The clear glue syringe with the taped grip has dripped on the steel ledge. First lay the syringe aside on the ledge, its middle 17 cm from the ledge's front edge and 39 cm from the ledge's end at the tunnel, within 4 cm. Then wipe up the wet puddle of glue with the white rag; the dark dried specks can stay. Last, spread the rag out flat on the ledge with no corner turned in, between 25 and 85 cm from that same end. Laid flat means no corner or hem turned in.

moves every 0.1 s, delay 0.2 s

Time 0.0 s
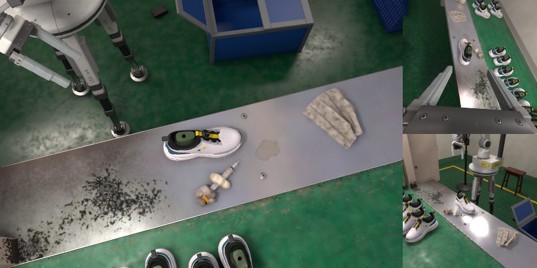C571 R430680348574562473495464407080e386579424

hold
R505502498500499501500
R513505494500498502495
R526509488500496503500
R537512483499494505496
R545515479499492506500
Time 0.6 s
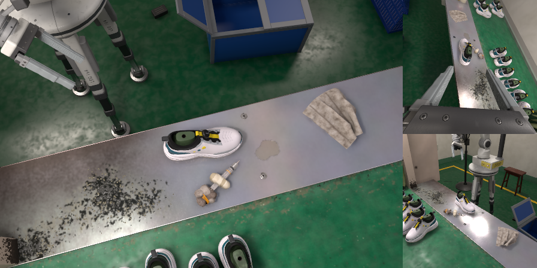C571 R435682346573563475499464407075e387580420

R549516477499491507495
R552517476499491507500
R553517475498491507496
R553517476498491507500
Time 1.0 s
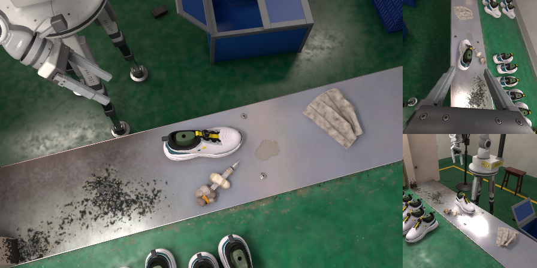C571 R453688337570570483513464408066e393585407

R552517475499491507496
R552517475499491507500
R552517475499491507496
R552517476498492507500
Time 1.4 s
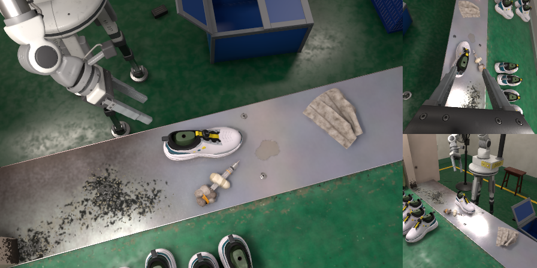C571 R472694328565575490527465410058e402592397

R552517476498492507496
R552518475498491506500
R552517475499491506496
R549517476499492506500
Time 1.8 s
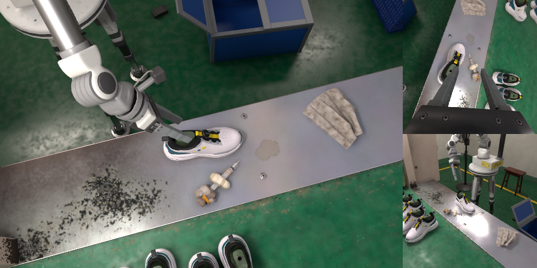C571 R495702317557582497543467416050e422609385

R545515478498493506500
R537512482498494505500
R529509486499495503500
R519505491499497502500
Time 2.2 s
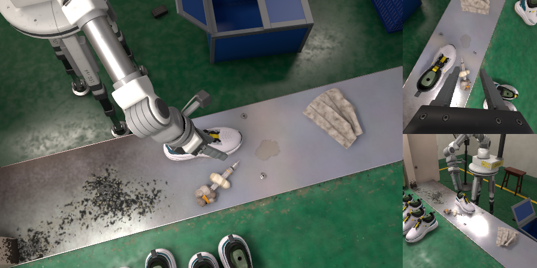C571 R513708309550587502554470421046e436633377

R510502495
hold
hold
hold
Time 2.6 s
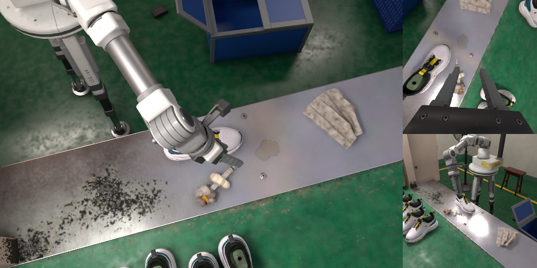C571 R517710306548588503557471423046e439645375

hold
R500503500e500503500
R500510500e500510500
R500518500e501518500
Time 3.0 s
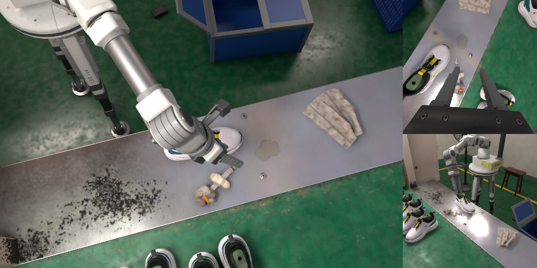C571 R517710306548587503557471423046e439645375

R500524500e501523500
R500529500e501526500
R500529500e500526500
R500527500e500525500
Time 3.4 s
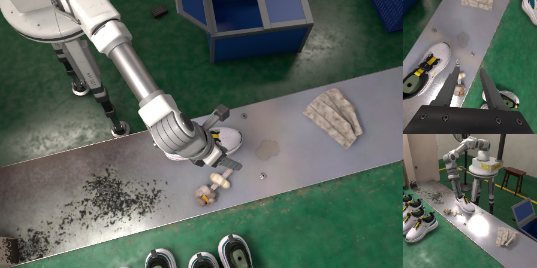C571 R517717306548587502557471423046e439651375

R500525500e500525500
R500524500e500525500
R500525500e500525500
R500524500e500524500
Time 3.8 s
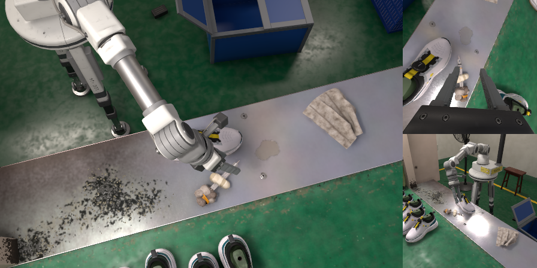C571 R517730306548587502557471423046e439664375

R500522500e500523500
R500519500e500522500
R500512500e499517500
Re500508500
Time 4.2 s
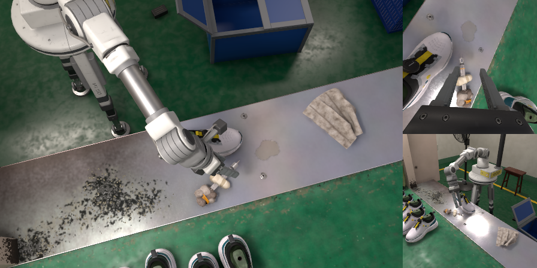C571 R517739306548587503557471423046e439673375

hold
hold
hold
hold
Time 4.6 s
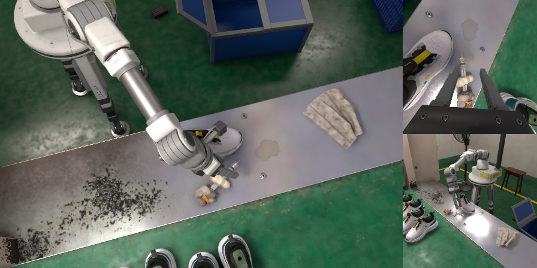C571 R517739306549587502557471423046e439675375

R500508500500499500496
R499516499
R498524499499498499496
R499525499
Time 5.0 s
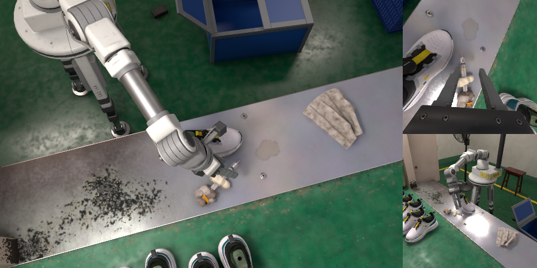C571 R517741306548587503557471423042e439675375

R499522499499499499496
R499518499
R499514500500500500496
R500512500500500500500
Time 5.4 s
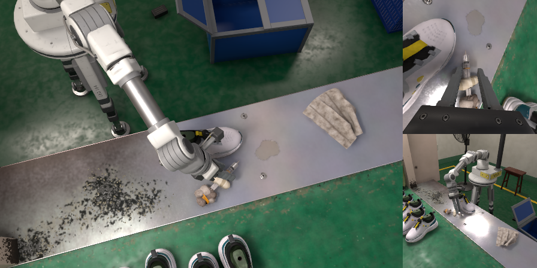C571 R517750306549587503558469425034e439679374

R500508500500500500496
hold
R500502500500500500496
hold
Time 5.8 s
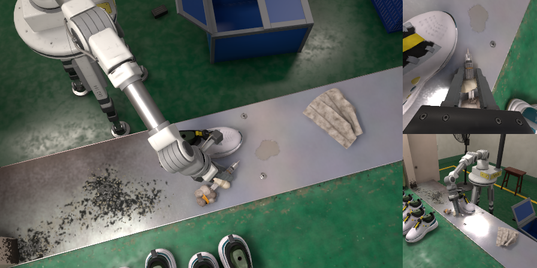C571 R517754306550587503558469425026e439681373

R500501500500500500496
hold
R500501500500500500496
hold
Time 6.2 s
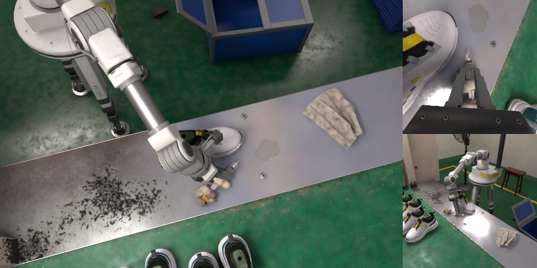C571 R517754306550587503558469425019e439681373

R500501500500500500496
hold
R500501500500500500496
R500501500500500500505
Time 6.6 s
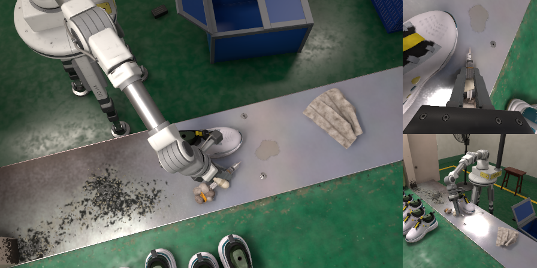C571 R517754306550587503558469425016e439681373

hold
hold
R501496500
R500490500
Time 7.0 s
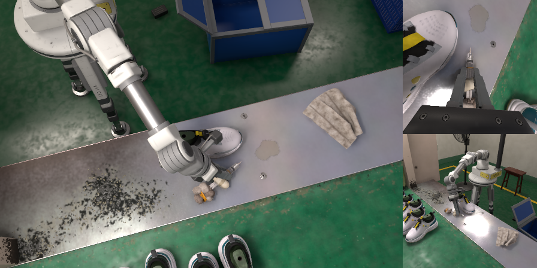C571 R517754306550587503559469425016e439681373

R501482500
R500478500
R500480500
R500485500
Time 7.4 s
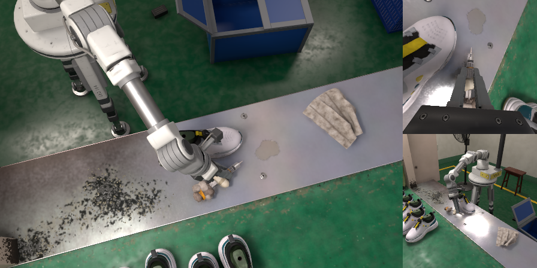C571 R517750306550587503558469425015e439679374

R500491500
hold
hold
hold
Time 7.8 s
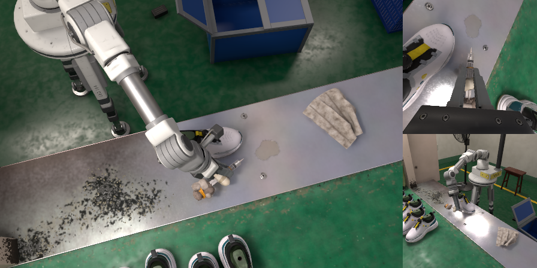C571 R517744306550587503558469425015e438676374

R493496498
R484490497
R470483494500502500500
R462481493500505500500
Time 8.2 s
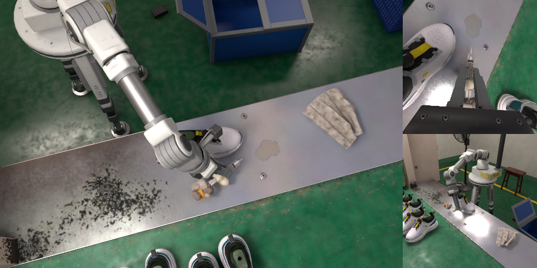C571 R514743305550587503558469425015e437673374

R458485492500510500500
R458492492500516501500
R461497493500519501500
R463499493500520501500
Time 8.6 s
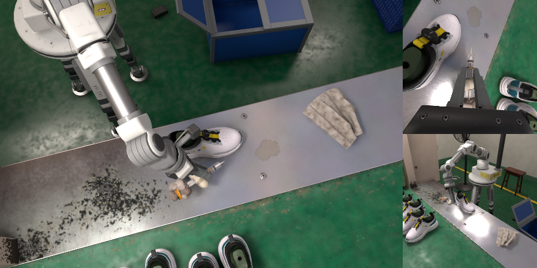C571 R499737302550587496548469418015e429656377

R464500493500520500500
R464500493500521500500
R464500493500520500500
R464500493500520501500
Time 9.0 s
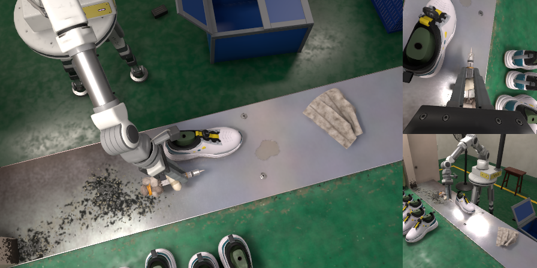C571 R486737300548587484527469409015e425647381

R464500493500520501500
R465500493500521500500
R465504493500520500500
R465509493500518500500
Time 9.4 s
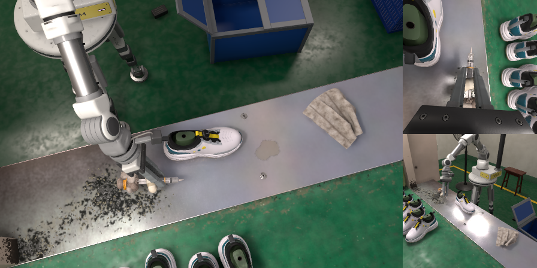C571 R470737297540587471498469405015e422638386

R473521495501512500500
R480530496500507501500
R488533498
R492529499500501500500
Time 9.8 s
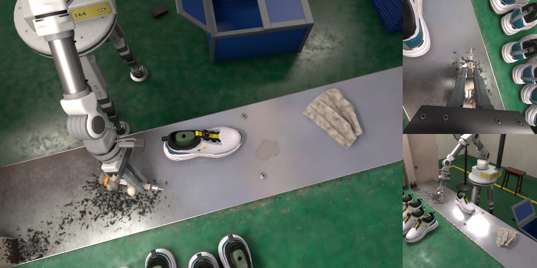C571 R459744295534587464480469407015e420639385

R496521499
R499516500
R501508500
hold
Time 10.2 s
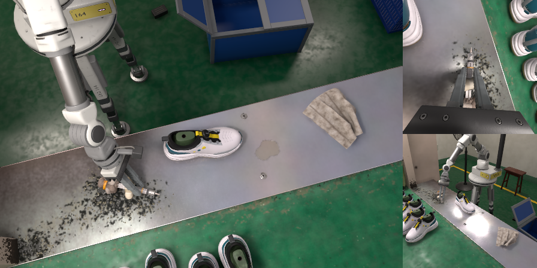C571 R457753295534587464480469407015e419643380

R500501500
hold
hold
R500501500500500500514
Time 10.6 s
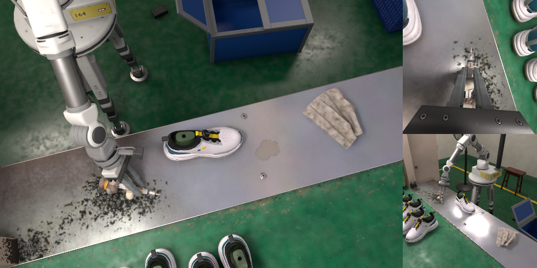C571 R457754295534587464480469407015e419643380

R500501500500500500510
hold
hold
hold
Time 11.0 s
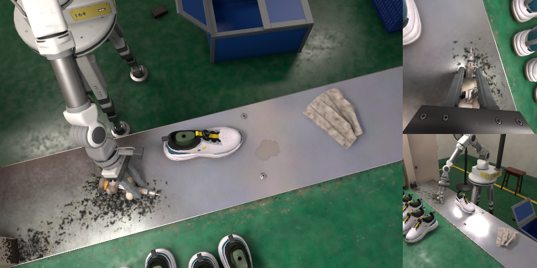C571 R457754295534587464480469407025e419643380

hold
R500492500
R501481500500500500503
R506467500
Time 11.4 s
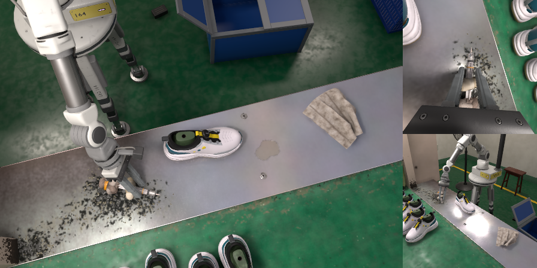C571 R457754295534587464480469407025e418643380

R515461500
R530463500
R544470501
R554477503501500500500
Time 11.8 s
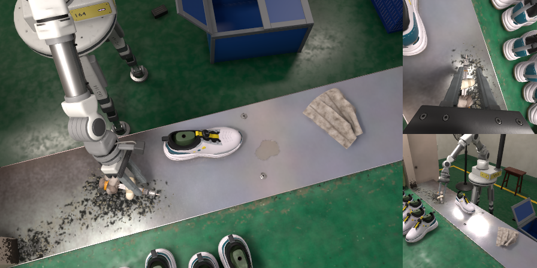C571 R460741295534587464480469407028e421638385

R555480504
R556483506503501498500
R556487509504502497500
R557492512506503496500
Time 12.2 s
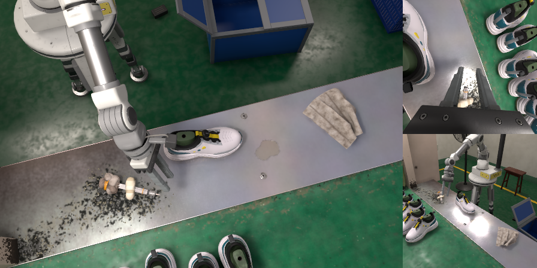C571 R481732296534587465480470407028e431641391

R557496515507503495500
R556499517508503494500
R556500518508503494500
R556501519507503494500
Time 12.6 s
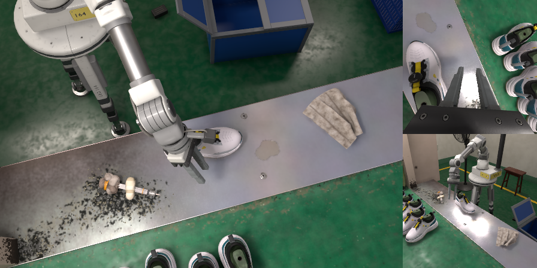C571 R506729301538588472474481405028e443651392

R555502520507503494500
R554503523506502493500
R552506525505501493500
R551508529504500493500
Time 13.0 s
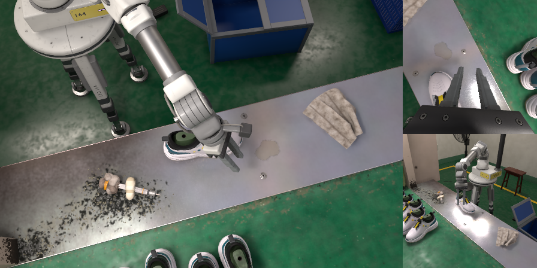C571 R525730308543587478469492405028e448659391

R549509531502500493500
R547511533501499492500
R545512535500499492500
R543514536499498492500
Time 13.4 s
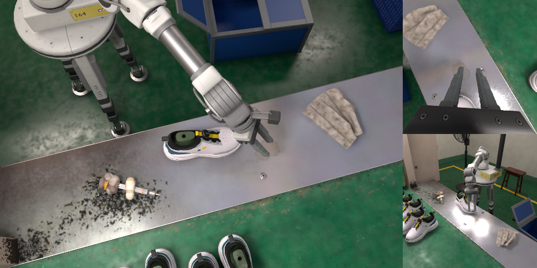C571 R548733321553583482469499405028e455670394

R542514538498498493497
R541515538497497493500
R542515539498497493500e515515521
R539515536498498493500
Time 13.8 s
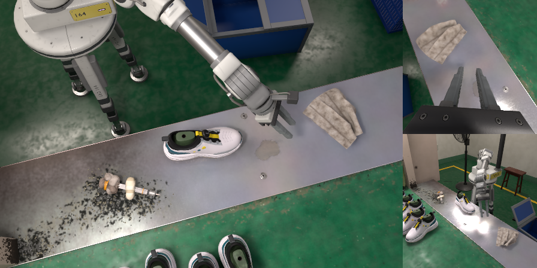C571 R562738334560578482471500404025e460672399

R536513533498498493500
R527510525498499495500
R519507517499499496500
R511503509
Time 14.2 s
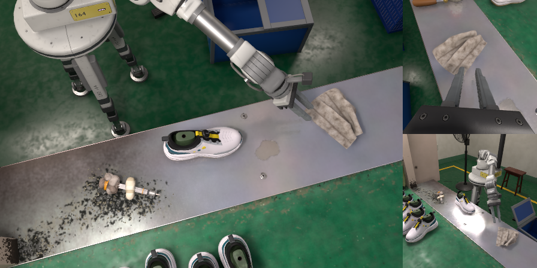C571 R578745349568571482474500403025e466680407

R504502503
hold
hold
hold
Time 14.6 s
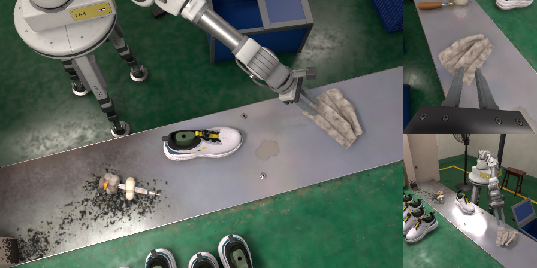C571 R581745351569570482475500403025e467682408

R499507500
R499515501
R499521501500500499500
R500520501
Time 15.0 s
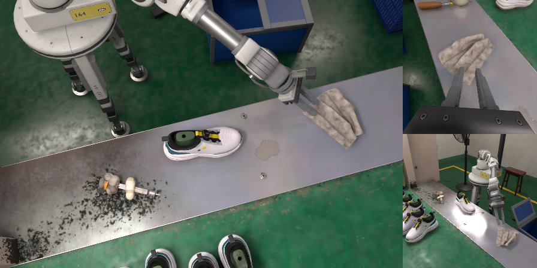C571 R581747351569570482475500403025e467682408

R500517500
R500513501
R500506500
hold
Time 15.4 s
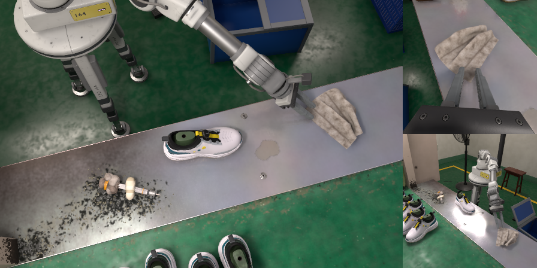C571 R581755351570569482475500403025e467686407

hold
R500502500500500500496
hold
hold
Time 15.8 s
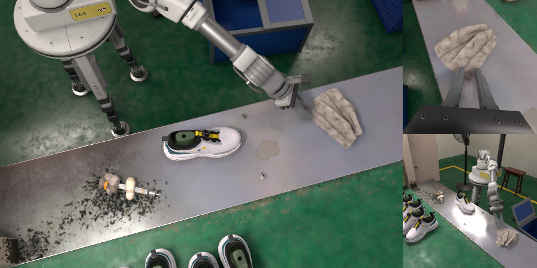C571 R581755351570569482475500403025e467686407

R499502501500500501496
hold
R500502501500500501496
hold
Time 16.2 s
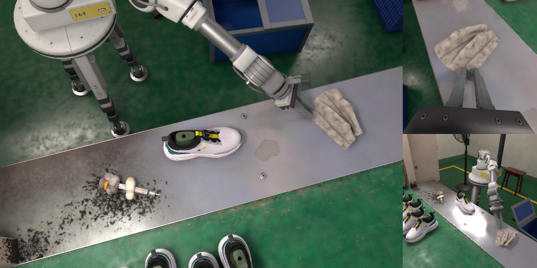C571 R581755351570569481474500403017e467686407

R500502500500500500496
hold
R499502500500500500497
hold
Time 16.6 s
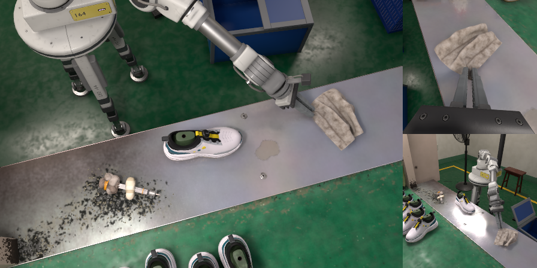C571 R581755351570569481474500403008e467686407

R500502500500500501497
R500502500
hold
R499502500500500500505
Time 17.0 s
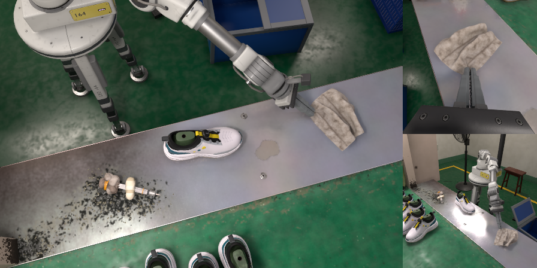C571 R581755351570569481474500403002e467686407

hold
hold
hold
hold
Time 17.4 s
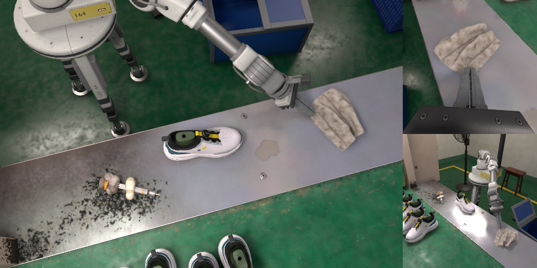C571 R581755351570569481474500403002e467686407

hold
R497501503500500504500
R493499505499500507500
R487497508499500511500
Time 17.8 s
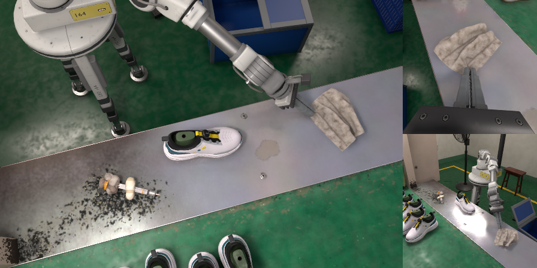C571 R581755351570569481474499403002e467686407

R481495510499499514500
R477495513502498514500
R473498516506497511500
R474500519506496508500
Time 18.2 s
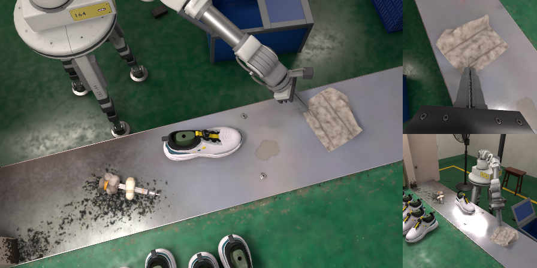C571 R575754355559579481476495403002e469682411

R478500523505493506500
R483500526503491503500
R484500525501490501500
R484500521500489501500
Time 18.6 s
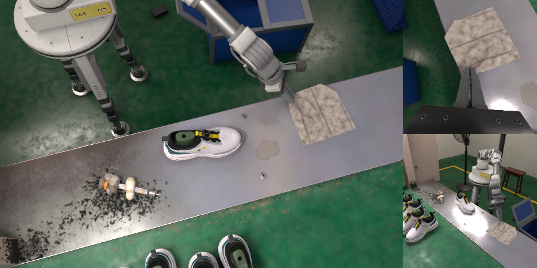C571 R565753364551585492484500401002e467669415

R483500513500489501500
R482500497501490500500
R482500484501491500500
R483500475500492500500
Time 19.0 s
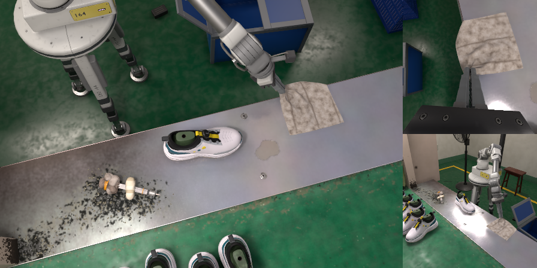C571 R560753370552586498497499400002e464662415

R485500472500492500500
R487499470500493500500
R489498468500494500500
R492495467
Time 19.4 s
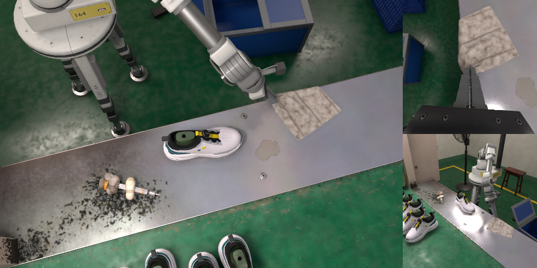C571 R552753358551586505509500400002e459663404

R494494467
R495495472
R496495477
R498497487
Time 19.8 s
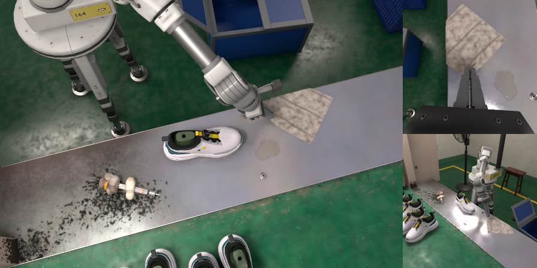C571 R550751347551586506512500401002e457667398

R499499494
hold
hold
hold
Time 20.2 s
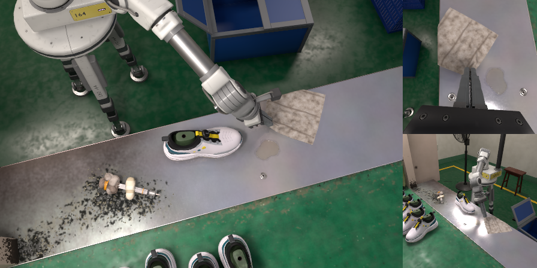C571 R549751343551586506512500401002e456671395

hold
hold
hold
hold
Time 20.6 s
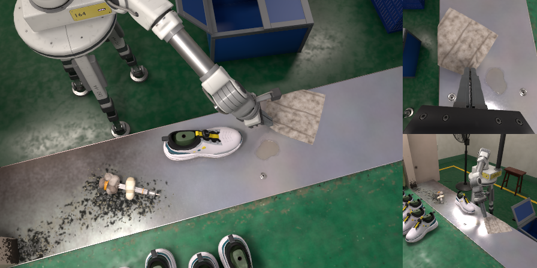C571 R549751343551586506512500401002e456671395

hold
hold
hold
hold
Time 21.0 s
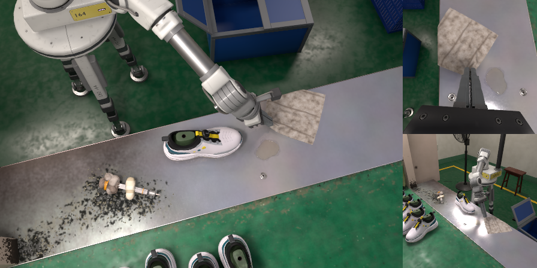C571 R549751343551586506512500401002e456671395

hold
hold
hold
hold
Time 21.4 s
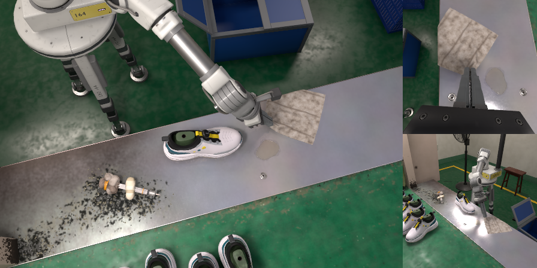C571 R549751343551586506512500401002e456671395

hold
hold
hold
hold
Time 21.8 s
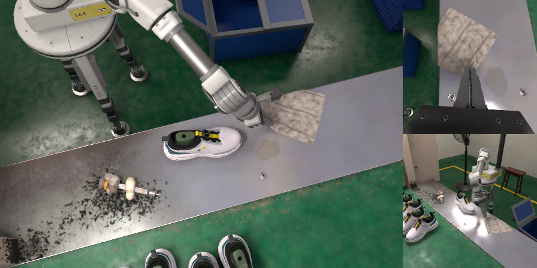C571 R549751343551586506512500401002e456671395

hold
hold
hold
R500498492499500500500
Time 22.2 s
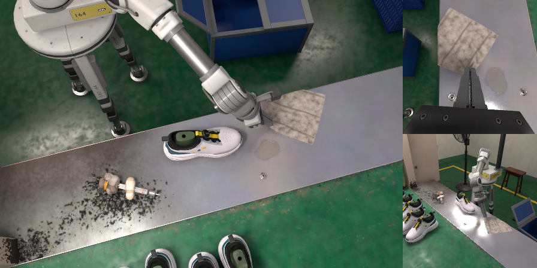C571 R549751343551586506512500401002e456671395

R500496483497500499500
R500495475496500498500
R499495472495499497500
R497495471494499496500
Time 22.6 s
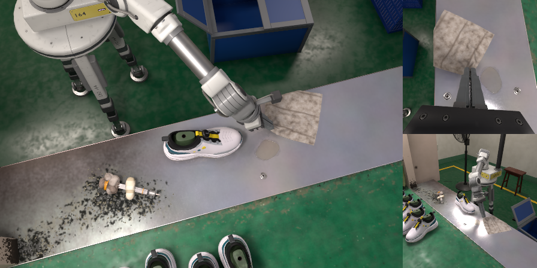C571 R549749338552585504512497401002e456672393

R496495471494500496500
R493497472494500496500
R491498472494500498500
R488498474494500500500
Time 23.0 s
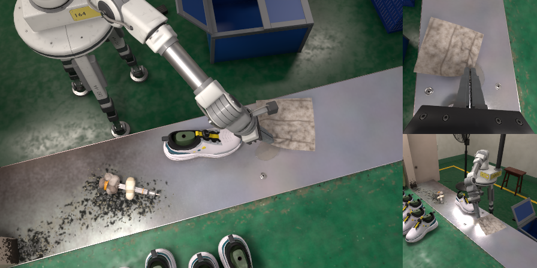C571 R548748327556583498512489401002e454676389

R486499476494501501500
R483501478496502501500
R482500480498502501500
R482500482501503501500
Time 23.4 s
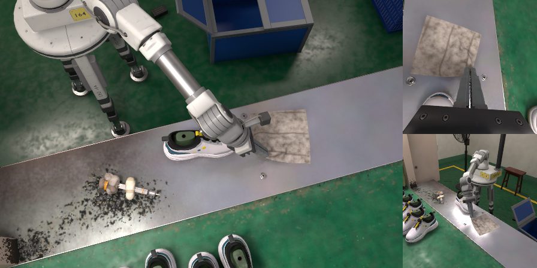C571 R542747317556582491512481402002e451678386

R483500483502504500500
R484502486504507500500
R487504491506510501500
R488505493508513502500
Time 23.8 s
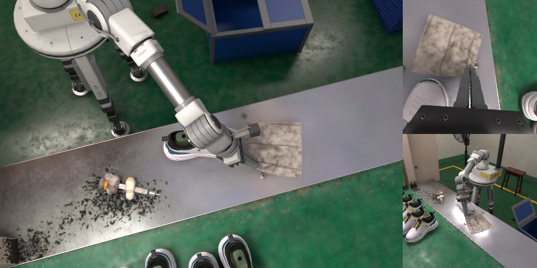C571 R535747310555583489507483402002e448677382

R489507494508515502500
R490507494508516502500
R491506496507514502500
R491509496506510501500
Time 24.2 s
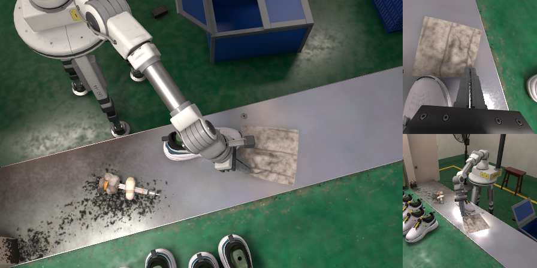C571 R531750307552585488489493401002e447678381

R492511497504507501500
R494513498
R497511499
R498507499
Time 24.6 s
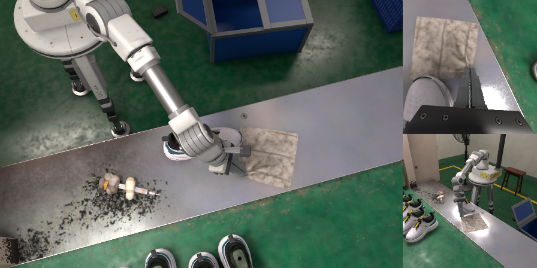C571 R527754306548587488476500403002e447680381

R499503499
hold
R500502500500500500500
hold
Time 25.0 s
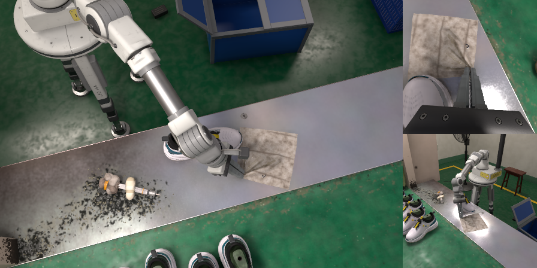C571 R527755306549587488476500403002e447680381

hold
hold
hold
hold
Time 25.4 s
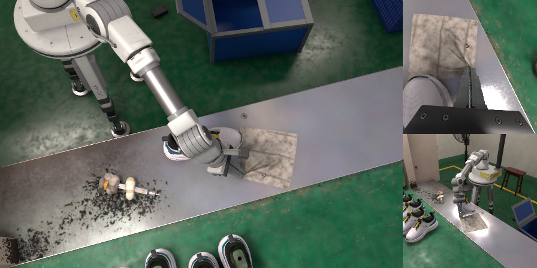C571 R527755306549586488476500403002e447680381

R500502500500500500526
hold
hold
R500502501
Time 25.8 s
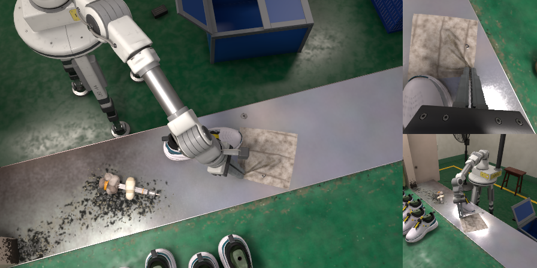C571 R527755305549586488476500403018e447680380

R500501501
R500496501
R500490501
R500481500
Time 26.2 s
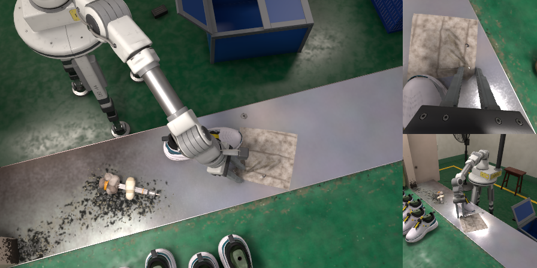C571 R527755306549586488476500403028e447679381

R500476500
R500477500
R501482500
R500490500
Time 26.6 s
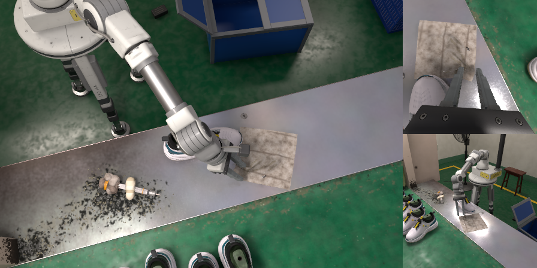C571 R527747306549586488476500403028e447675381

hold
hold
hold
hold
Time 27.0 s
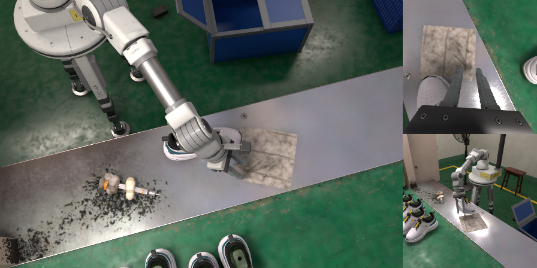C571 R527744306549586488476500403028e446674382

hold
hold
hold
hold
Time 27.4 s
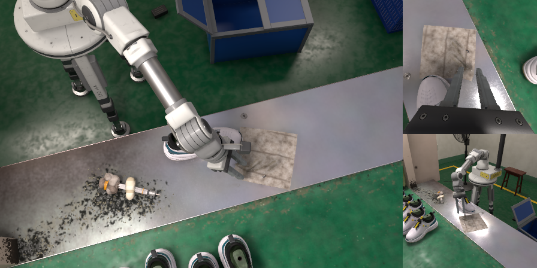C571 R527744306549586488476500403028e446674382

hold
hold
hold
hold
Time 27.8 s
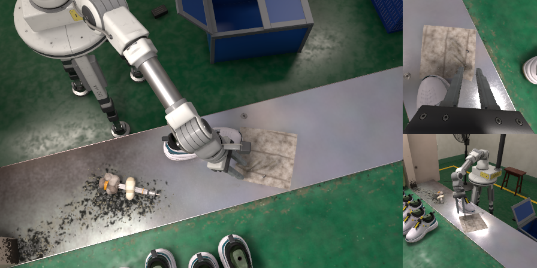C571 R527744306549586488476500403028e446674382

hold
hold
hold
hold
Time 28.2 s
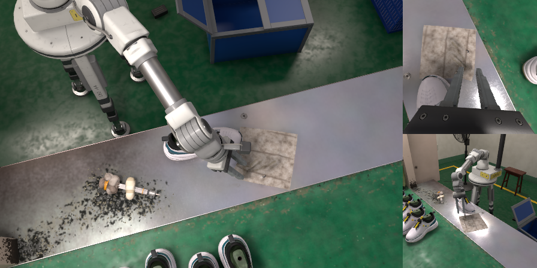C571 R527744306549586488476500403028e446674382

hold
hold
hold
hold
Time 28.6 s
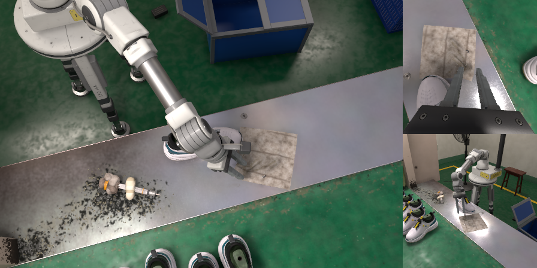C571 R527744306549586488476500403028e446674382

hold
hold
hold
hold
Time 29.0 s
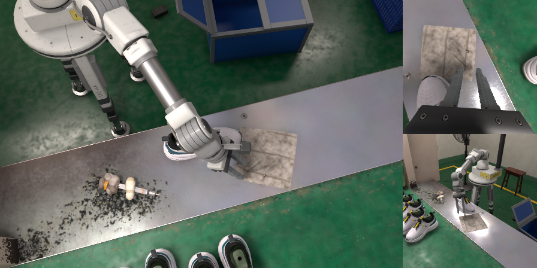C571 R527744306549586488476500403028e446674382

hold
hold
hold
hold
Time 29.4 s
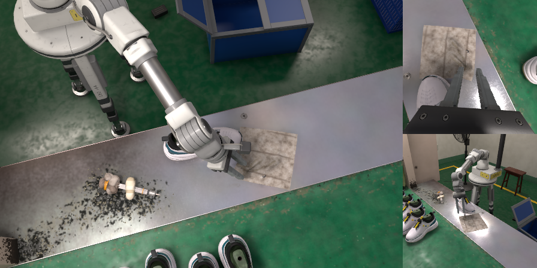C571 R527744306549586488476500403028e446674382

hold
hold
hold
hold
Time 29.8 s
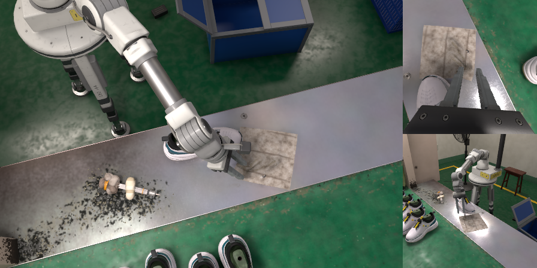C571 R527744306549586488476500403028e446674382

hold
hold
hold
hold
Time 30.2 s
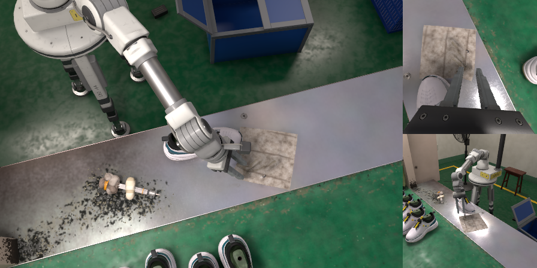C571 R527744306549586488476500403028e446674382

hold
hold
hold
hold
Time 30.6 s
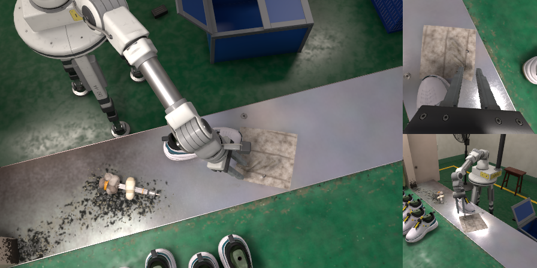C571 R527744306549586488476500403028e446674382

hold
hold
hold
hold
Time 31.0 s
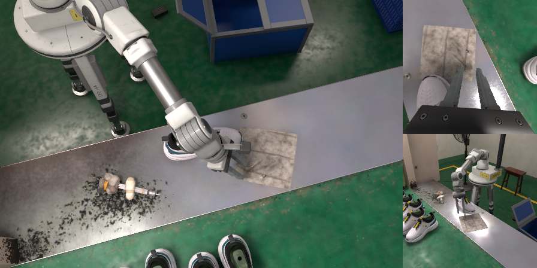C571 R527744306549586488476500403028e446674382

hold
hold
hold
hold
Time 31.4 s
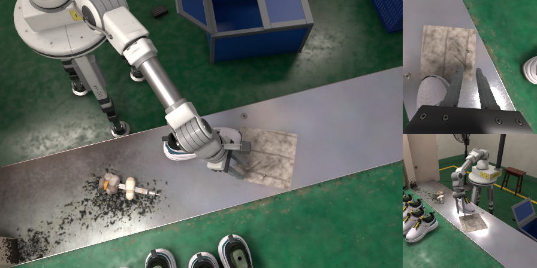C571 R527744306549586488476500403028e446674382

hold
hold
hold
hold
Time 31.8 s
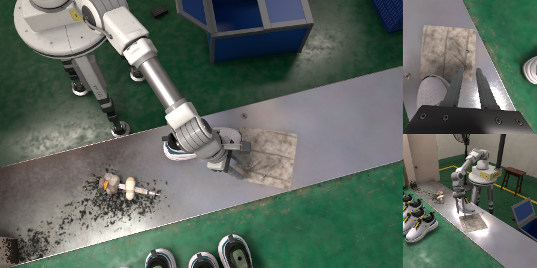C571 R527744306549586488476500403028e446674382

hold
hold
hold
hold
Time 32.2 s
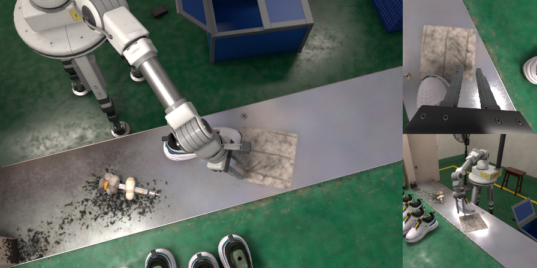C571 R527744306549586488476500403028e446674382

hold
hold
hold
hold
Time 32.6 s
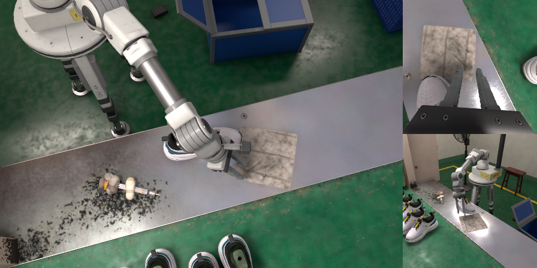C571 R527744306549586488476500403028e446674382

hold
hold
hold
hold
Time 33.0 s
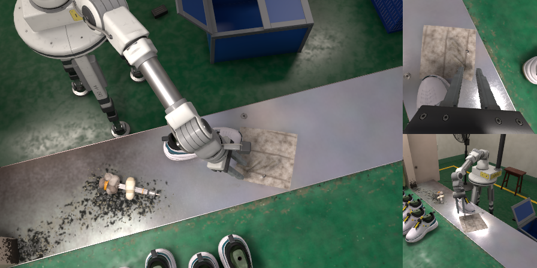C571 R527744306549586488476500403028e446674382

hold
hold
hold
hold
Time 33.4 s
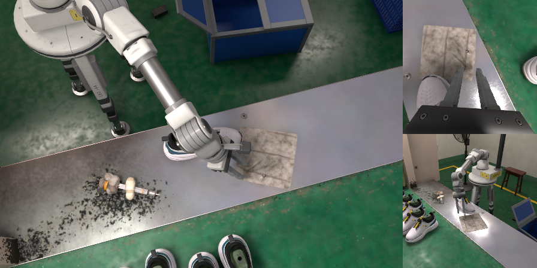C571 R527744306549586488476500403028e446674382

hold
hold
hold
hold
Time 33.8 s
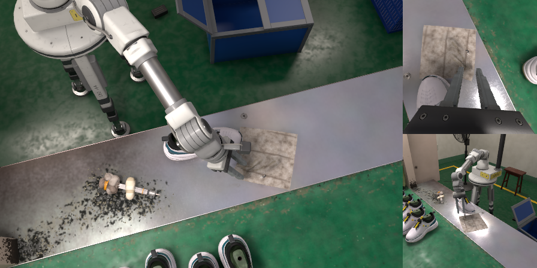C571 R527744306549586488476500403028e446674382

hold
hold
hold
hold
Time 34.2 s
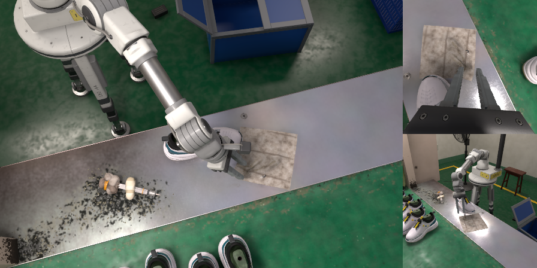C571 R527744306549586488476500403028e446674382

hold
hold
hold
hold
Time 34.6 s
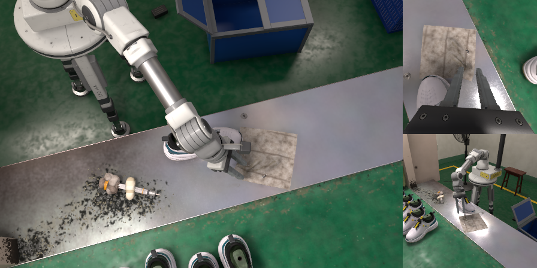C571 R527744306549586488476500403028e446674382

hold
hold
hold
hold
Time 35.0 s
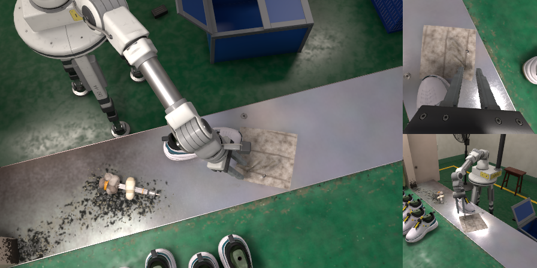C571 R527744306549586488476500403028e446674382

hold
hold
hold
hold
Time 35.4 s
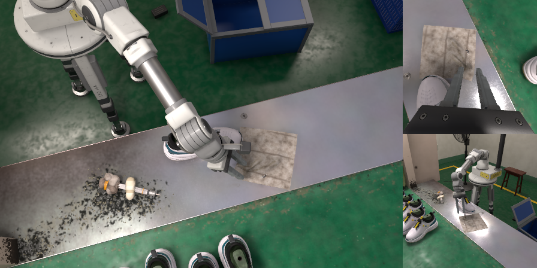C571 R527744306549586488476500403028e446674382

hold
hold
hold
hold
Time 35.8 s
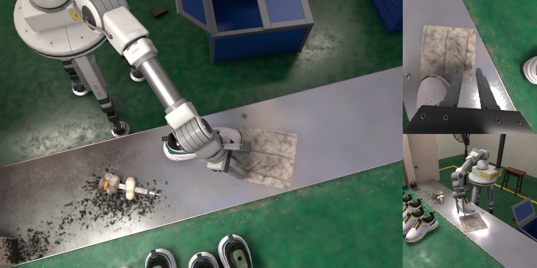C571 R527744306549586488476500403028e446674382

hold
hold
hold
hold
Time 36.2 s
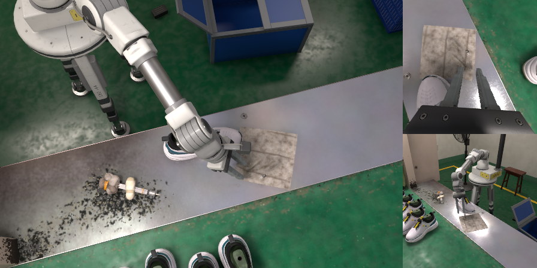C571 R527744306549586488476500403028e446674382

hold
hold
hold
hold
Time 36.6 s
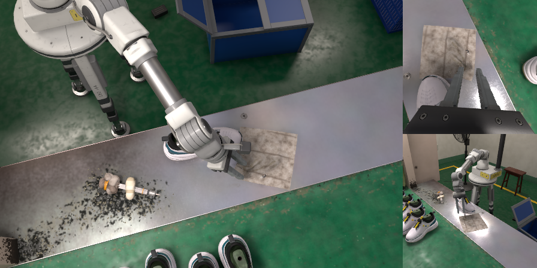C571 R527744306549586488476500403028e446674382

hold
hold
hold
hold
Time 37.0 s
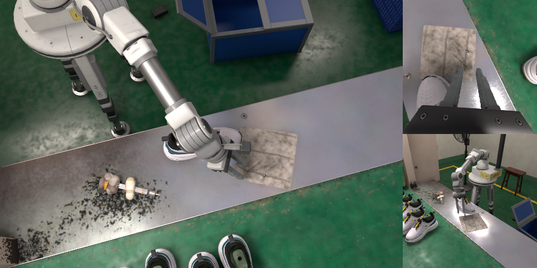C571 R527744306549586488476500403028e446674382

hold
hold
hold
hold
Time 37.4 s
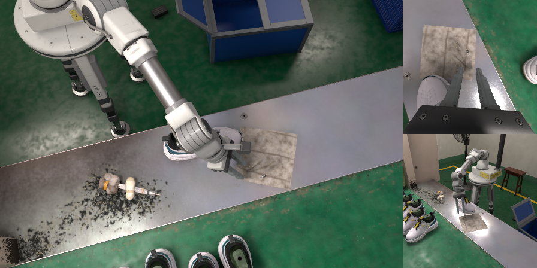C571 R527744306549586488476500403028e446674382

hold
hold
hold
hold
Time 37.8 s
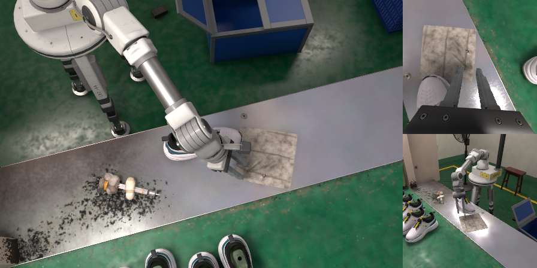C571 R527744306549586488476500403028e446674382

hold
R499506500501501502496
R497511501501502504500
R497517501501502504496
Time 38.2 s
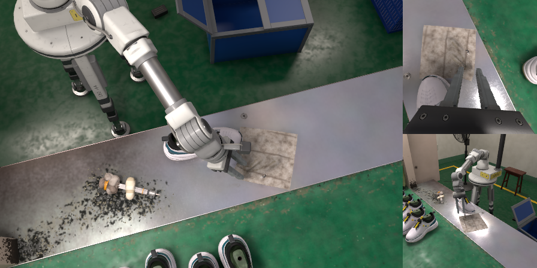C571 R527745306548587488476500403025e446675381

R499517501500501502496
R500518500500501501496
R500517500500500500496
R500514500500500500496
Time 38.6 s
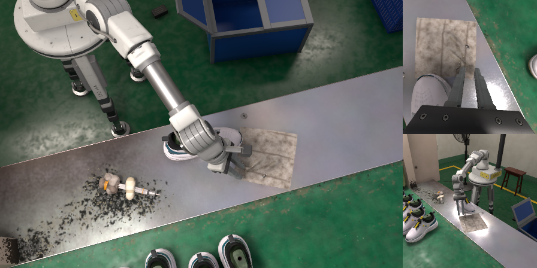C571 R526751306545589488474500403017e447678381

R499510499500500500496
R499505497500500499496
R498502494
R497502491499500497497
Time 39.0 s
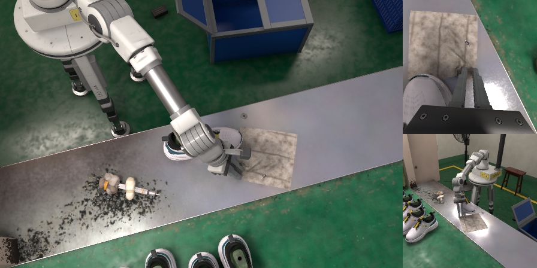C571 R526755306545589488474500403009e448681381

R496501489498500495500
R496501489499500495497
R497500491
R498496496500500499500
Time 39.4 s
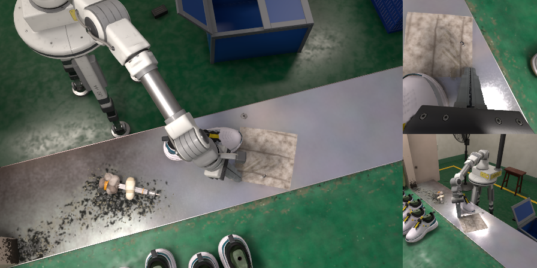C571 R525755302549586486474500403000e446681379

R499491499
R500491500
hold
hold
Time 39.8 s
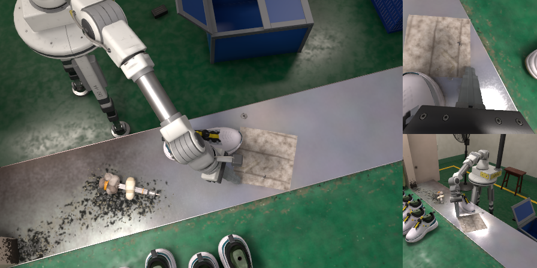C571 R524753301551585486474500404000e444680378

hold
hold
hold
hold
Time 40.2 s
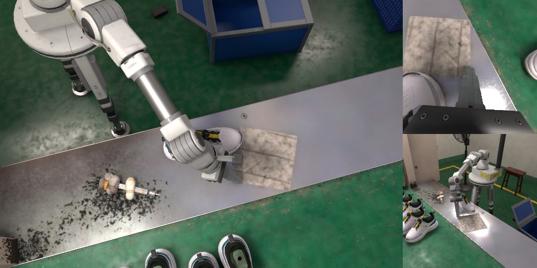C571 R524753301551585486474500404000e445680378

hold
R501499503500503501500
R503499507501506503500e510494512
R506499513502509505500
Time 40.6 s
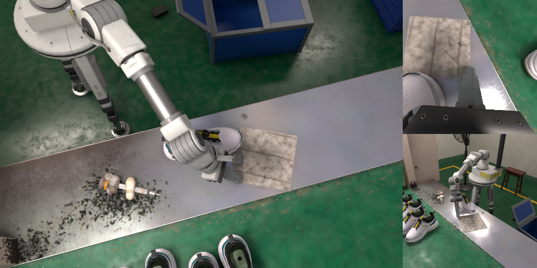C571 R524753301550585486473500404000e445679379

R506500516503512506500
R507499520503514507500
R507499520503515507500
R507500518502513506500
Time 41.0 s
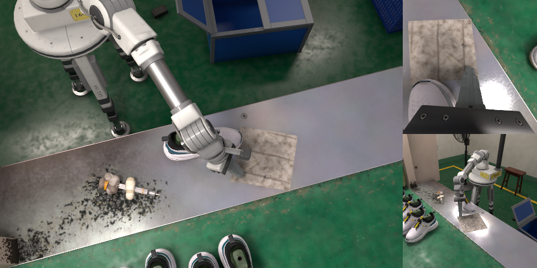C571 R526752306543589483461501408000e449677384

R505501513502511505500
R503505508
R502508503501503502500
R503508497499501499500
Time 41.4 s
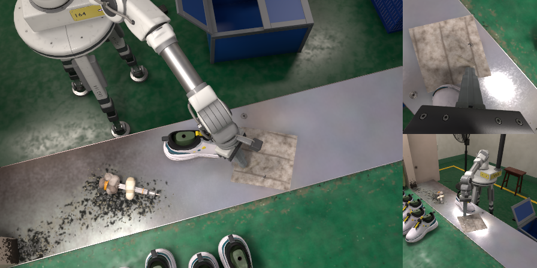C571 R529752312533592479446500416000e455676391

R506505491498500496500
R507501487496500494500
R509500485496500494500
R512499487495500493500
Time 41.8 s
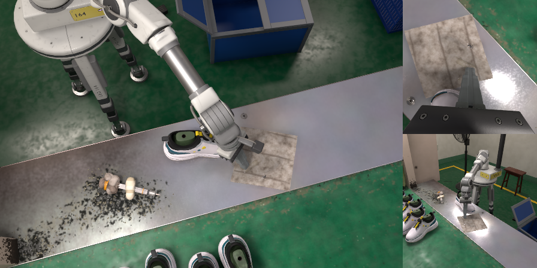C571 R530755311535591477445500417000e456679391

R512500488495500493500
R513499492496500493500
R511500494497500494500
R508500496
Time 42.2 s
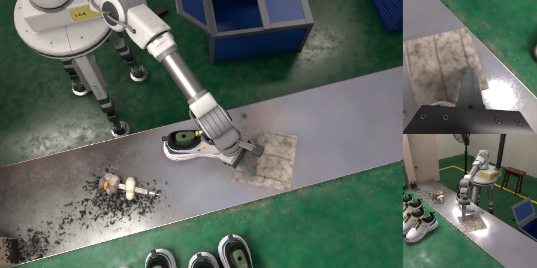C571 R535755305543585471445500417000e455682388

hold
R500500499499500500500
hold
hold
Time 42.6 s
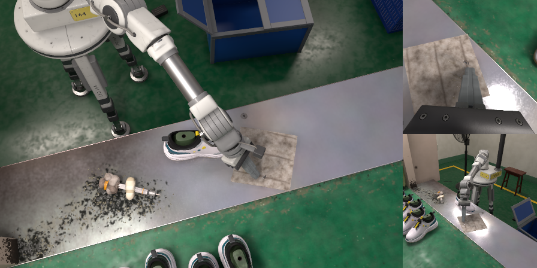C571 R537755304546584470445500417000e455683388

hold
hold
hold
hold
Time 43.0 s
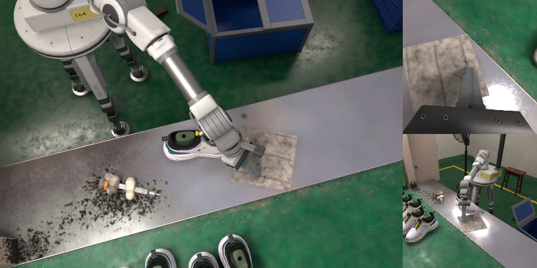C571 R537755304546583469445500417000e455682388

R502493505500499500500
R505488512
R510489526501496501500
R513496538502493502500
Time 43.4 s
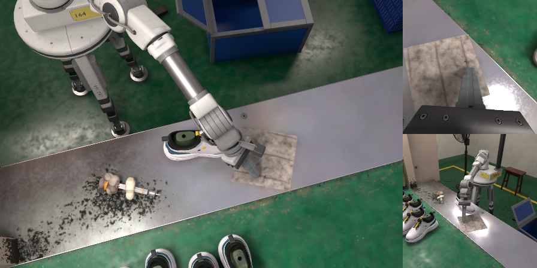C571 R538752306546583470446500416000e455680390

R516500547502491503500
R517501550501490503500
R515504544501491503500
R510507532501494502500
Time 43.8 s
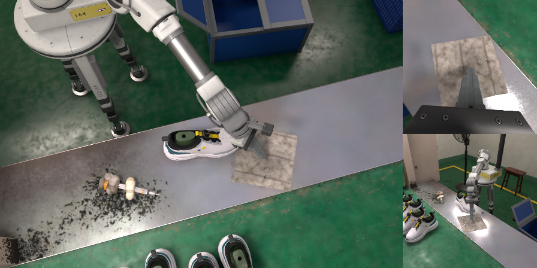C571 R543752320547585475453500412000e458673395

R505510517501497501500
R502511508
R501508503
R501503505
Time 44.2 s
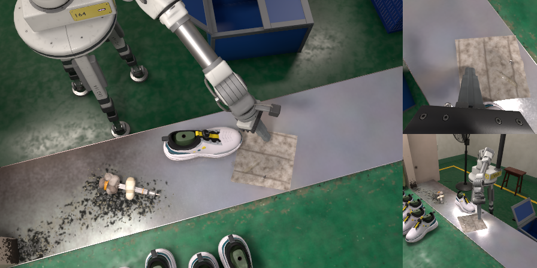C571 R547754332546586480460500408000e461670402

R501502509
R501502512
R502502514
R502502515
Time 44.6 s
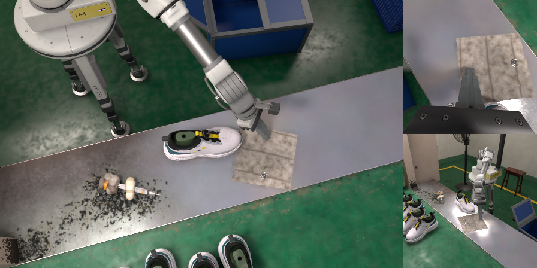C571 R547755334547586480460500408000e461669403

R502502515
R502502514
R502502513
R501501511
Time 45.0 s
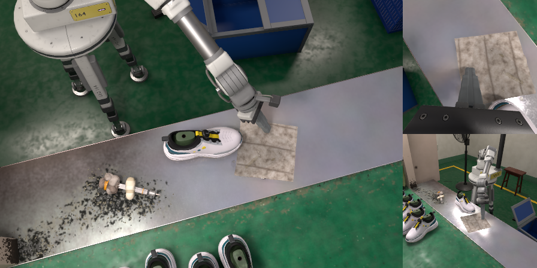C571 R548755340547586480460500408000e462666407

R501495507
R501488504
R501481500
R500481500
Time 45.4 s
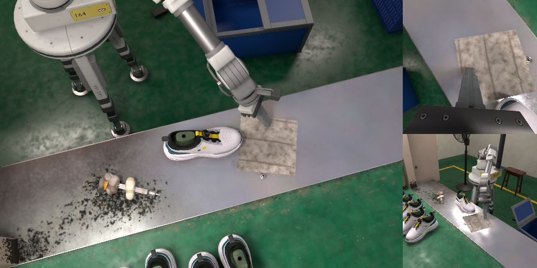C571 R548754343546586480460500408000e462663409

R500487500
hold
hold
hold
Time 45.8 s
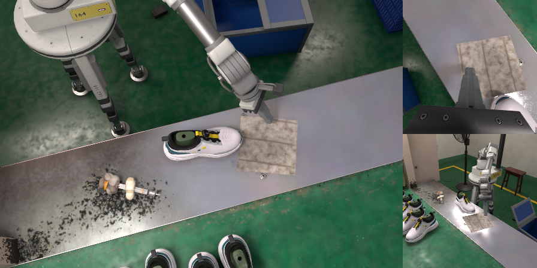C571 R548748343546586480460500408000e461661410

hold
hold
hold
hold
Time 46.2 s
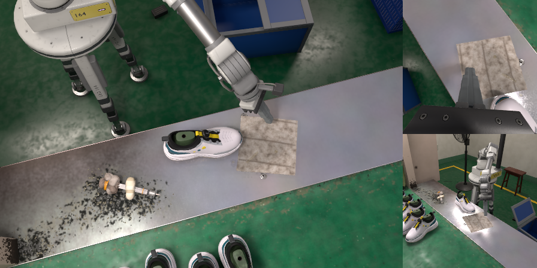C571 R548748343546586480460500408000e461661410

hold
hold
hold
hold
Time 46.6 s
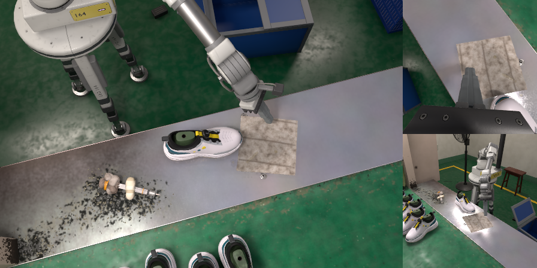C571 R548748343546586480460500408000e461661410

R497500491
R493500480
R487501466
R484502458501500501500
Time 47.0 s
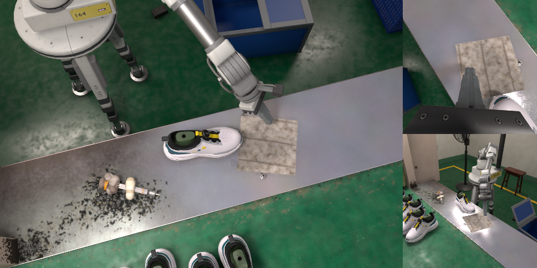C571 R548748341546586480460500408000e461661409

R478503455502504504500
R473505459503507507500
R474506470504509508500
R477507479504509508500
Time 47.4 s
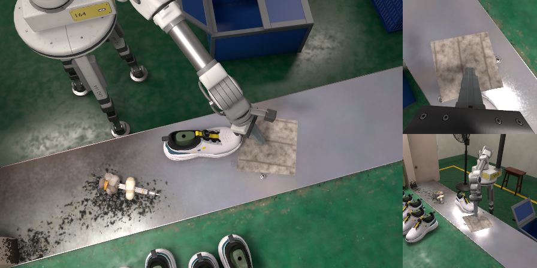C571 R540749325543588480457500410000e458667400

R486509490502506505500
R493511495501503502500
R499512497
R504510496499501499500
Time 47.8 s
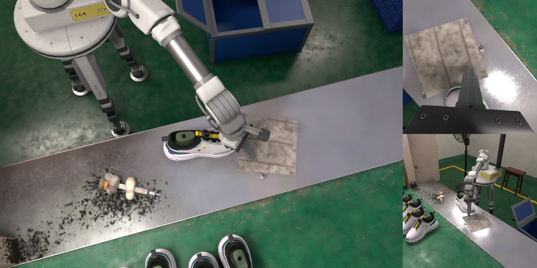C571 R532753318533592480448500414000e457675394

R509505494498500496500
R514501491496500494500
R516499489496500493500
R518499491495500493500
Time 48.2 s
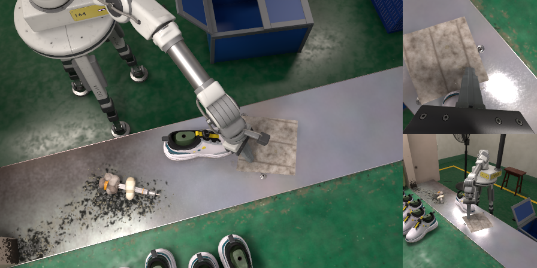C571 R534755316535591479448500415000e457678393

R518500493495500492500
R519500495495500492500
R518499496496500492500
R516499497496500493500
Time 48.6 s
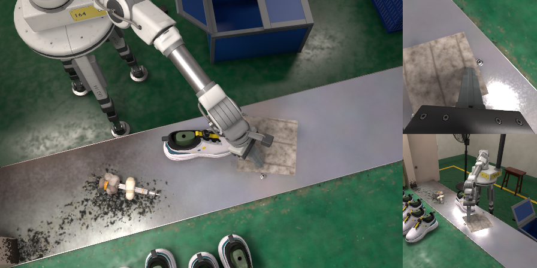C571 R541755312544586473448500415000e457682391

R509499498
hold
R501500500
hold
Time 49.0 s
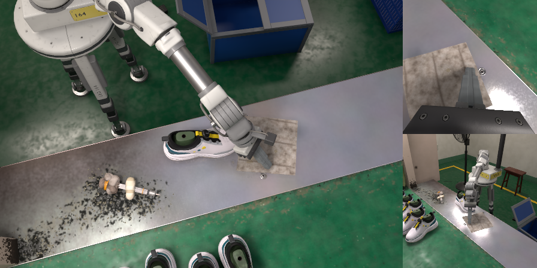C571 R546755311550581469448500415000e458683392

hold
hold
hold
hold
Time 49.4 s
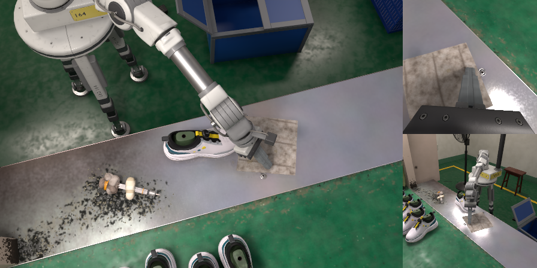C571 R546755311550581469448500415000e458683392

R502492502
R504484506500499500500
R510480514499495498500
R515483521499490497500
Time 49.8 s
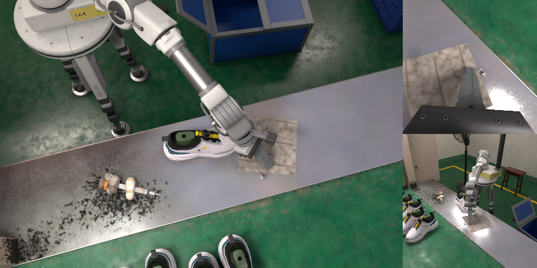C571 R547753312550581469448500415000e458683392

R519490527499485495500
R520496530499482494514
R521500531499481494500
R521500532499481494518e498501497
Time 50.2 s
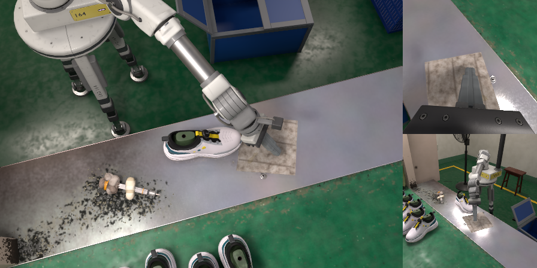C571 R553748320558578476461501408000e458677394

R521500532499481494500
R521500531499481494504
R521501530499482494500
R518504528499483494500
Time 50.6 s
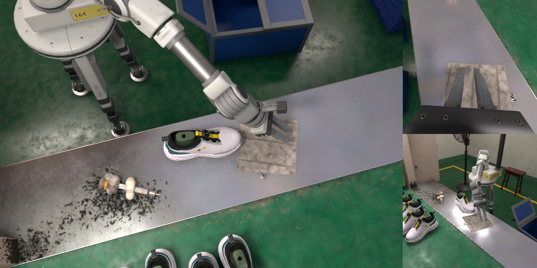C571 R562747334569572493489501401024e457677392

R512511518499489496500
R506518508500494498500
R502519502500498499500
R500514500
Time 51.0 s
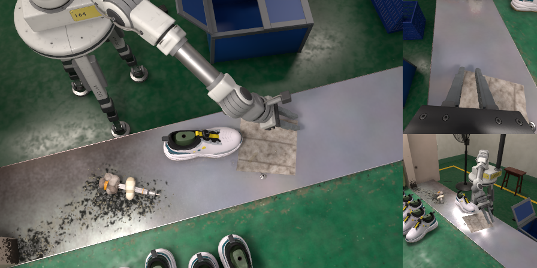C571 R568750342573568504505500400024e457682391

R500507500
hold
hold
R500501500500500500496
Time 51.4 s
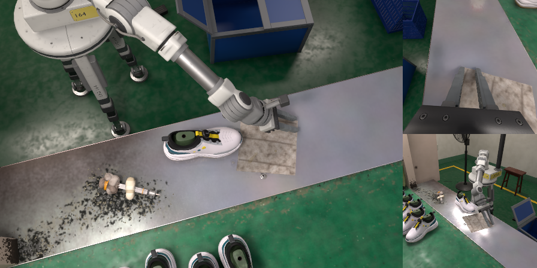C571 R568755342574567505507500400024e457687390

hold
hold
R500501501500500501496
hold
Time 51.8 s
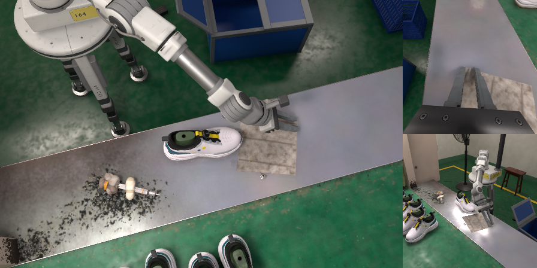C571 R568755342574567505507500400020e457687390

R500501500500500500496
hold
R500501500500500500497
hold
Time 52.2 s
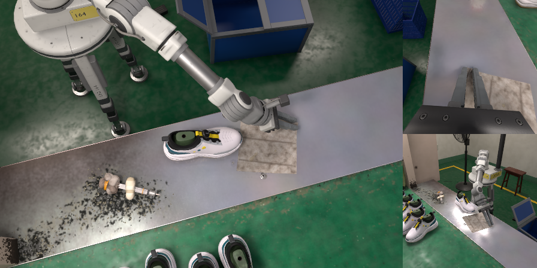C571 R568755342574567505507500400012e457687390

R500501500500500500497
hold
R500501500500500500497
hold
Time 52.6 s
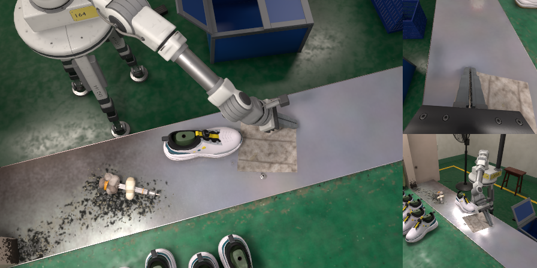C571 R568755342574567505506500400003e457687390

hold
R500502500500500501505
hold
hold
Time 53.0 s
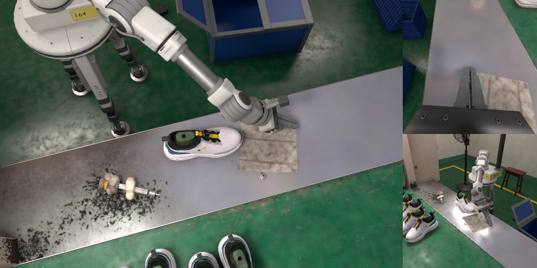C571 R568755342574567504506500400002e457686390

hold
hold
hold
R497493498
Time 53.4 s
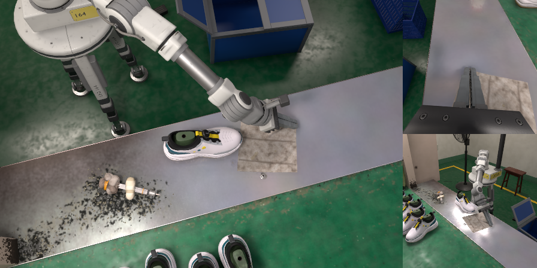C571 R568755342574567504506500400002e457687390

R494484496
R488477490500502502500
R483480485501505505500
R476488479501508509500
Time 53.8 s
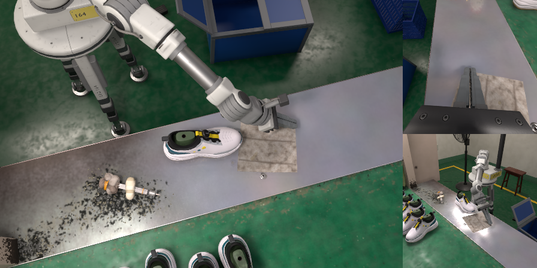C571 R566750340573568504506500400002e456682390

R472496477501510512500
R470501475500511514500
R470503475500511514500
R472506476500510512500
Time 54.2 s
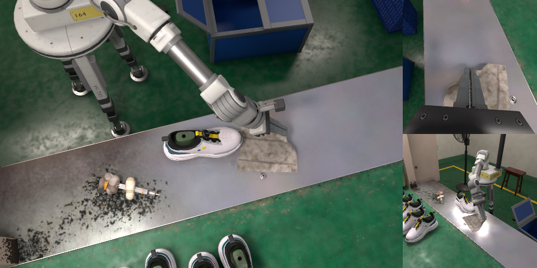C571 R557747333565576498495501400002e455676390

R475509478501509510500
R478513480501508507500
R480514483501507505500
R484513487501505504500
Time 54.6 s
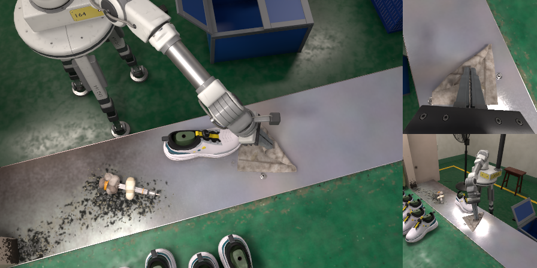C571 R545750323550586490481500402002e455678390

R488509490500504503500
R494505494
hold
hold
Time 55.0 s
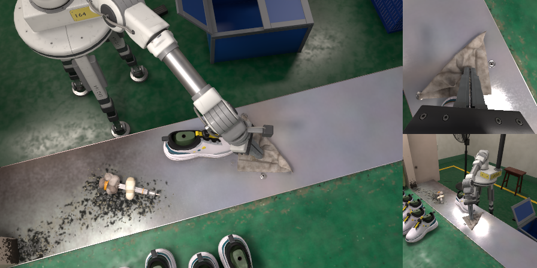C571 R540754319546588488475500403002e454680388

hold
hold
hold
hold
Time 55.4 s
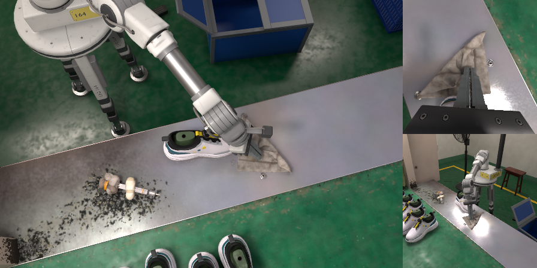C571 R540754319546588488475500403002e454680388

hold
hold
hold
hold
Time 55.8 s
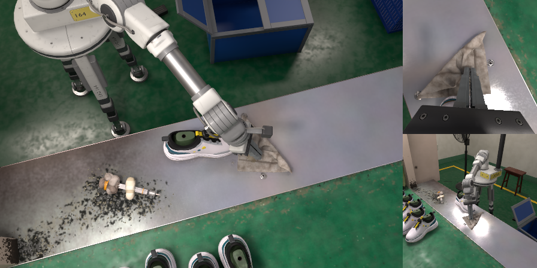C571 R540754319546588488475500403002e454680388

hold
hold
hold
hold
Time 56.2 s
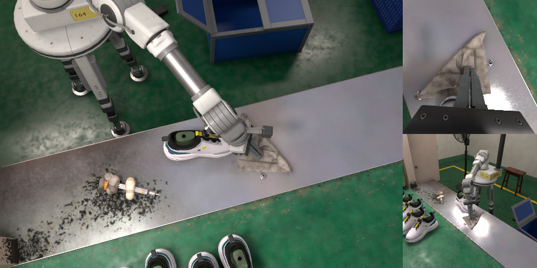C571 R540754319546588488475500403002e454680388

hold
hold
hold
hold
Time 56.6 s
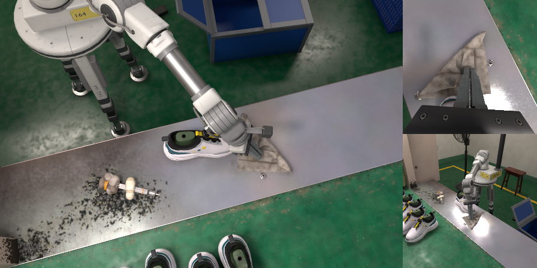C571 R540754319546588488475500403002e454680388

hold
hold
hold
hold
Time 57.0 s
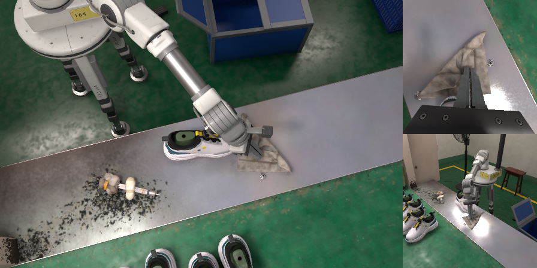C571 R540754319546588488475500403002e454680388

hold
hold
hold
hold
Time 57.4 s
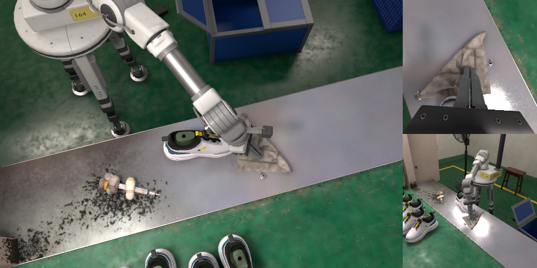C571 R540754319546588488475500403002e454680388

hold
hold
hold
hold
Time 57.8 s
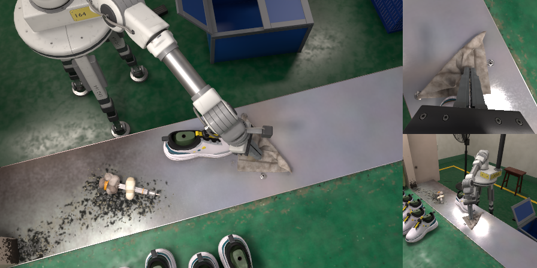C571 R540754319546588488475500403002e454680388

hold
hold
hold
hold
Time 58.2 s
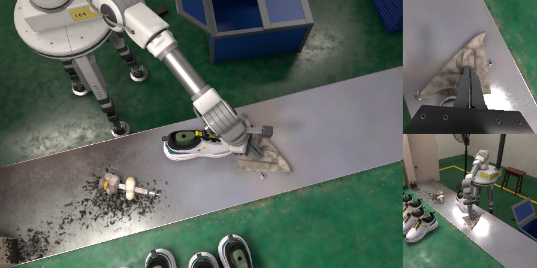C571 R540754319546588488475500403002e454680388

hold
hold
R495498497501502501500
R491495494501505502500
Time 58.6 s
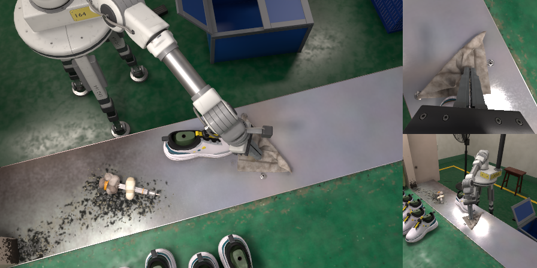C571 R540754319546588488475500403002e454680388

R487496492501506503500
R487500493501506504500
R490505494501504504500
R495507497
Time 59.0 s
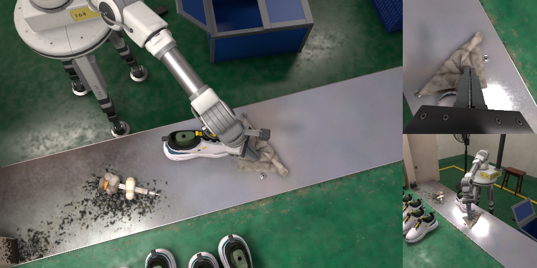C571 R536753317543589486470500405002e454679388

R498506498
hold
hold
hold
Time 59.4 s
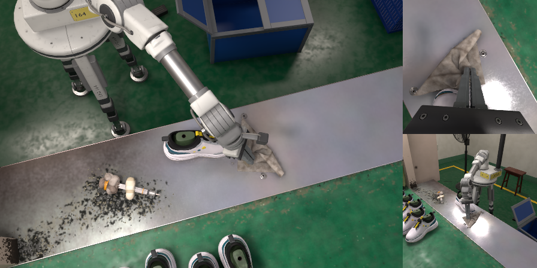C571 R534755315540590486467500406002e454680387

hold
hold
hold
hold
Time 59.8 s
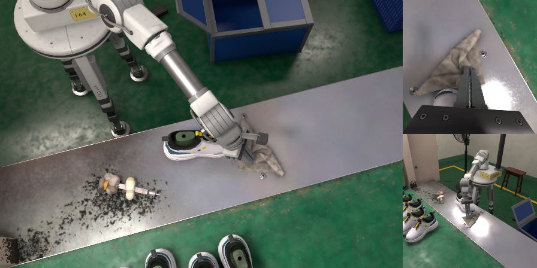C571 R534755315540590486467500406002e454680387

hold
hold
hold
hold
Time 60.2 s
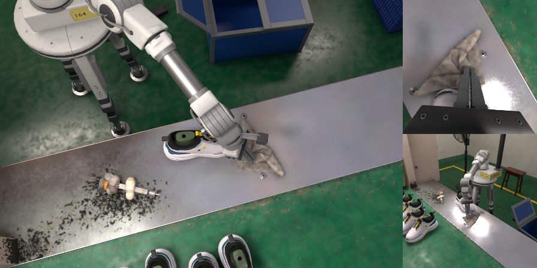C571 R534755315540590486467500406002e454680387

hold
hold
hold
hold
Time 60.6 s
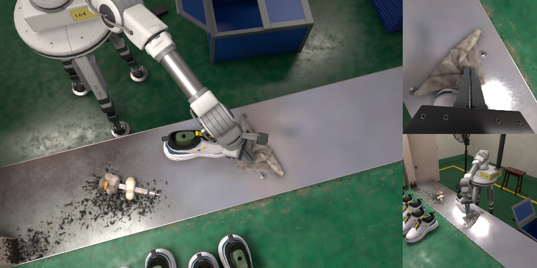C571 R534755315540590486467500406002e454680387

hold
hold
hold
hold
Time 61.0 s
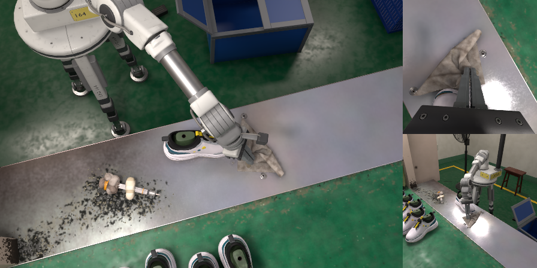C571 R534755315540590486467500406002e454680387

hold
hold
hold
hold
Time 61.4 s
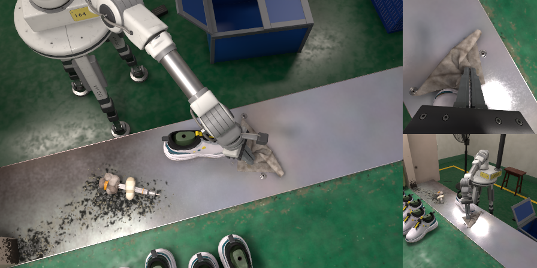C571 R534755315540590486467500406002e454680387

hold
hold
hold
R503500503500499500500
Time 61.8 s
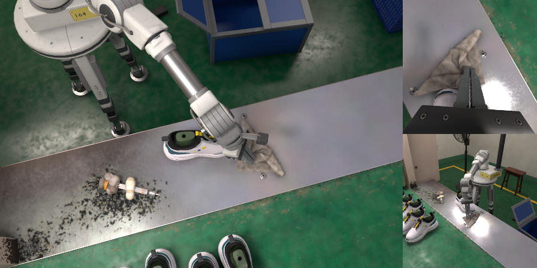C571 R534755315540590486467500406002e454680387

R507498506499498499500
R511497510499496498500
R513498511499494497500
R514499511500494497500
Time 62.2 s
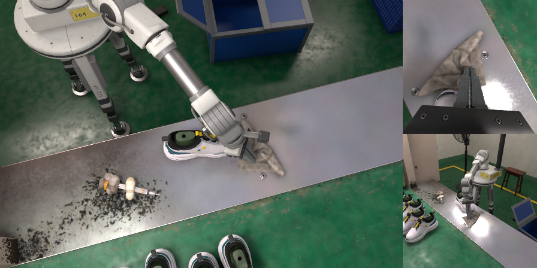C571 R536754317541590486469500405002e454680388

R514500511500494497500
R513499511499494497500
R511499509499495497500
R507499506
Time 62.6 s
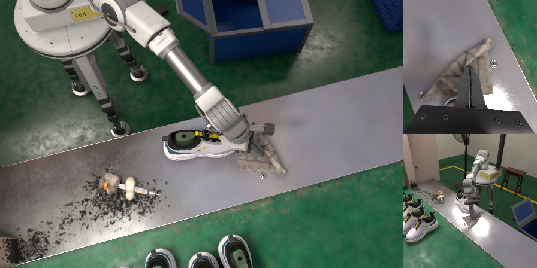C571 R542754322546588489478500402002e455680389

hold
hold
hold
hold
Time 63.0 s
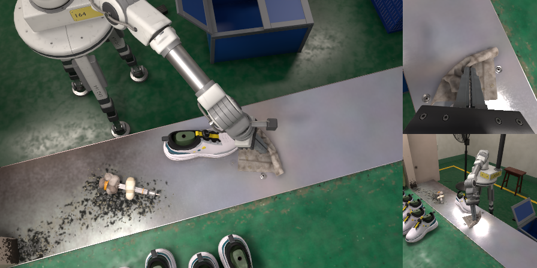C571 R544754323548587490480500402002e455680390

hold
hold
hold
hold
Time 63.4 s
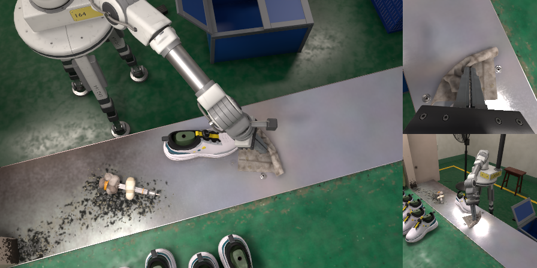C571 R544754323548587490480500402002e455680390

hold
hold
hold
hold
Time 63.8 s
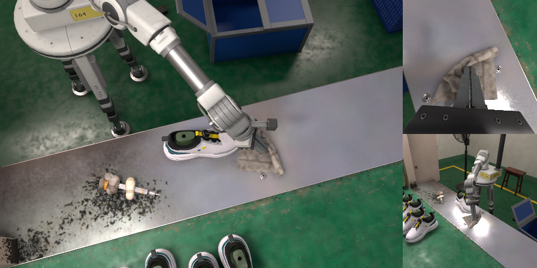C571 R544754323548587490480500402002e455680390

hold
hold
hold
R500493501500499501500
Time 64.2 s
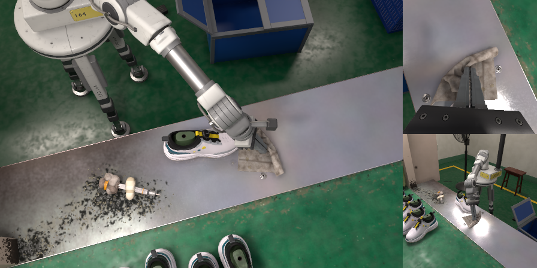C571 R544754323548587490480500402002e455680390

R501485503500498501500
R503478507500497500500
R504478510500496500500
R508482514500495500500
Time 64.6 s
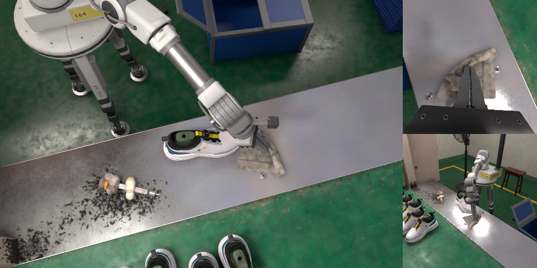C571 R544750324547588491482500402002e455679390

R512485517500495499500
R514489520500495498500
R514490520500495498500
R513492517500495499500
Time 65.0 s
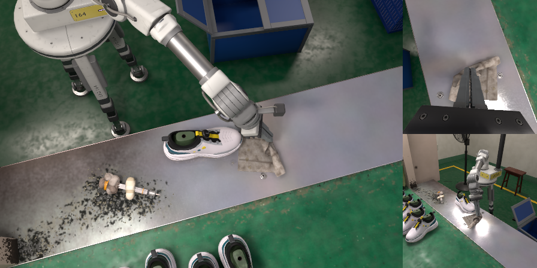C571 R547743329549587494488500401002e456675392

R511494514500496499500
R506497509
R503498504500499499500
hold
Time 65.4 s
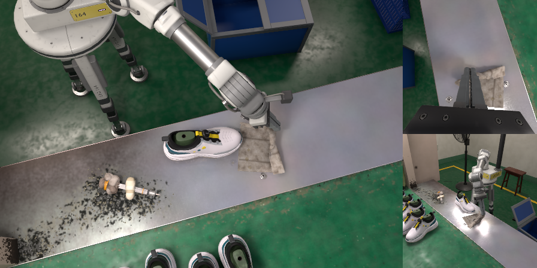C571 R552740336551586497494500400002e457673394

hold
hold
hold
hold
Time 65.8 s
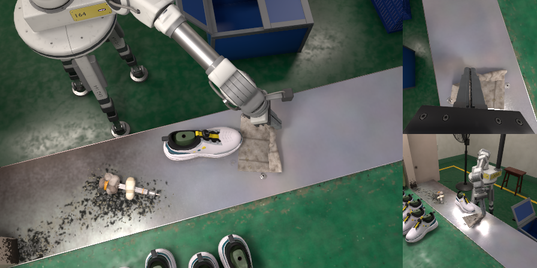C571 R553740336551586497494500400002e457672395

hold
hold
hold
hold
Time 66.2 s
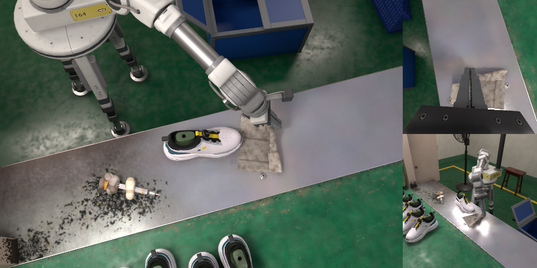C571 R552740336551586497494500400002e457672395

hold
hold
hold
hold
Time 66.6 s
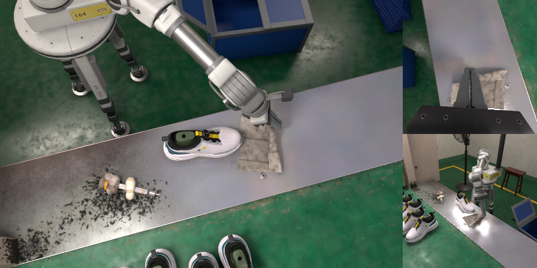C571 R552740336551586497494500400002e457672395

hold
hold
hold
hold
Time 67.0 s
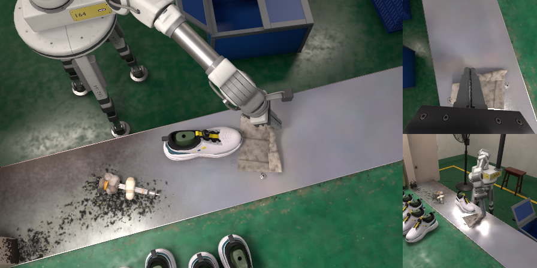C571 R552740336551586497494500400002e457672395

R504501500500499498500
R509502501500498494500
R517503502500496490500
R522503503500495487500
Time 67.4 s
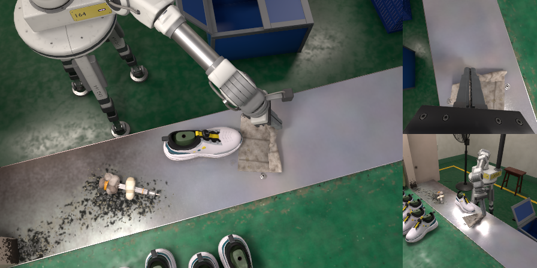C571 R553740336552585497495500400002e457673395

R523505504500495486500
R522507504500495487500
R519511507500496490500
R515516509500497492500
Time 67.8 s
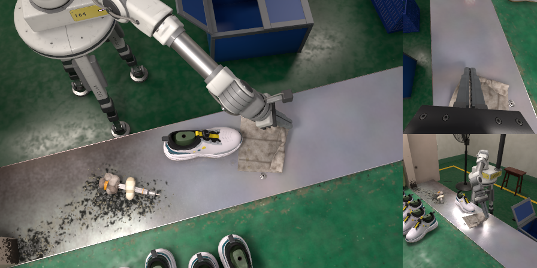C571 R562742338567574501502500400002e456677391

R511516509500497494500
R509514508500498496500
R506509505
hold
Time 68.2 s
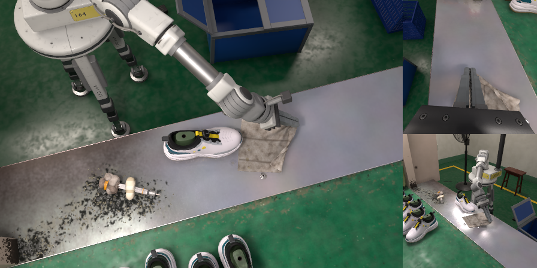C571 R567748341573568504506500400002e456681390

hold
hold
hold
hold
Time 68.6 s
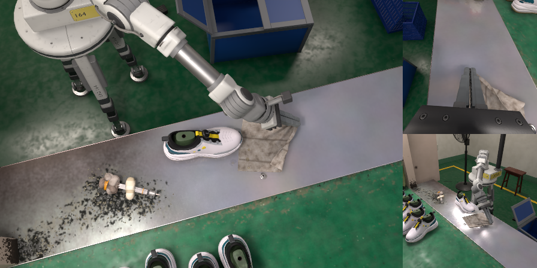C571 R568749342574568504506500400002e457684390

hold
R500507501
R499514503
R499517503500499501500
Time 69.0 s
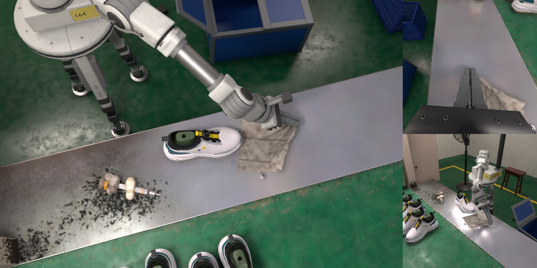C571 R568749342574568504506500400002e457684390

R499513502
R500508501
hold
hold
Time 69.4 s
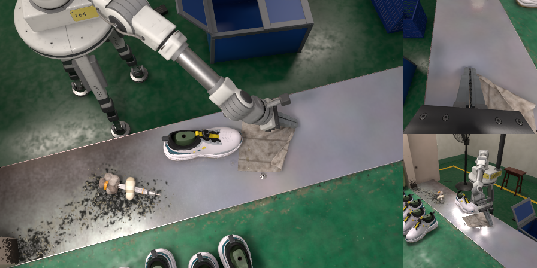C571 R568755343573568505507500400002e457686390

hold
hold
hold
hold
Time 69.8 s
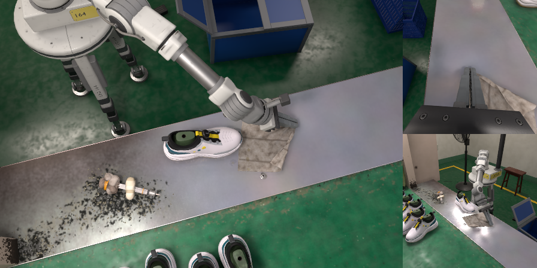C571 R568755343573568505507500400002e457687390

R500502500500500500526
hold
hold
hold
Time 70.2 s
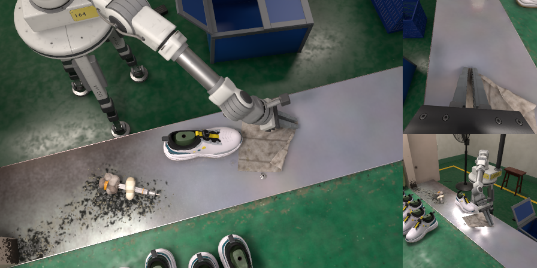C571 R568755343573568505507500400024e457687390

R500499500
R500493500
R500486500
R500479500
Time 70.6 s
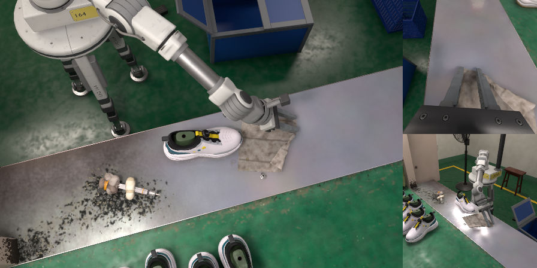C571 R568754343573568505507500400028e457686390

R500479500
R500482500
R500489500
R500495500
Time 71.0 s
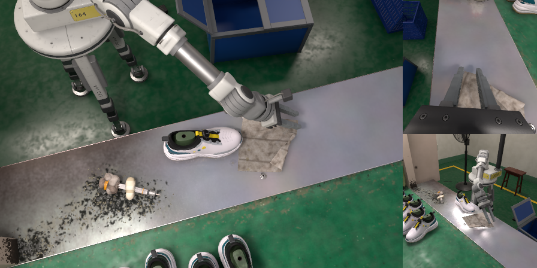C571 R568747343573568505507500400028e457682391

hold
hold
hold
R496500496501503501496
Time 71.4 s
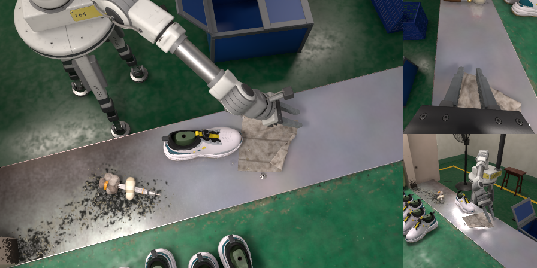C571 R568745343573568505507500400028e456680391

R492501490501507503500e501491505
R487501483501511504496e502487506
R484502479501514505500
R480502474501517506496
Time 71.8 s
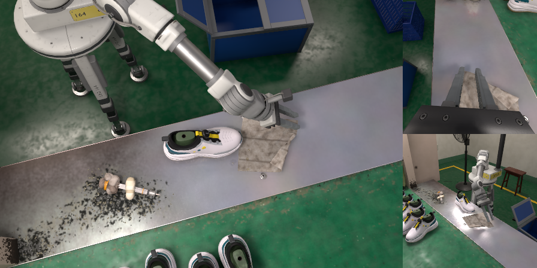C571 R566745340572570501501501400020e456679391

R478502472501518507500
R477503471502519508496
R477502471502519508500
R478502472502518507497
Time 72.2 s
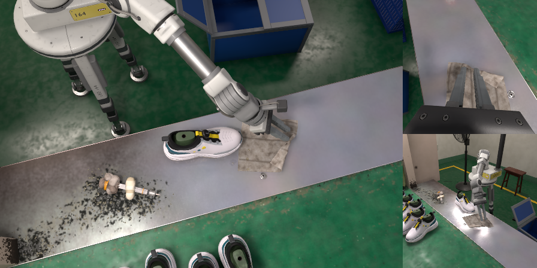C571 R557746329563576485475502403012e457674394

R479503472501518507500
R483507477501515506497
R488511483501511505500
R492514488
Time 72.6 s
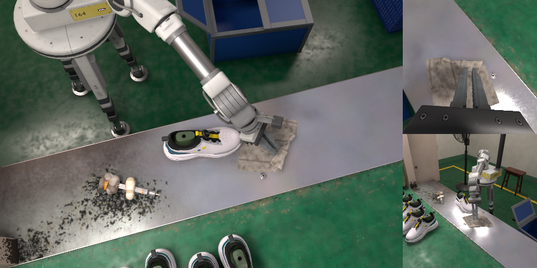C571 R549747319552582475455501411002e458675395

R497516493500503501500
R503513497498501498500
R508509497497500496500
R513504496496500493500
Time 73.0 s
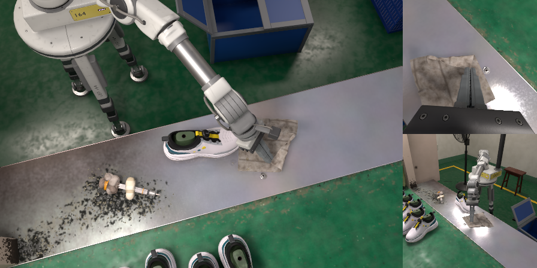C571 R547753315548583471448500415001e459682394

R516501494495500492500
R518499494494500491500
R519499494494500490500
R519498494494500489500
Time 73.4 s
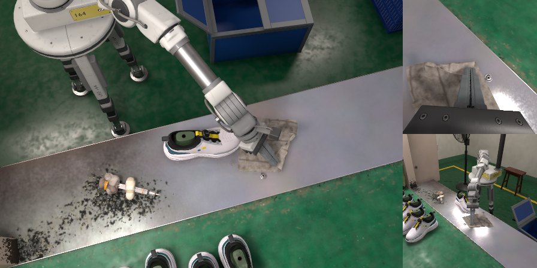C571 R553754313556576466448500415001e459684394

R519498495494500489500
R518497495493500489500
R517495495493500489500
R513488495494500490500
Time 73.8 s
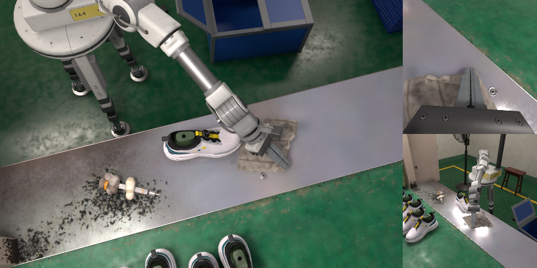C571 R559754311565565461448500415001e459687393

R509483497496500493500
R504479498497500496500
R502480501
R499487501
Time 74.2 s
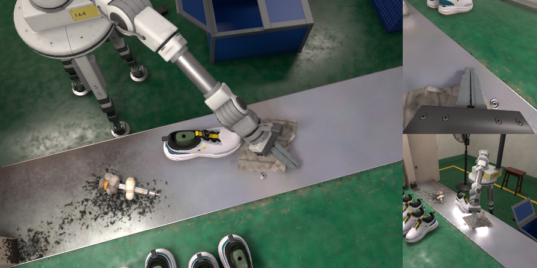C571 R564749309571555456448500415001e458687391

hold
hold
hold
R496502501502499502500
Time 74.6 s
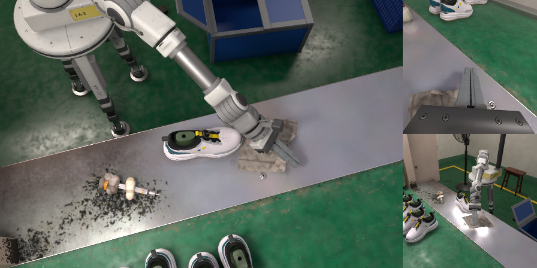C571 R564744310572554456448500415001e457682391

R491504501504499505500
R484506503506498510500
R479508504507498513500
R475510504508497514500
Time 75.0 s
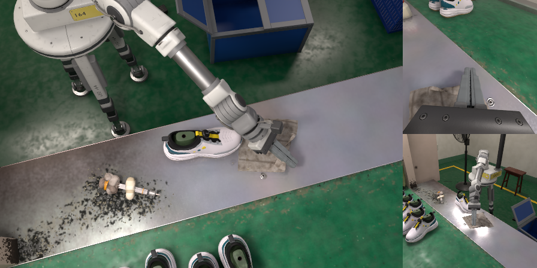C571 R562745310570558458449500414001e457682391

R475511504508498514500
R480512503506498512500
R487512503504499508500
R493513501502499504500
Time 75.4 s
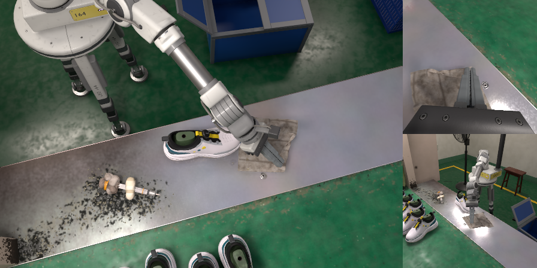C571 R553749312559574467452500412001e457680392

R498511501
R502510500500500499500
R505506499499500497500
R508503497498500496500
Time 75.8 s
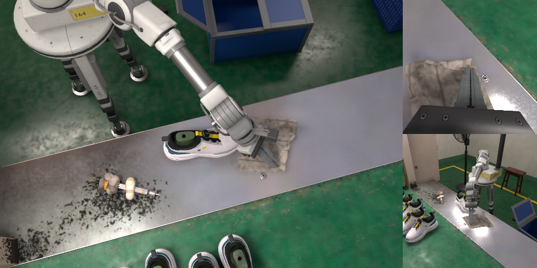C571 R550754312556577470453500412001e457683391

R509500497497500495500
R510500497496500494500
R510500497496500493500
R510500497497500493500
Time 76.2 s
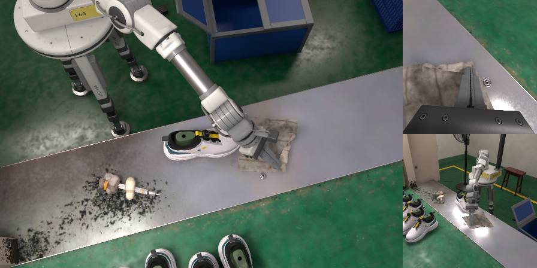C571 R554755311561572467453500412001e457685391

R510500497497500494500
R510499498497500494500
R509500498497500495500
R505500498
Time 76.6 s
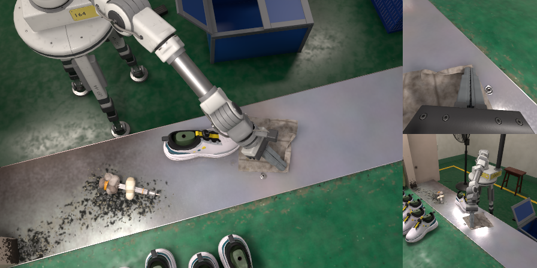C571 R557755310566566464453500412001e457686390

hold
hold
hold
hold
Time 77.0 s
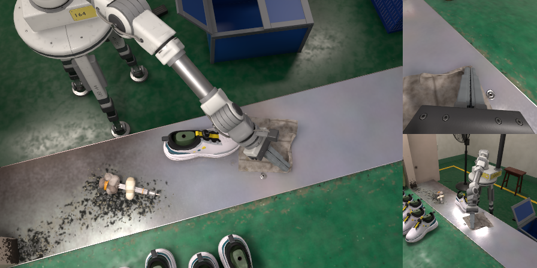C571 R559755310568563463453500412001e457688389

hold
hold
hold
hold
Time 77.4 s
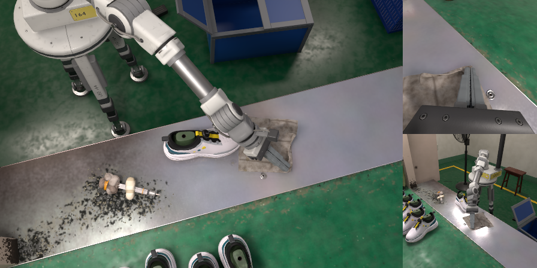C571 R559755310568563463453500412001e457688389

R503500499499502498500
R506500499498504496500
R508500499497505495500
R509499499497505495500
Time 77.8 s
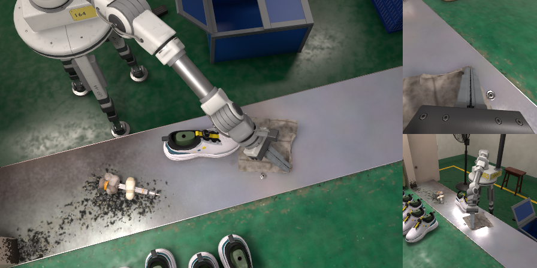C571 R560755309569562462451500413001e457688389

R510499498497504494500
R510500499496504494500
R508500498496504494500
R507499499497503495500
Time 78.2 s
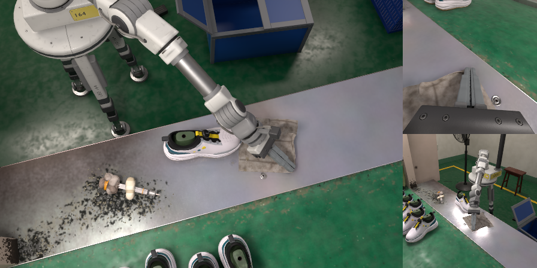C571 R563754309571554454445500416001e458691390

R504499498498502497500
hold
hold
hold
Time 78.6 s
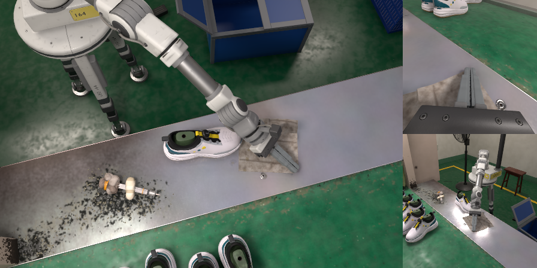C571 R565754308571549450443500418001e458692390

hold
hold
hold
hold
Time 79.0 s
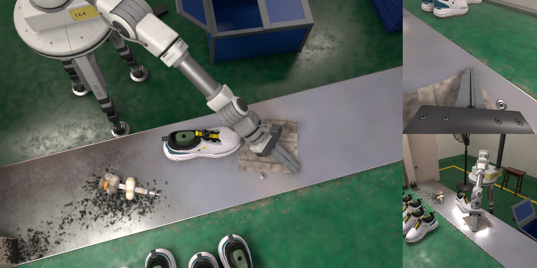C571 R565754308571549450443500418001e458692390

R500494500
R500487502500499501500
R500483508502496504500
R499484515504493507500
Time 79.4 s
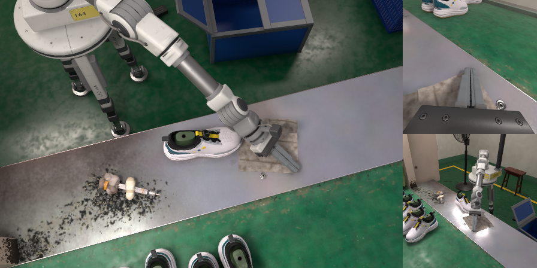C571 R565752309571549450443500418001e458690390

R497487522506491510500
R495487526506489512500
R495488527506488513500
R496489525506489512500
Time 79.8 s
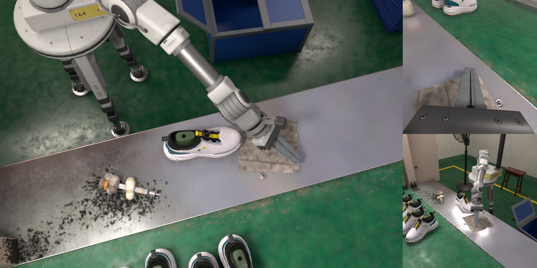C571 R565746316570561462453499412001e459681394

R496492519505492510500
R498494514504494507500
R498497507
hold
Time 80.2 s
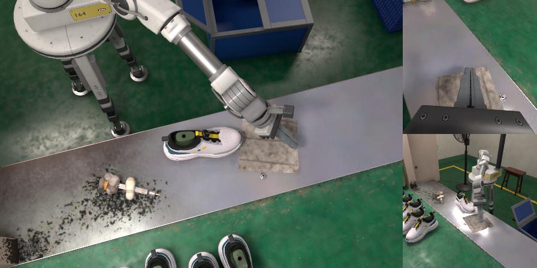C571 R563743324565571474463499407001e460679396

hold
hold
R494502504501500502500
R485504510502500504500
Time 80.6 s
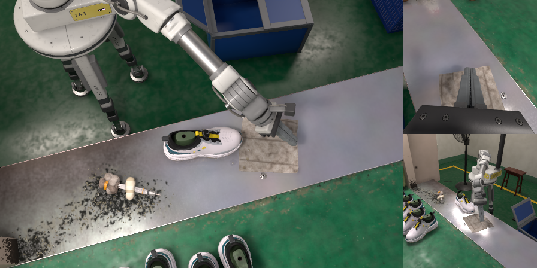C571 R563743325564573476465500406001e460679396

R475506518502500507500
R466509523503500509500
R460511529504500511500
R457511529504500512500
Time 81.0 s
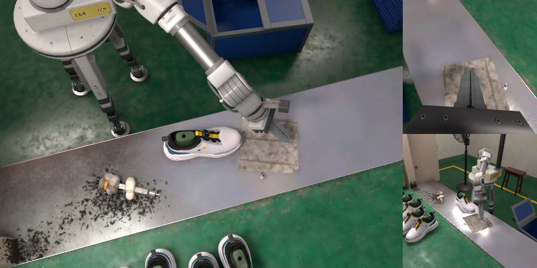C571 R555745331558578478465500406001e459667400

R460512528504500512500
R465513524504500510500
R477517515503500507500e501494510
R489519506e503504503
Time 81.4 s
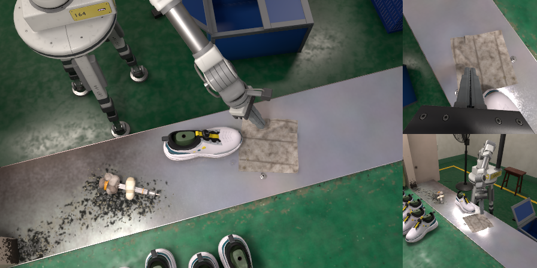C571 R541749341548586482465500406001e457657406

R497517502e504508499
R499510502e501503499
R497504503e499498501
R495502506
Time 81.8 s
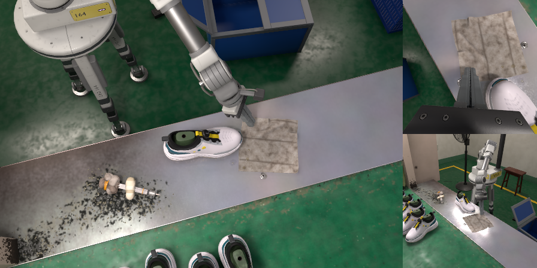C571 R536755344544588483465500406001e458656408

R492502509
R490502511
R491501509
R493499507
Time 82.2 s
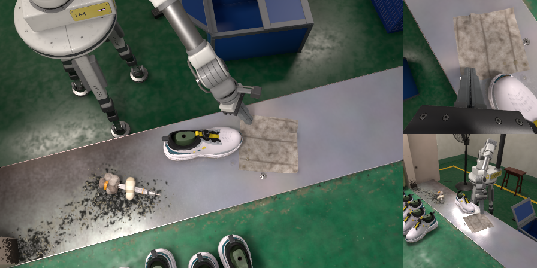C571 R533755346544588483465500406001e456653409

R496492504
R498483502
R500478500
R500481500
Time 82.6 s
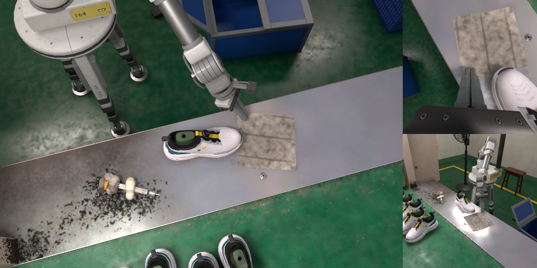C571 R532752348544588483465500406001e455649411

R500488500
R500495500
hold
hold
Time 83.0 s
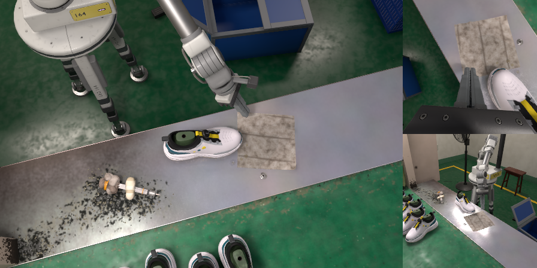C571 R532747348544588483465500406001e454647412

hold
hold
hold
hold
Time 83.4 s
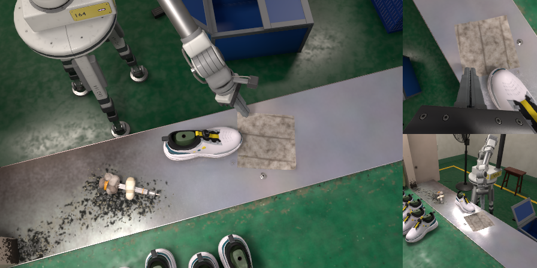C571 R532747348544588484465500406001e454647412

hold
hold
hold
hold
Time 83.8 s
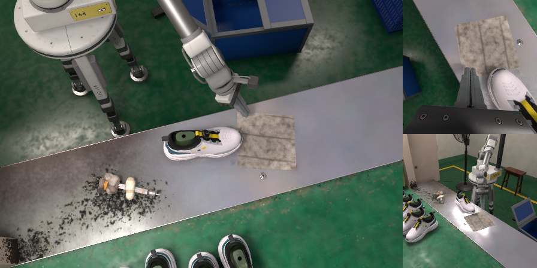C571 R532747348544588484465500406001e454647412

hold
hold
hold
hold
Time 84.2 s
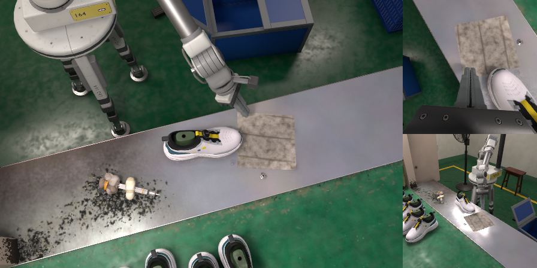C571 R532747348544588484465500406001e454647412

hold
hold
hold
hold
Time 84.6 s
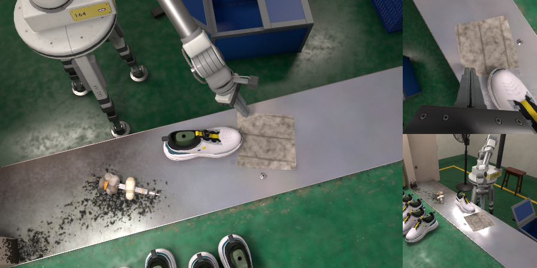C571 R532747348544588484465500406001e454647412

hold
hold
hold
hold
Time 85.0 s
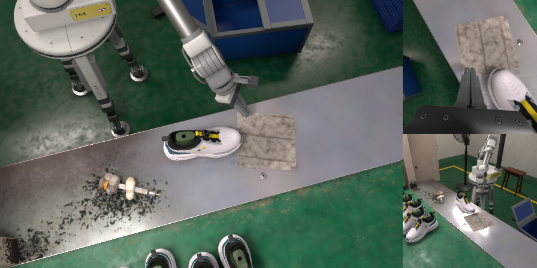C571 R532747348544588484465500406001e454647412

hold
R507500493499501498500
R514501484498503495500
R523502473496505492500
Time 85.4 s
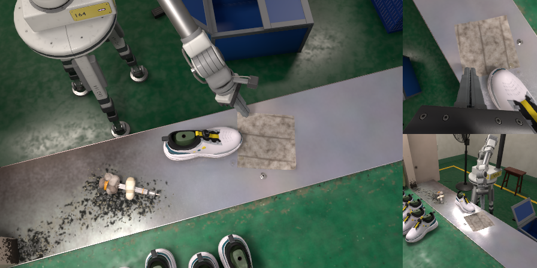C571 R532747348544588483465500406001e454647412

R530502465495507490500
R536502459494508488500
R539503456493509487500
R538502455493509486500
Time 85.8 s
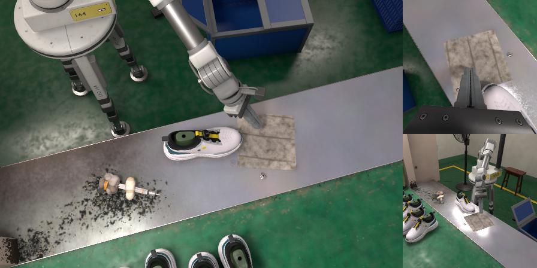C571 R541748337552582475458499409001e456653408

R537503458493509487500
R530505465495507490500
R522509475497505493500
R514511484498502496500
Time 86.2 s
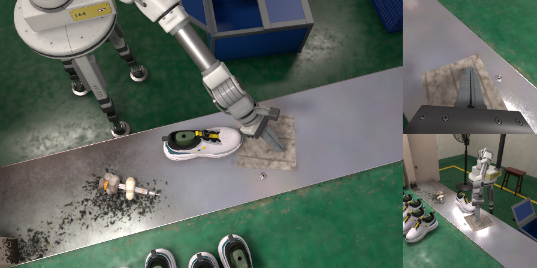C571 R556749320561570462447499415001e460670401

R509511490
R507509493498501498500
R506506493497501496500
R508503493496501494500
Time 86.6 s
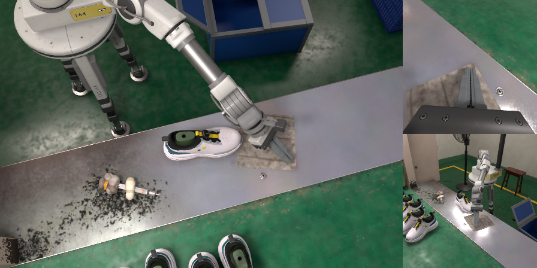C571 R561753314563566459445500416001e462685397

R508501491495502493500
R509501492495502492500
R508500492495502492500
R507500493495502493500
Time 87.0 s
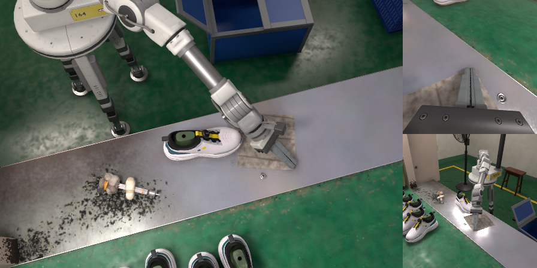C571 R564755311566559454443500418001e461691396

R506500495496501494500
R503500496
R501500497
hold
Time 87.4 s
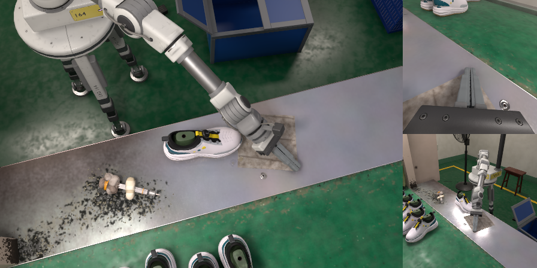C571 R566754309570550449442500419001e460694393

hold
hold
hold
hold
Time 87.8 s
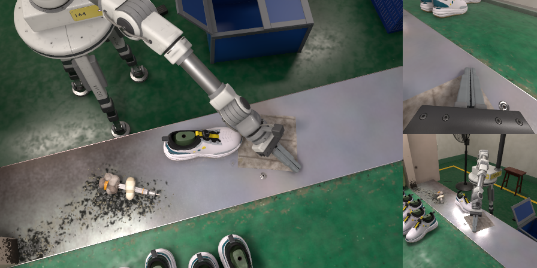C571 R567754308571549449442500419001e460695393

hold
R500499500
R500492500
R499483501500500501500
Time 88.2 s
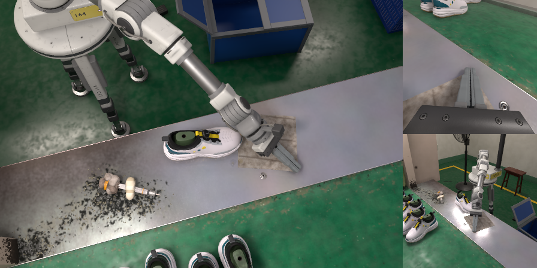C571 R567754309571549449442500419001e460695393

R494477507502498504500
R488475513505495509518
R482473518508493513500
R477472521510493515530
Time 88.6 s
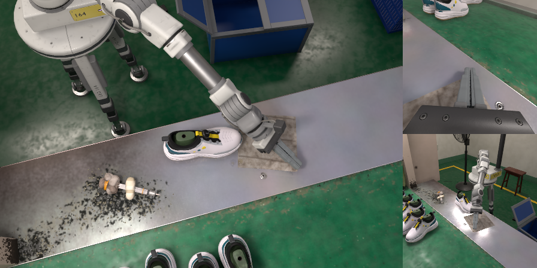C571 R565748310570553452443500418001e460689394

R471469526509494515500
R465465529508494513516
R463463532506495511500
R462464531505496510515
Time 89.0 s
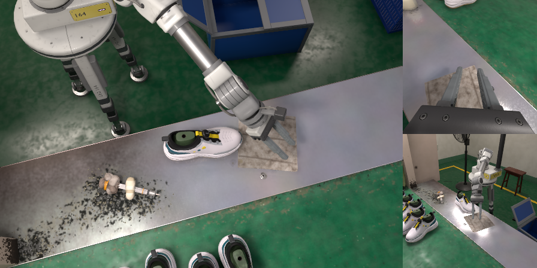C571 R556736319562570465451499413041e459671399

R464464532505496510500
R464465531505496510513
R465466529505497509500
R468469527504497509505
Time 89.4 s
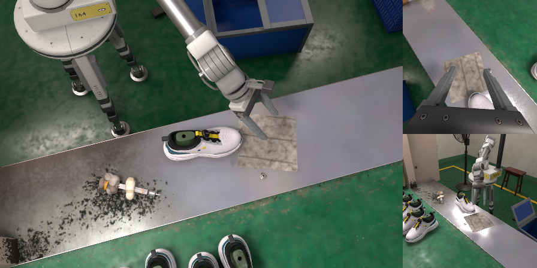C571 R542722331555579473456500410070e453649408

R475476521503498507500
R483484515502498505500
R491492508
hold
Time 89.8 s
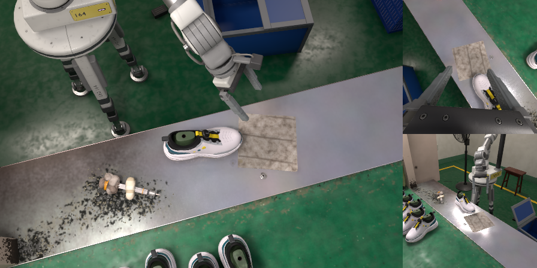C571 R530710342547586479460500408080e445634418

hold
R500500500
hold
hold
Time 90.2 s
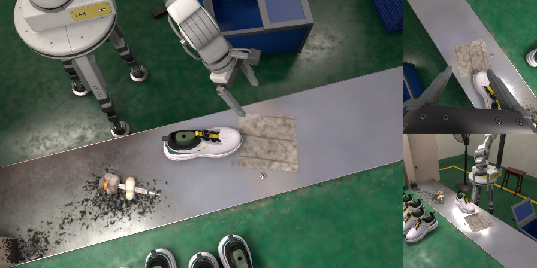C571 R529709343546586480460500408080e445634418

hold
hold
hold
hold
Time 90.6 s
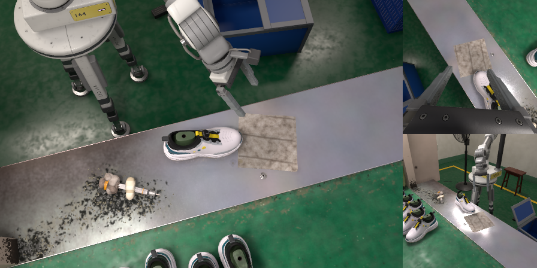C571 R529709343546586480460500408080e445634418

hold
hold
hold
hold
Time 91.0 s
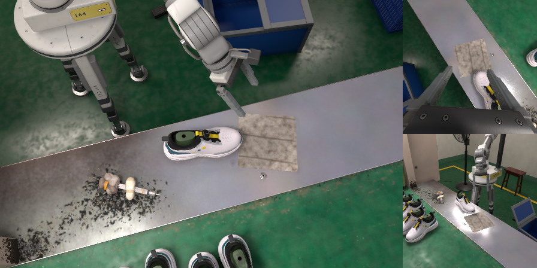C571 R529709343546586480460500408080e445634418

hold
hold
hold
hold
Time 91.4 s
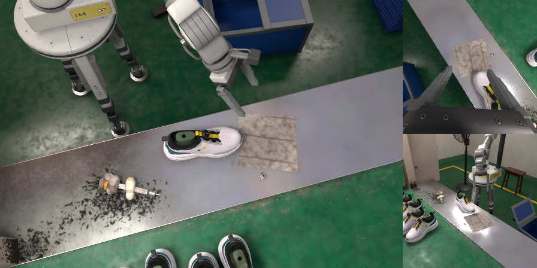C571 R529709343546586480460500408080e445634418

done
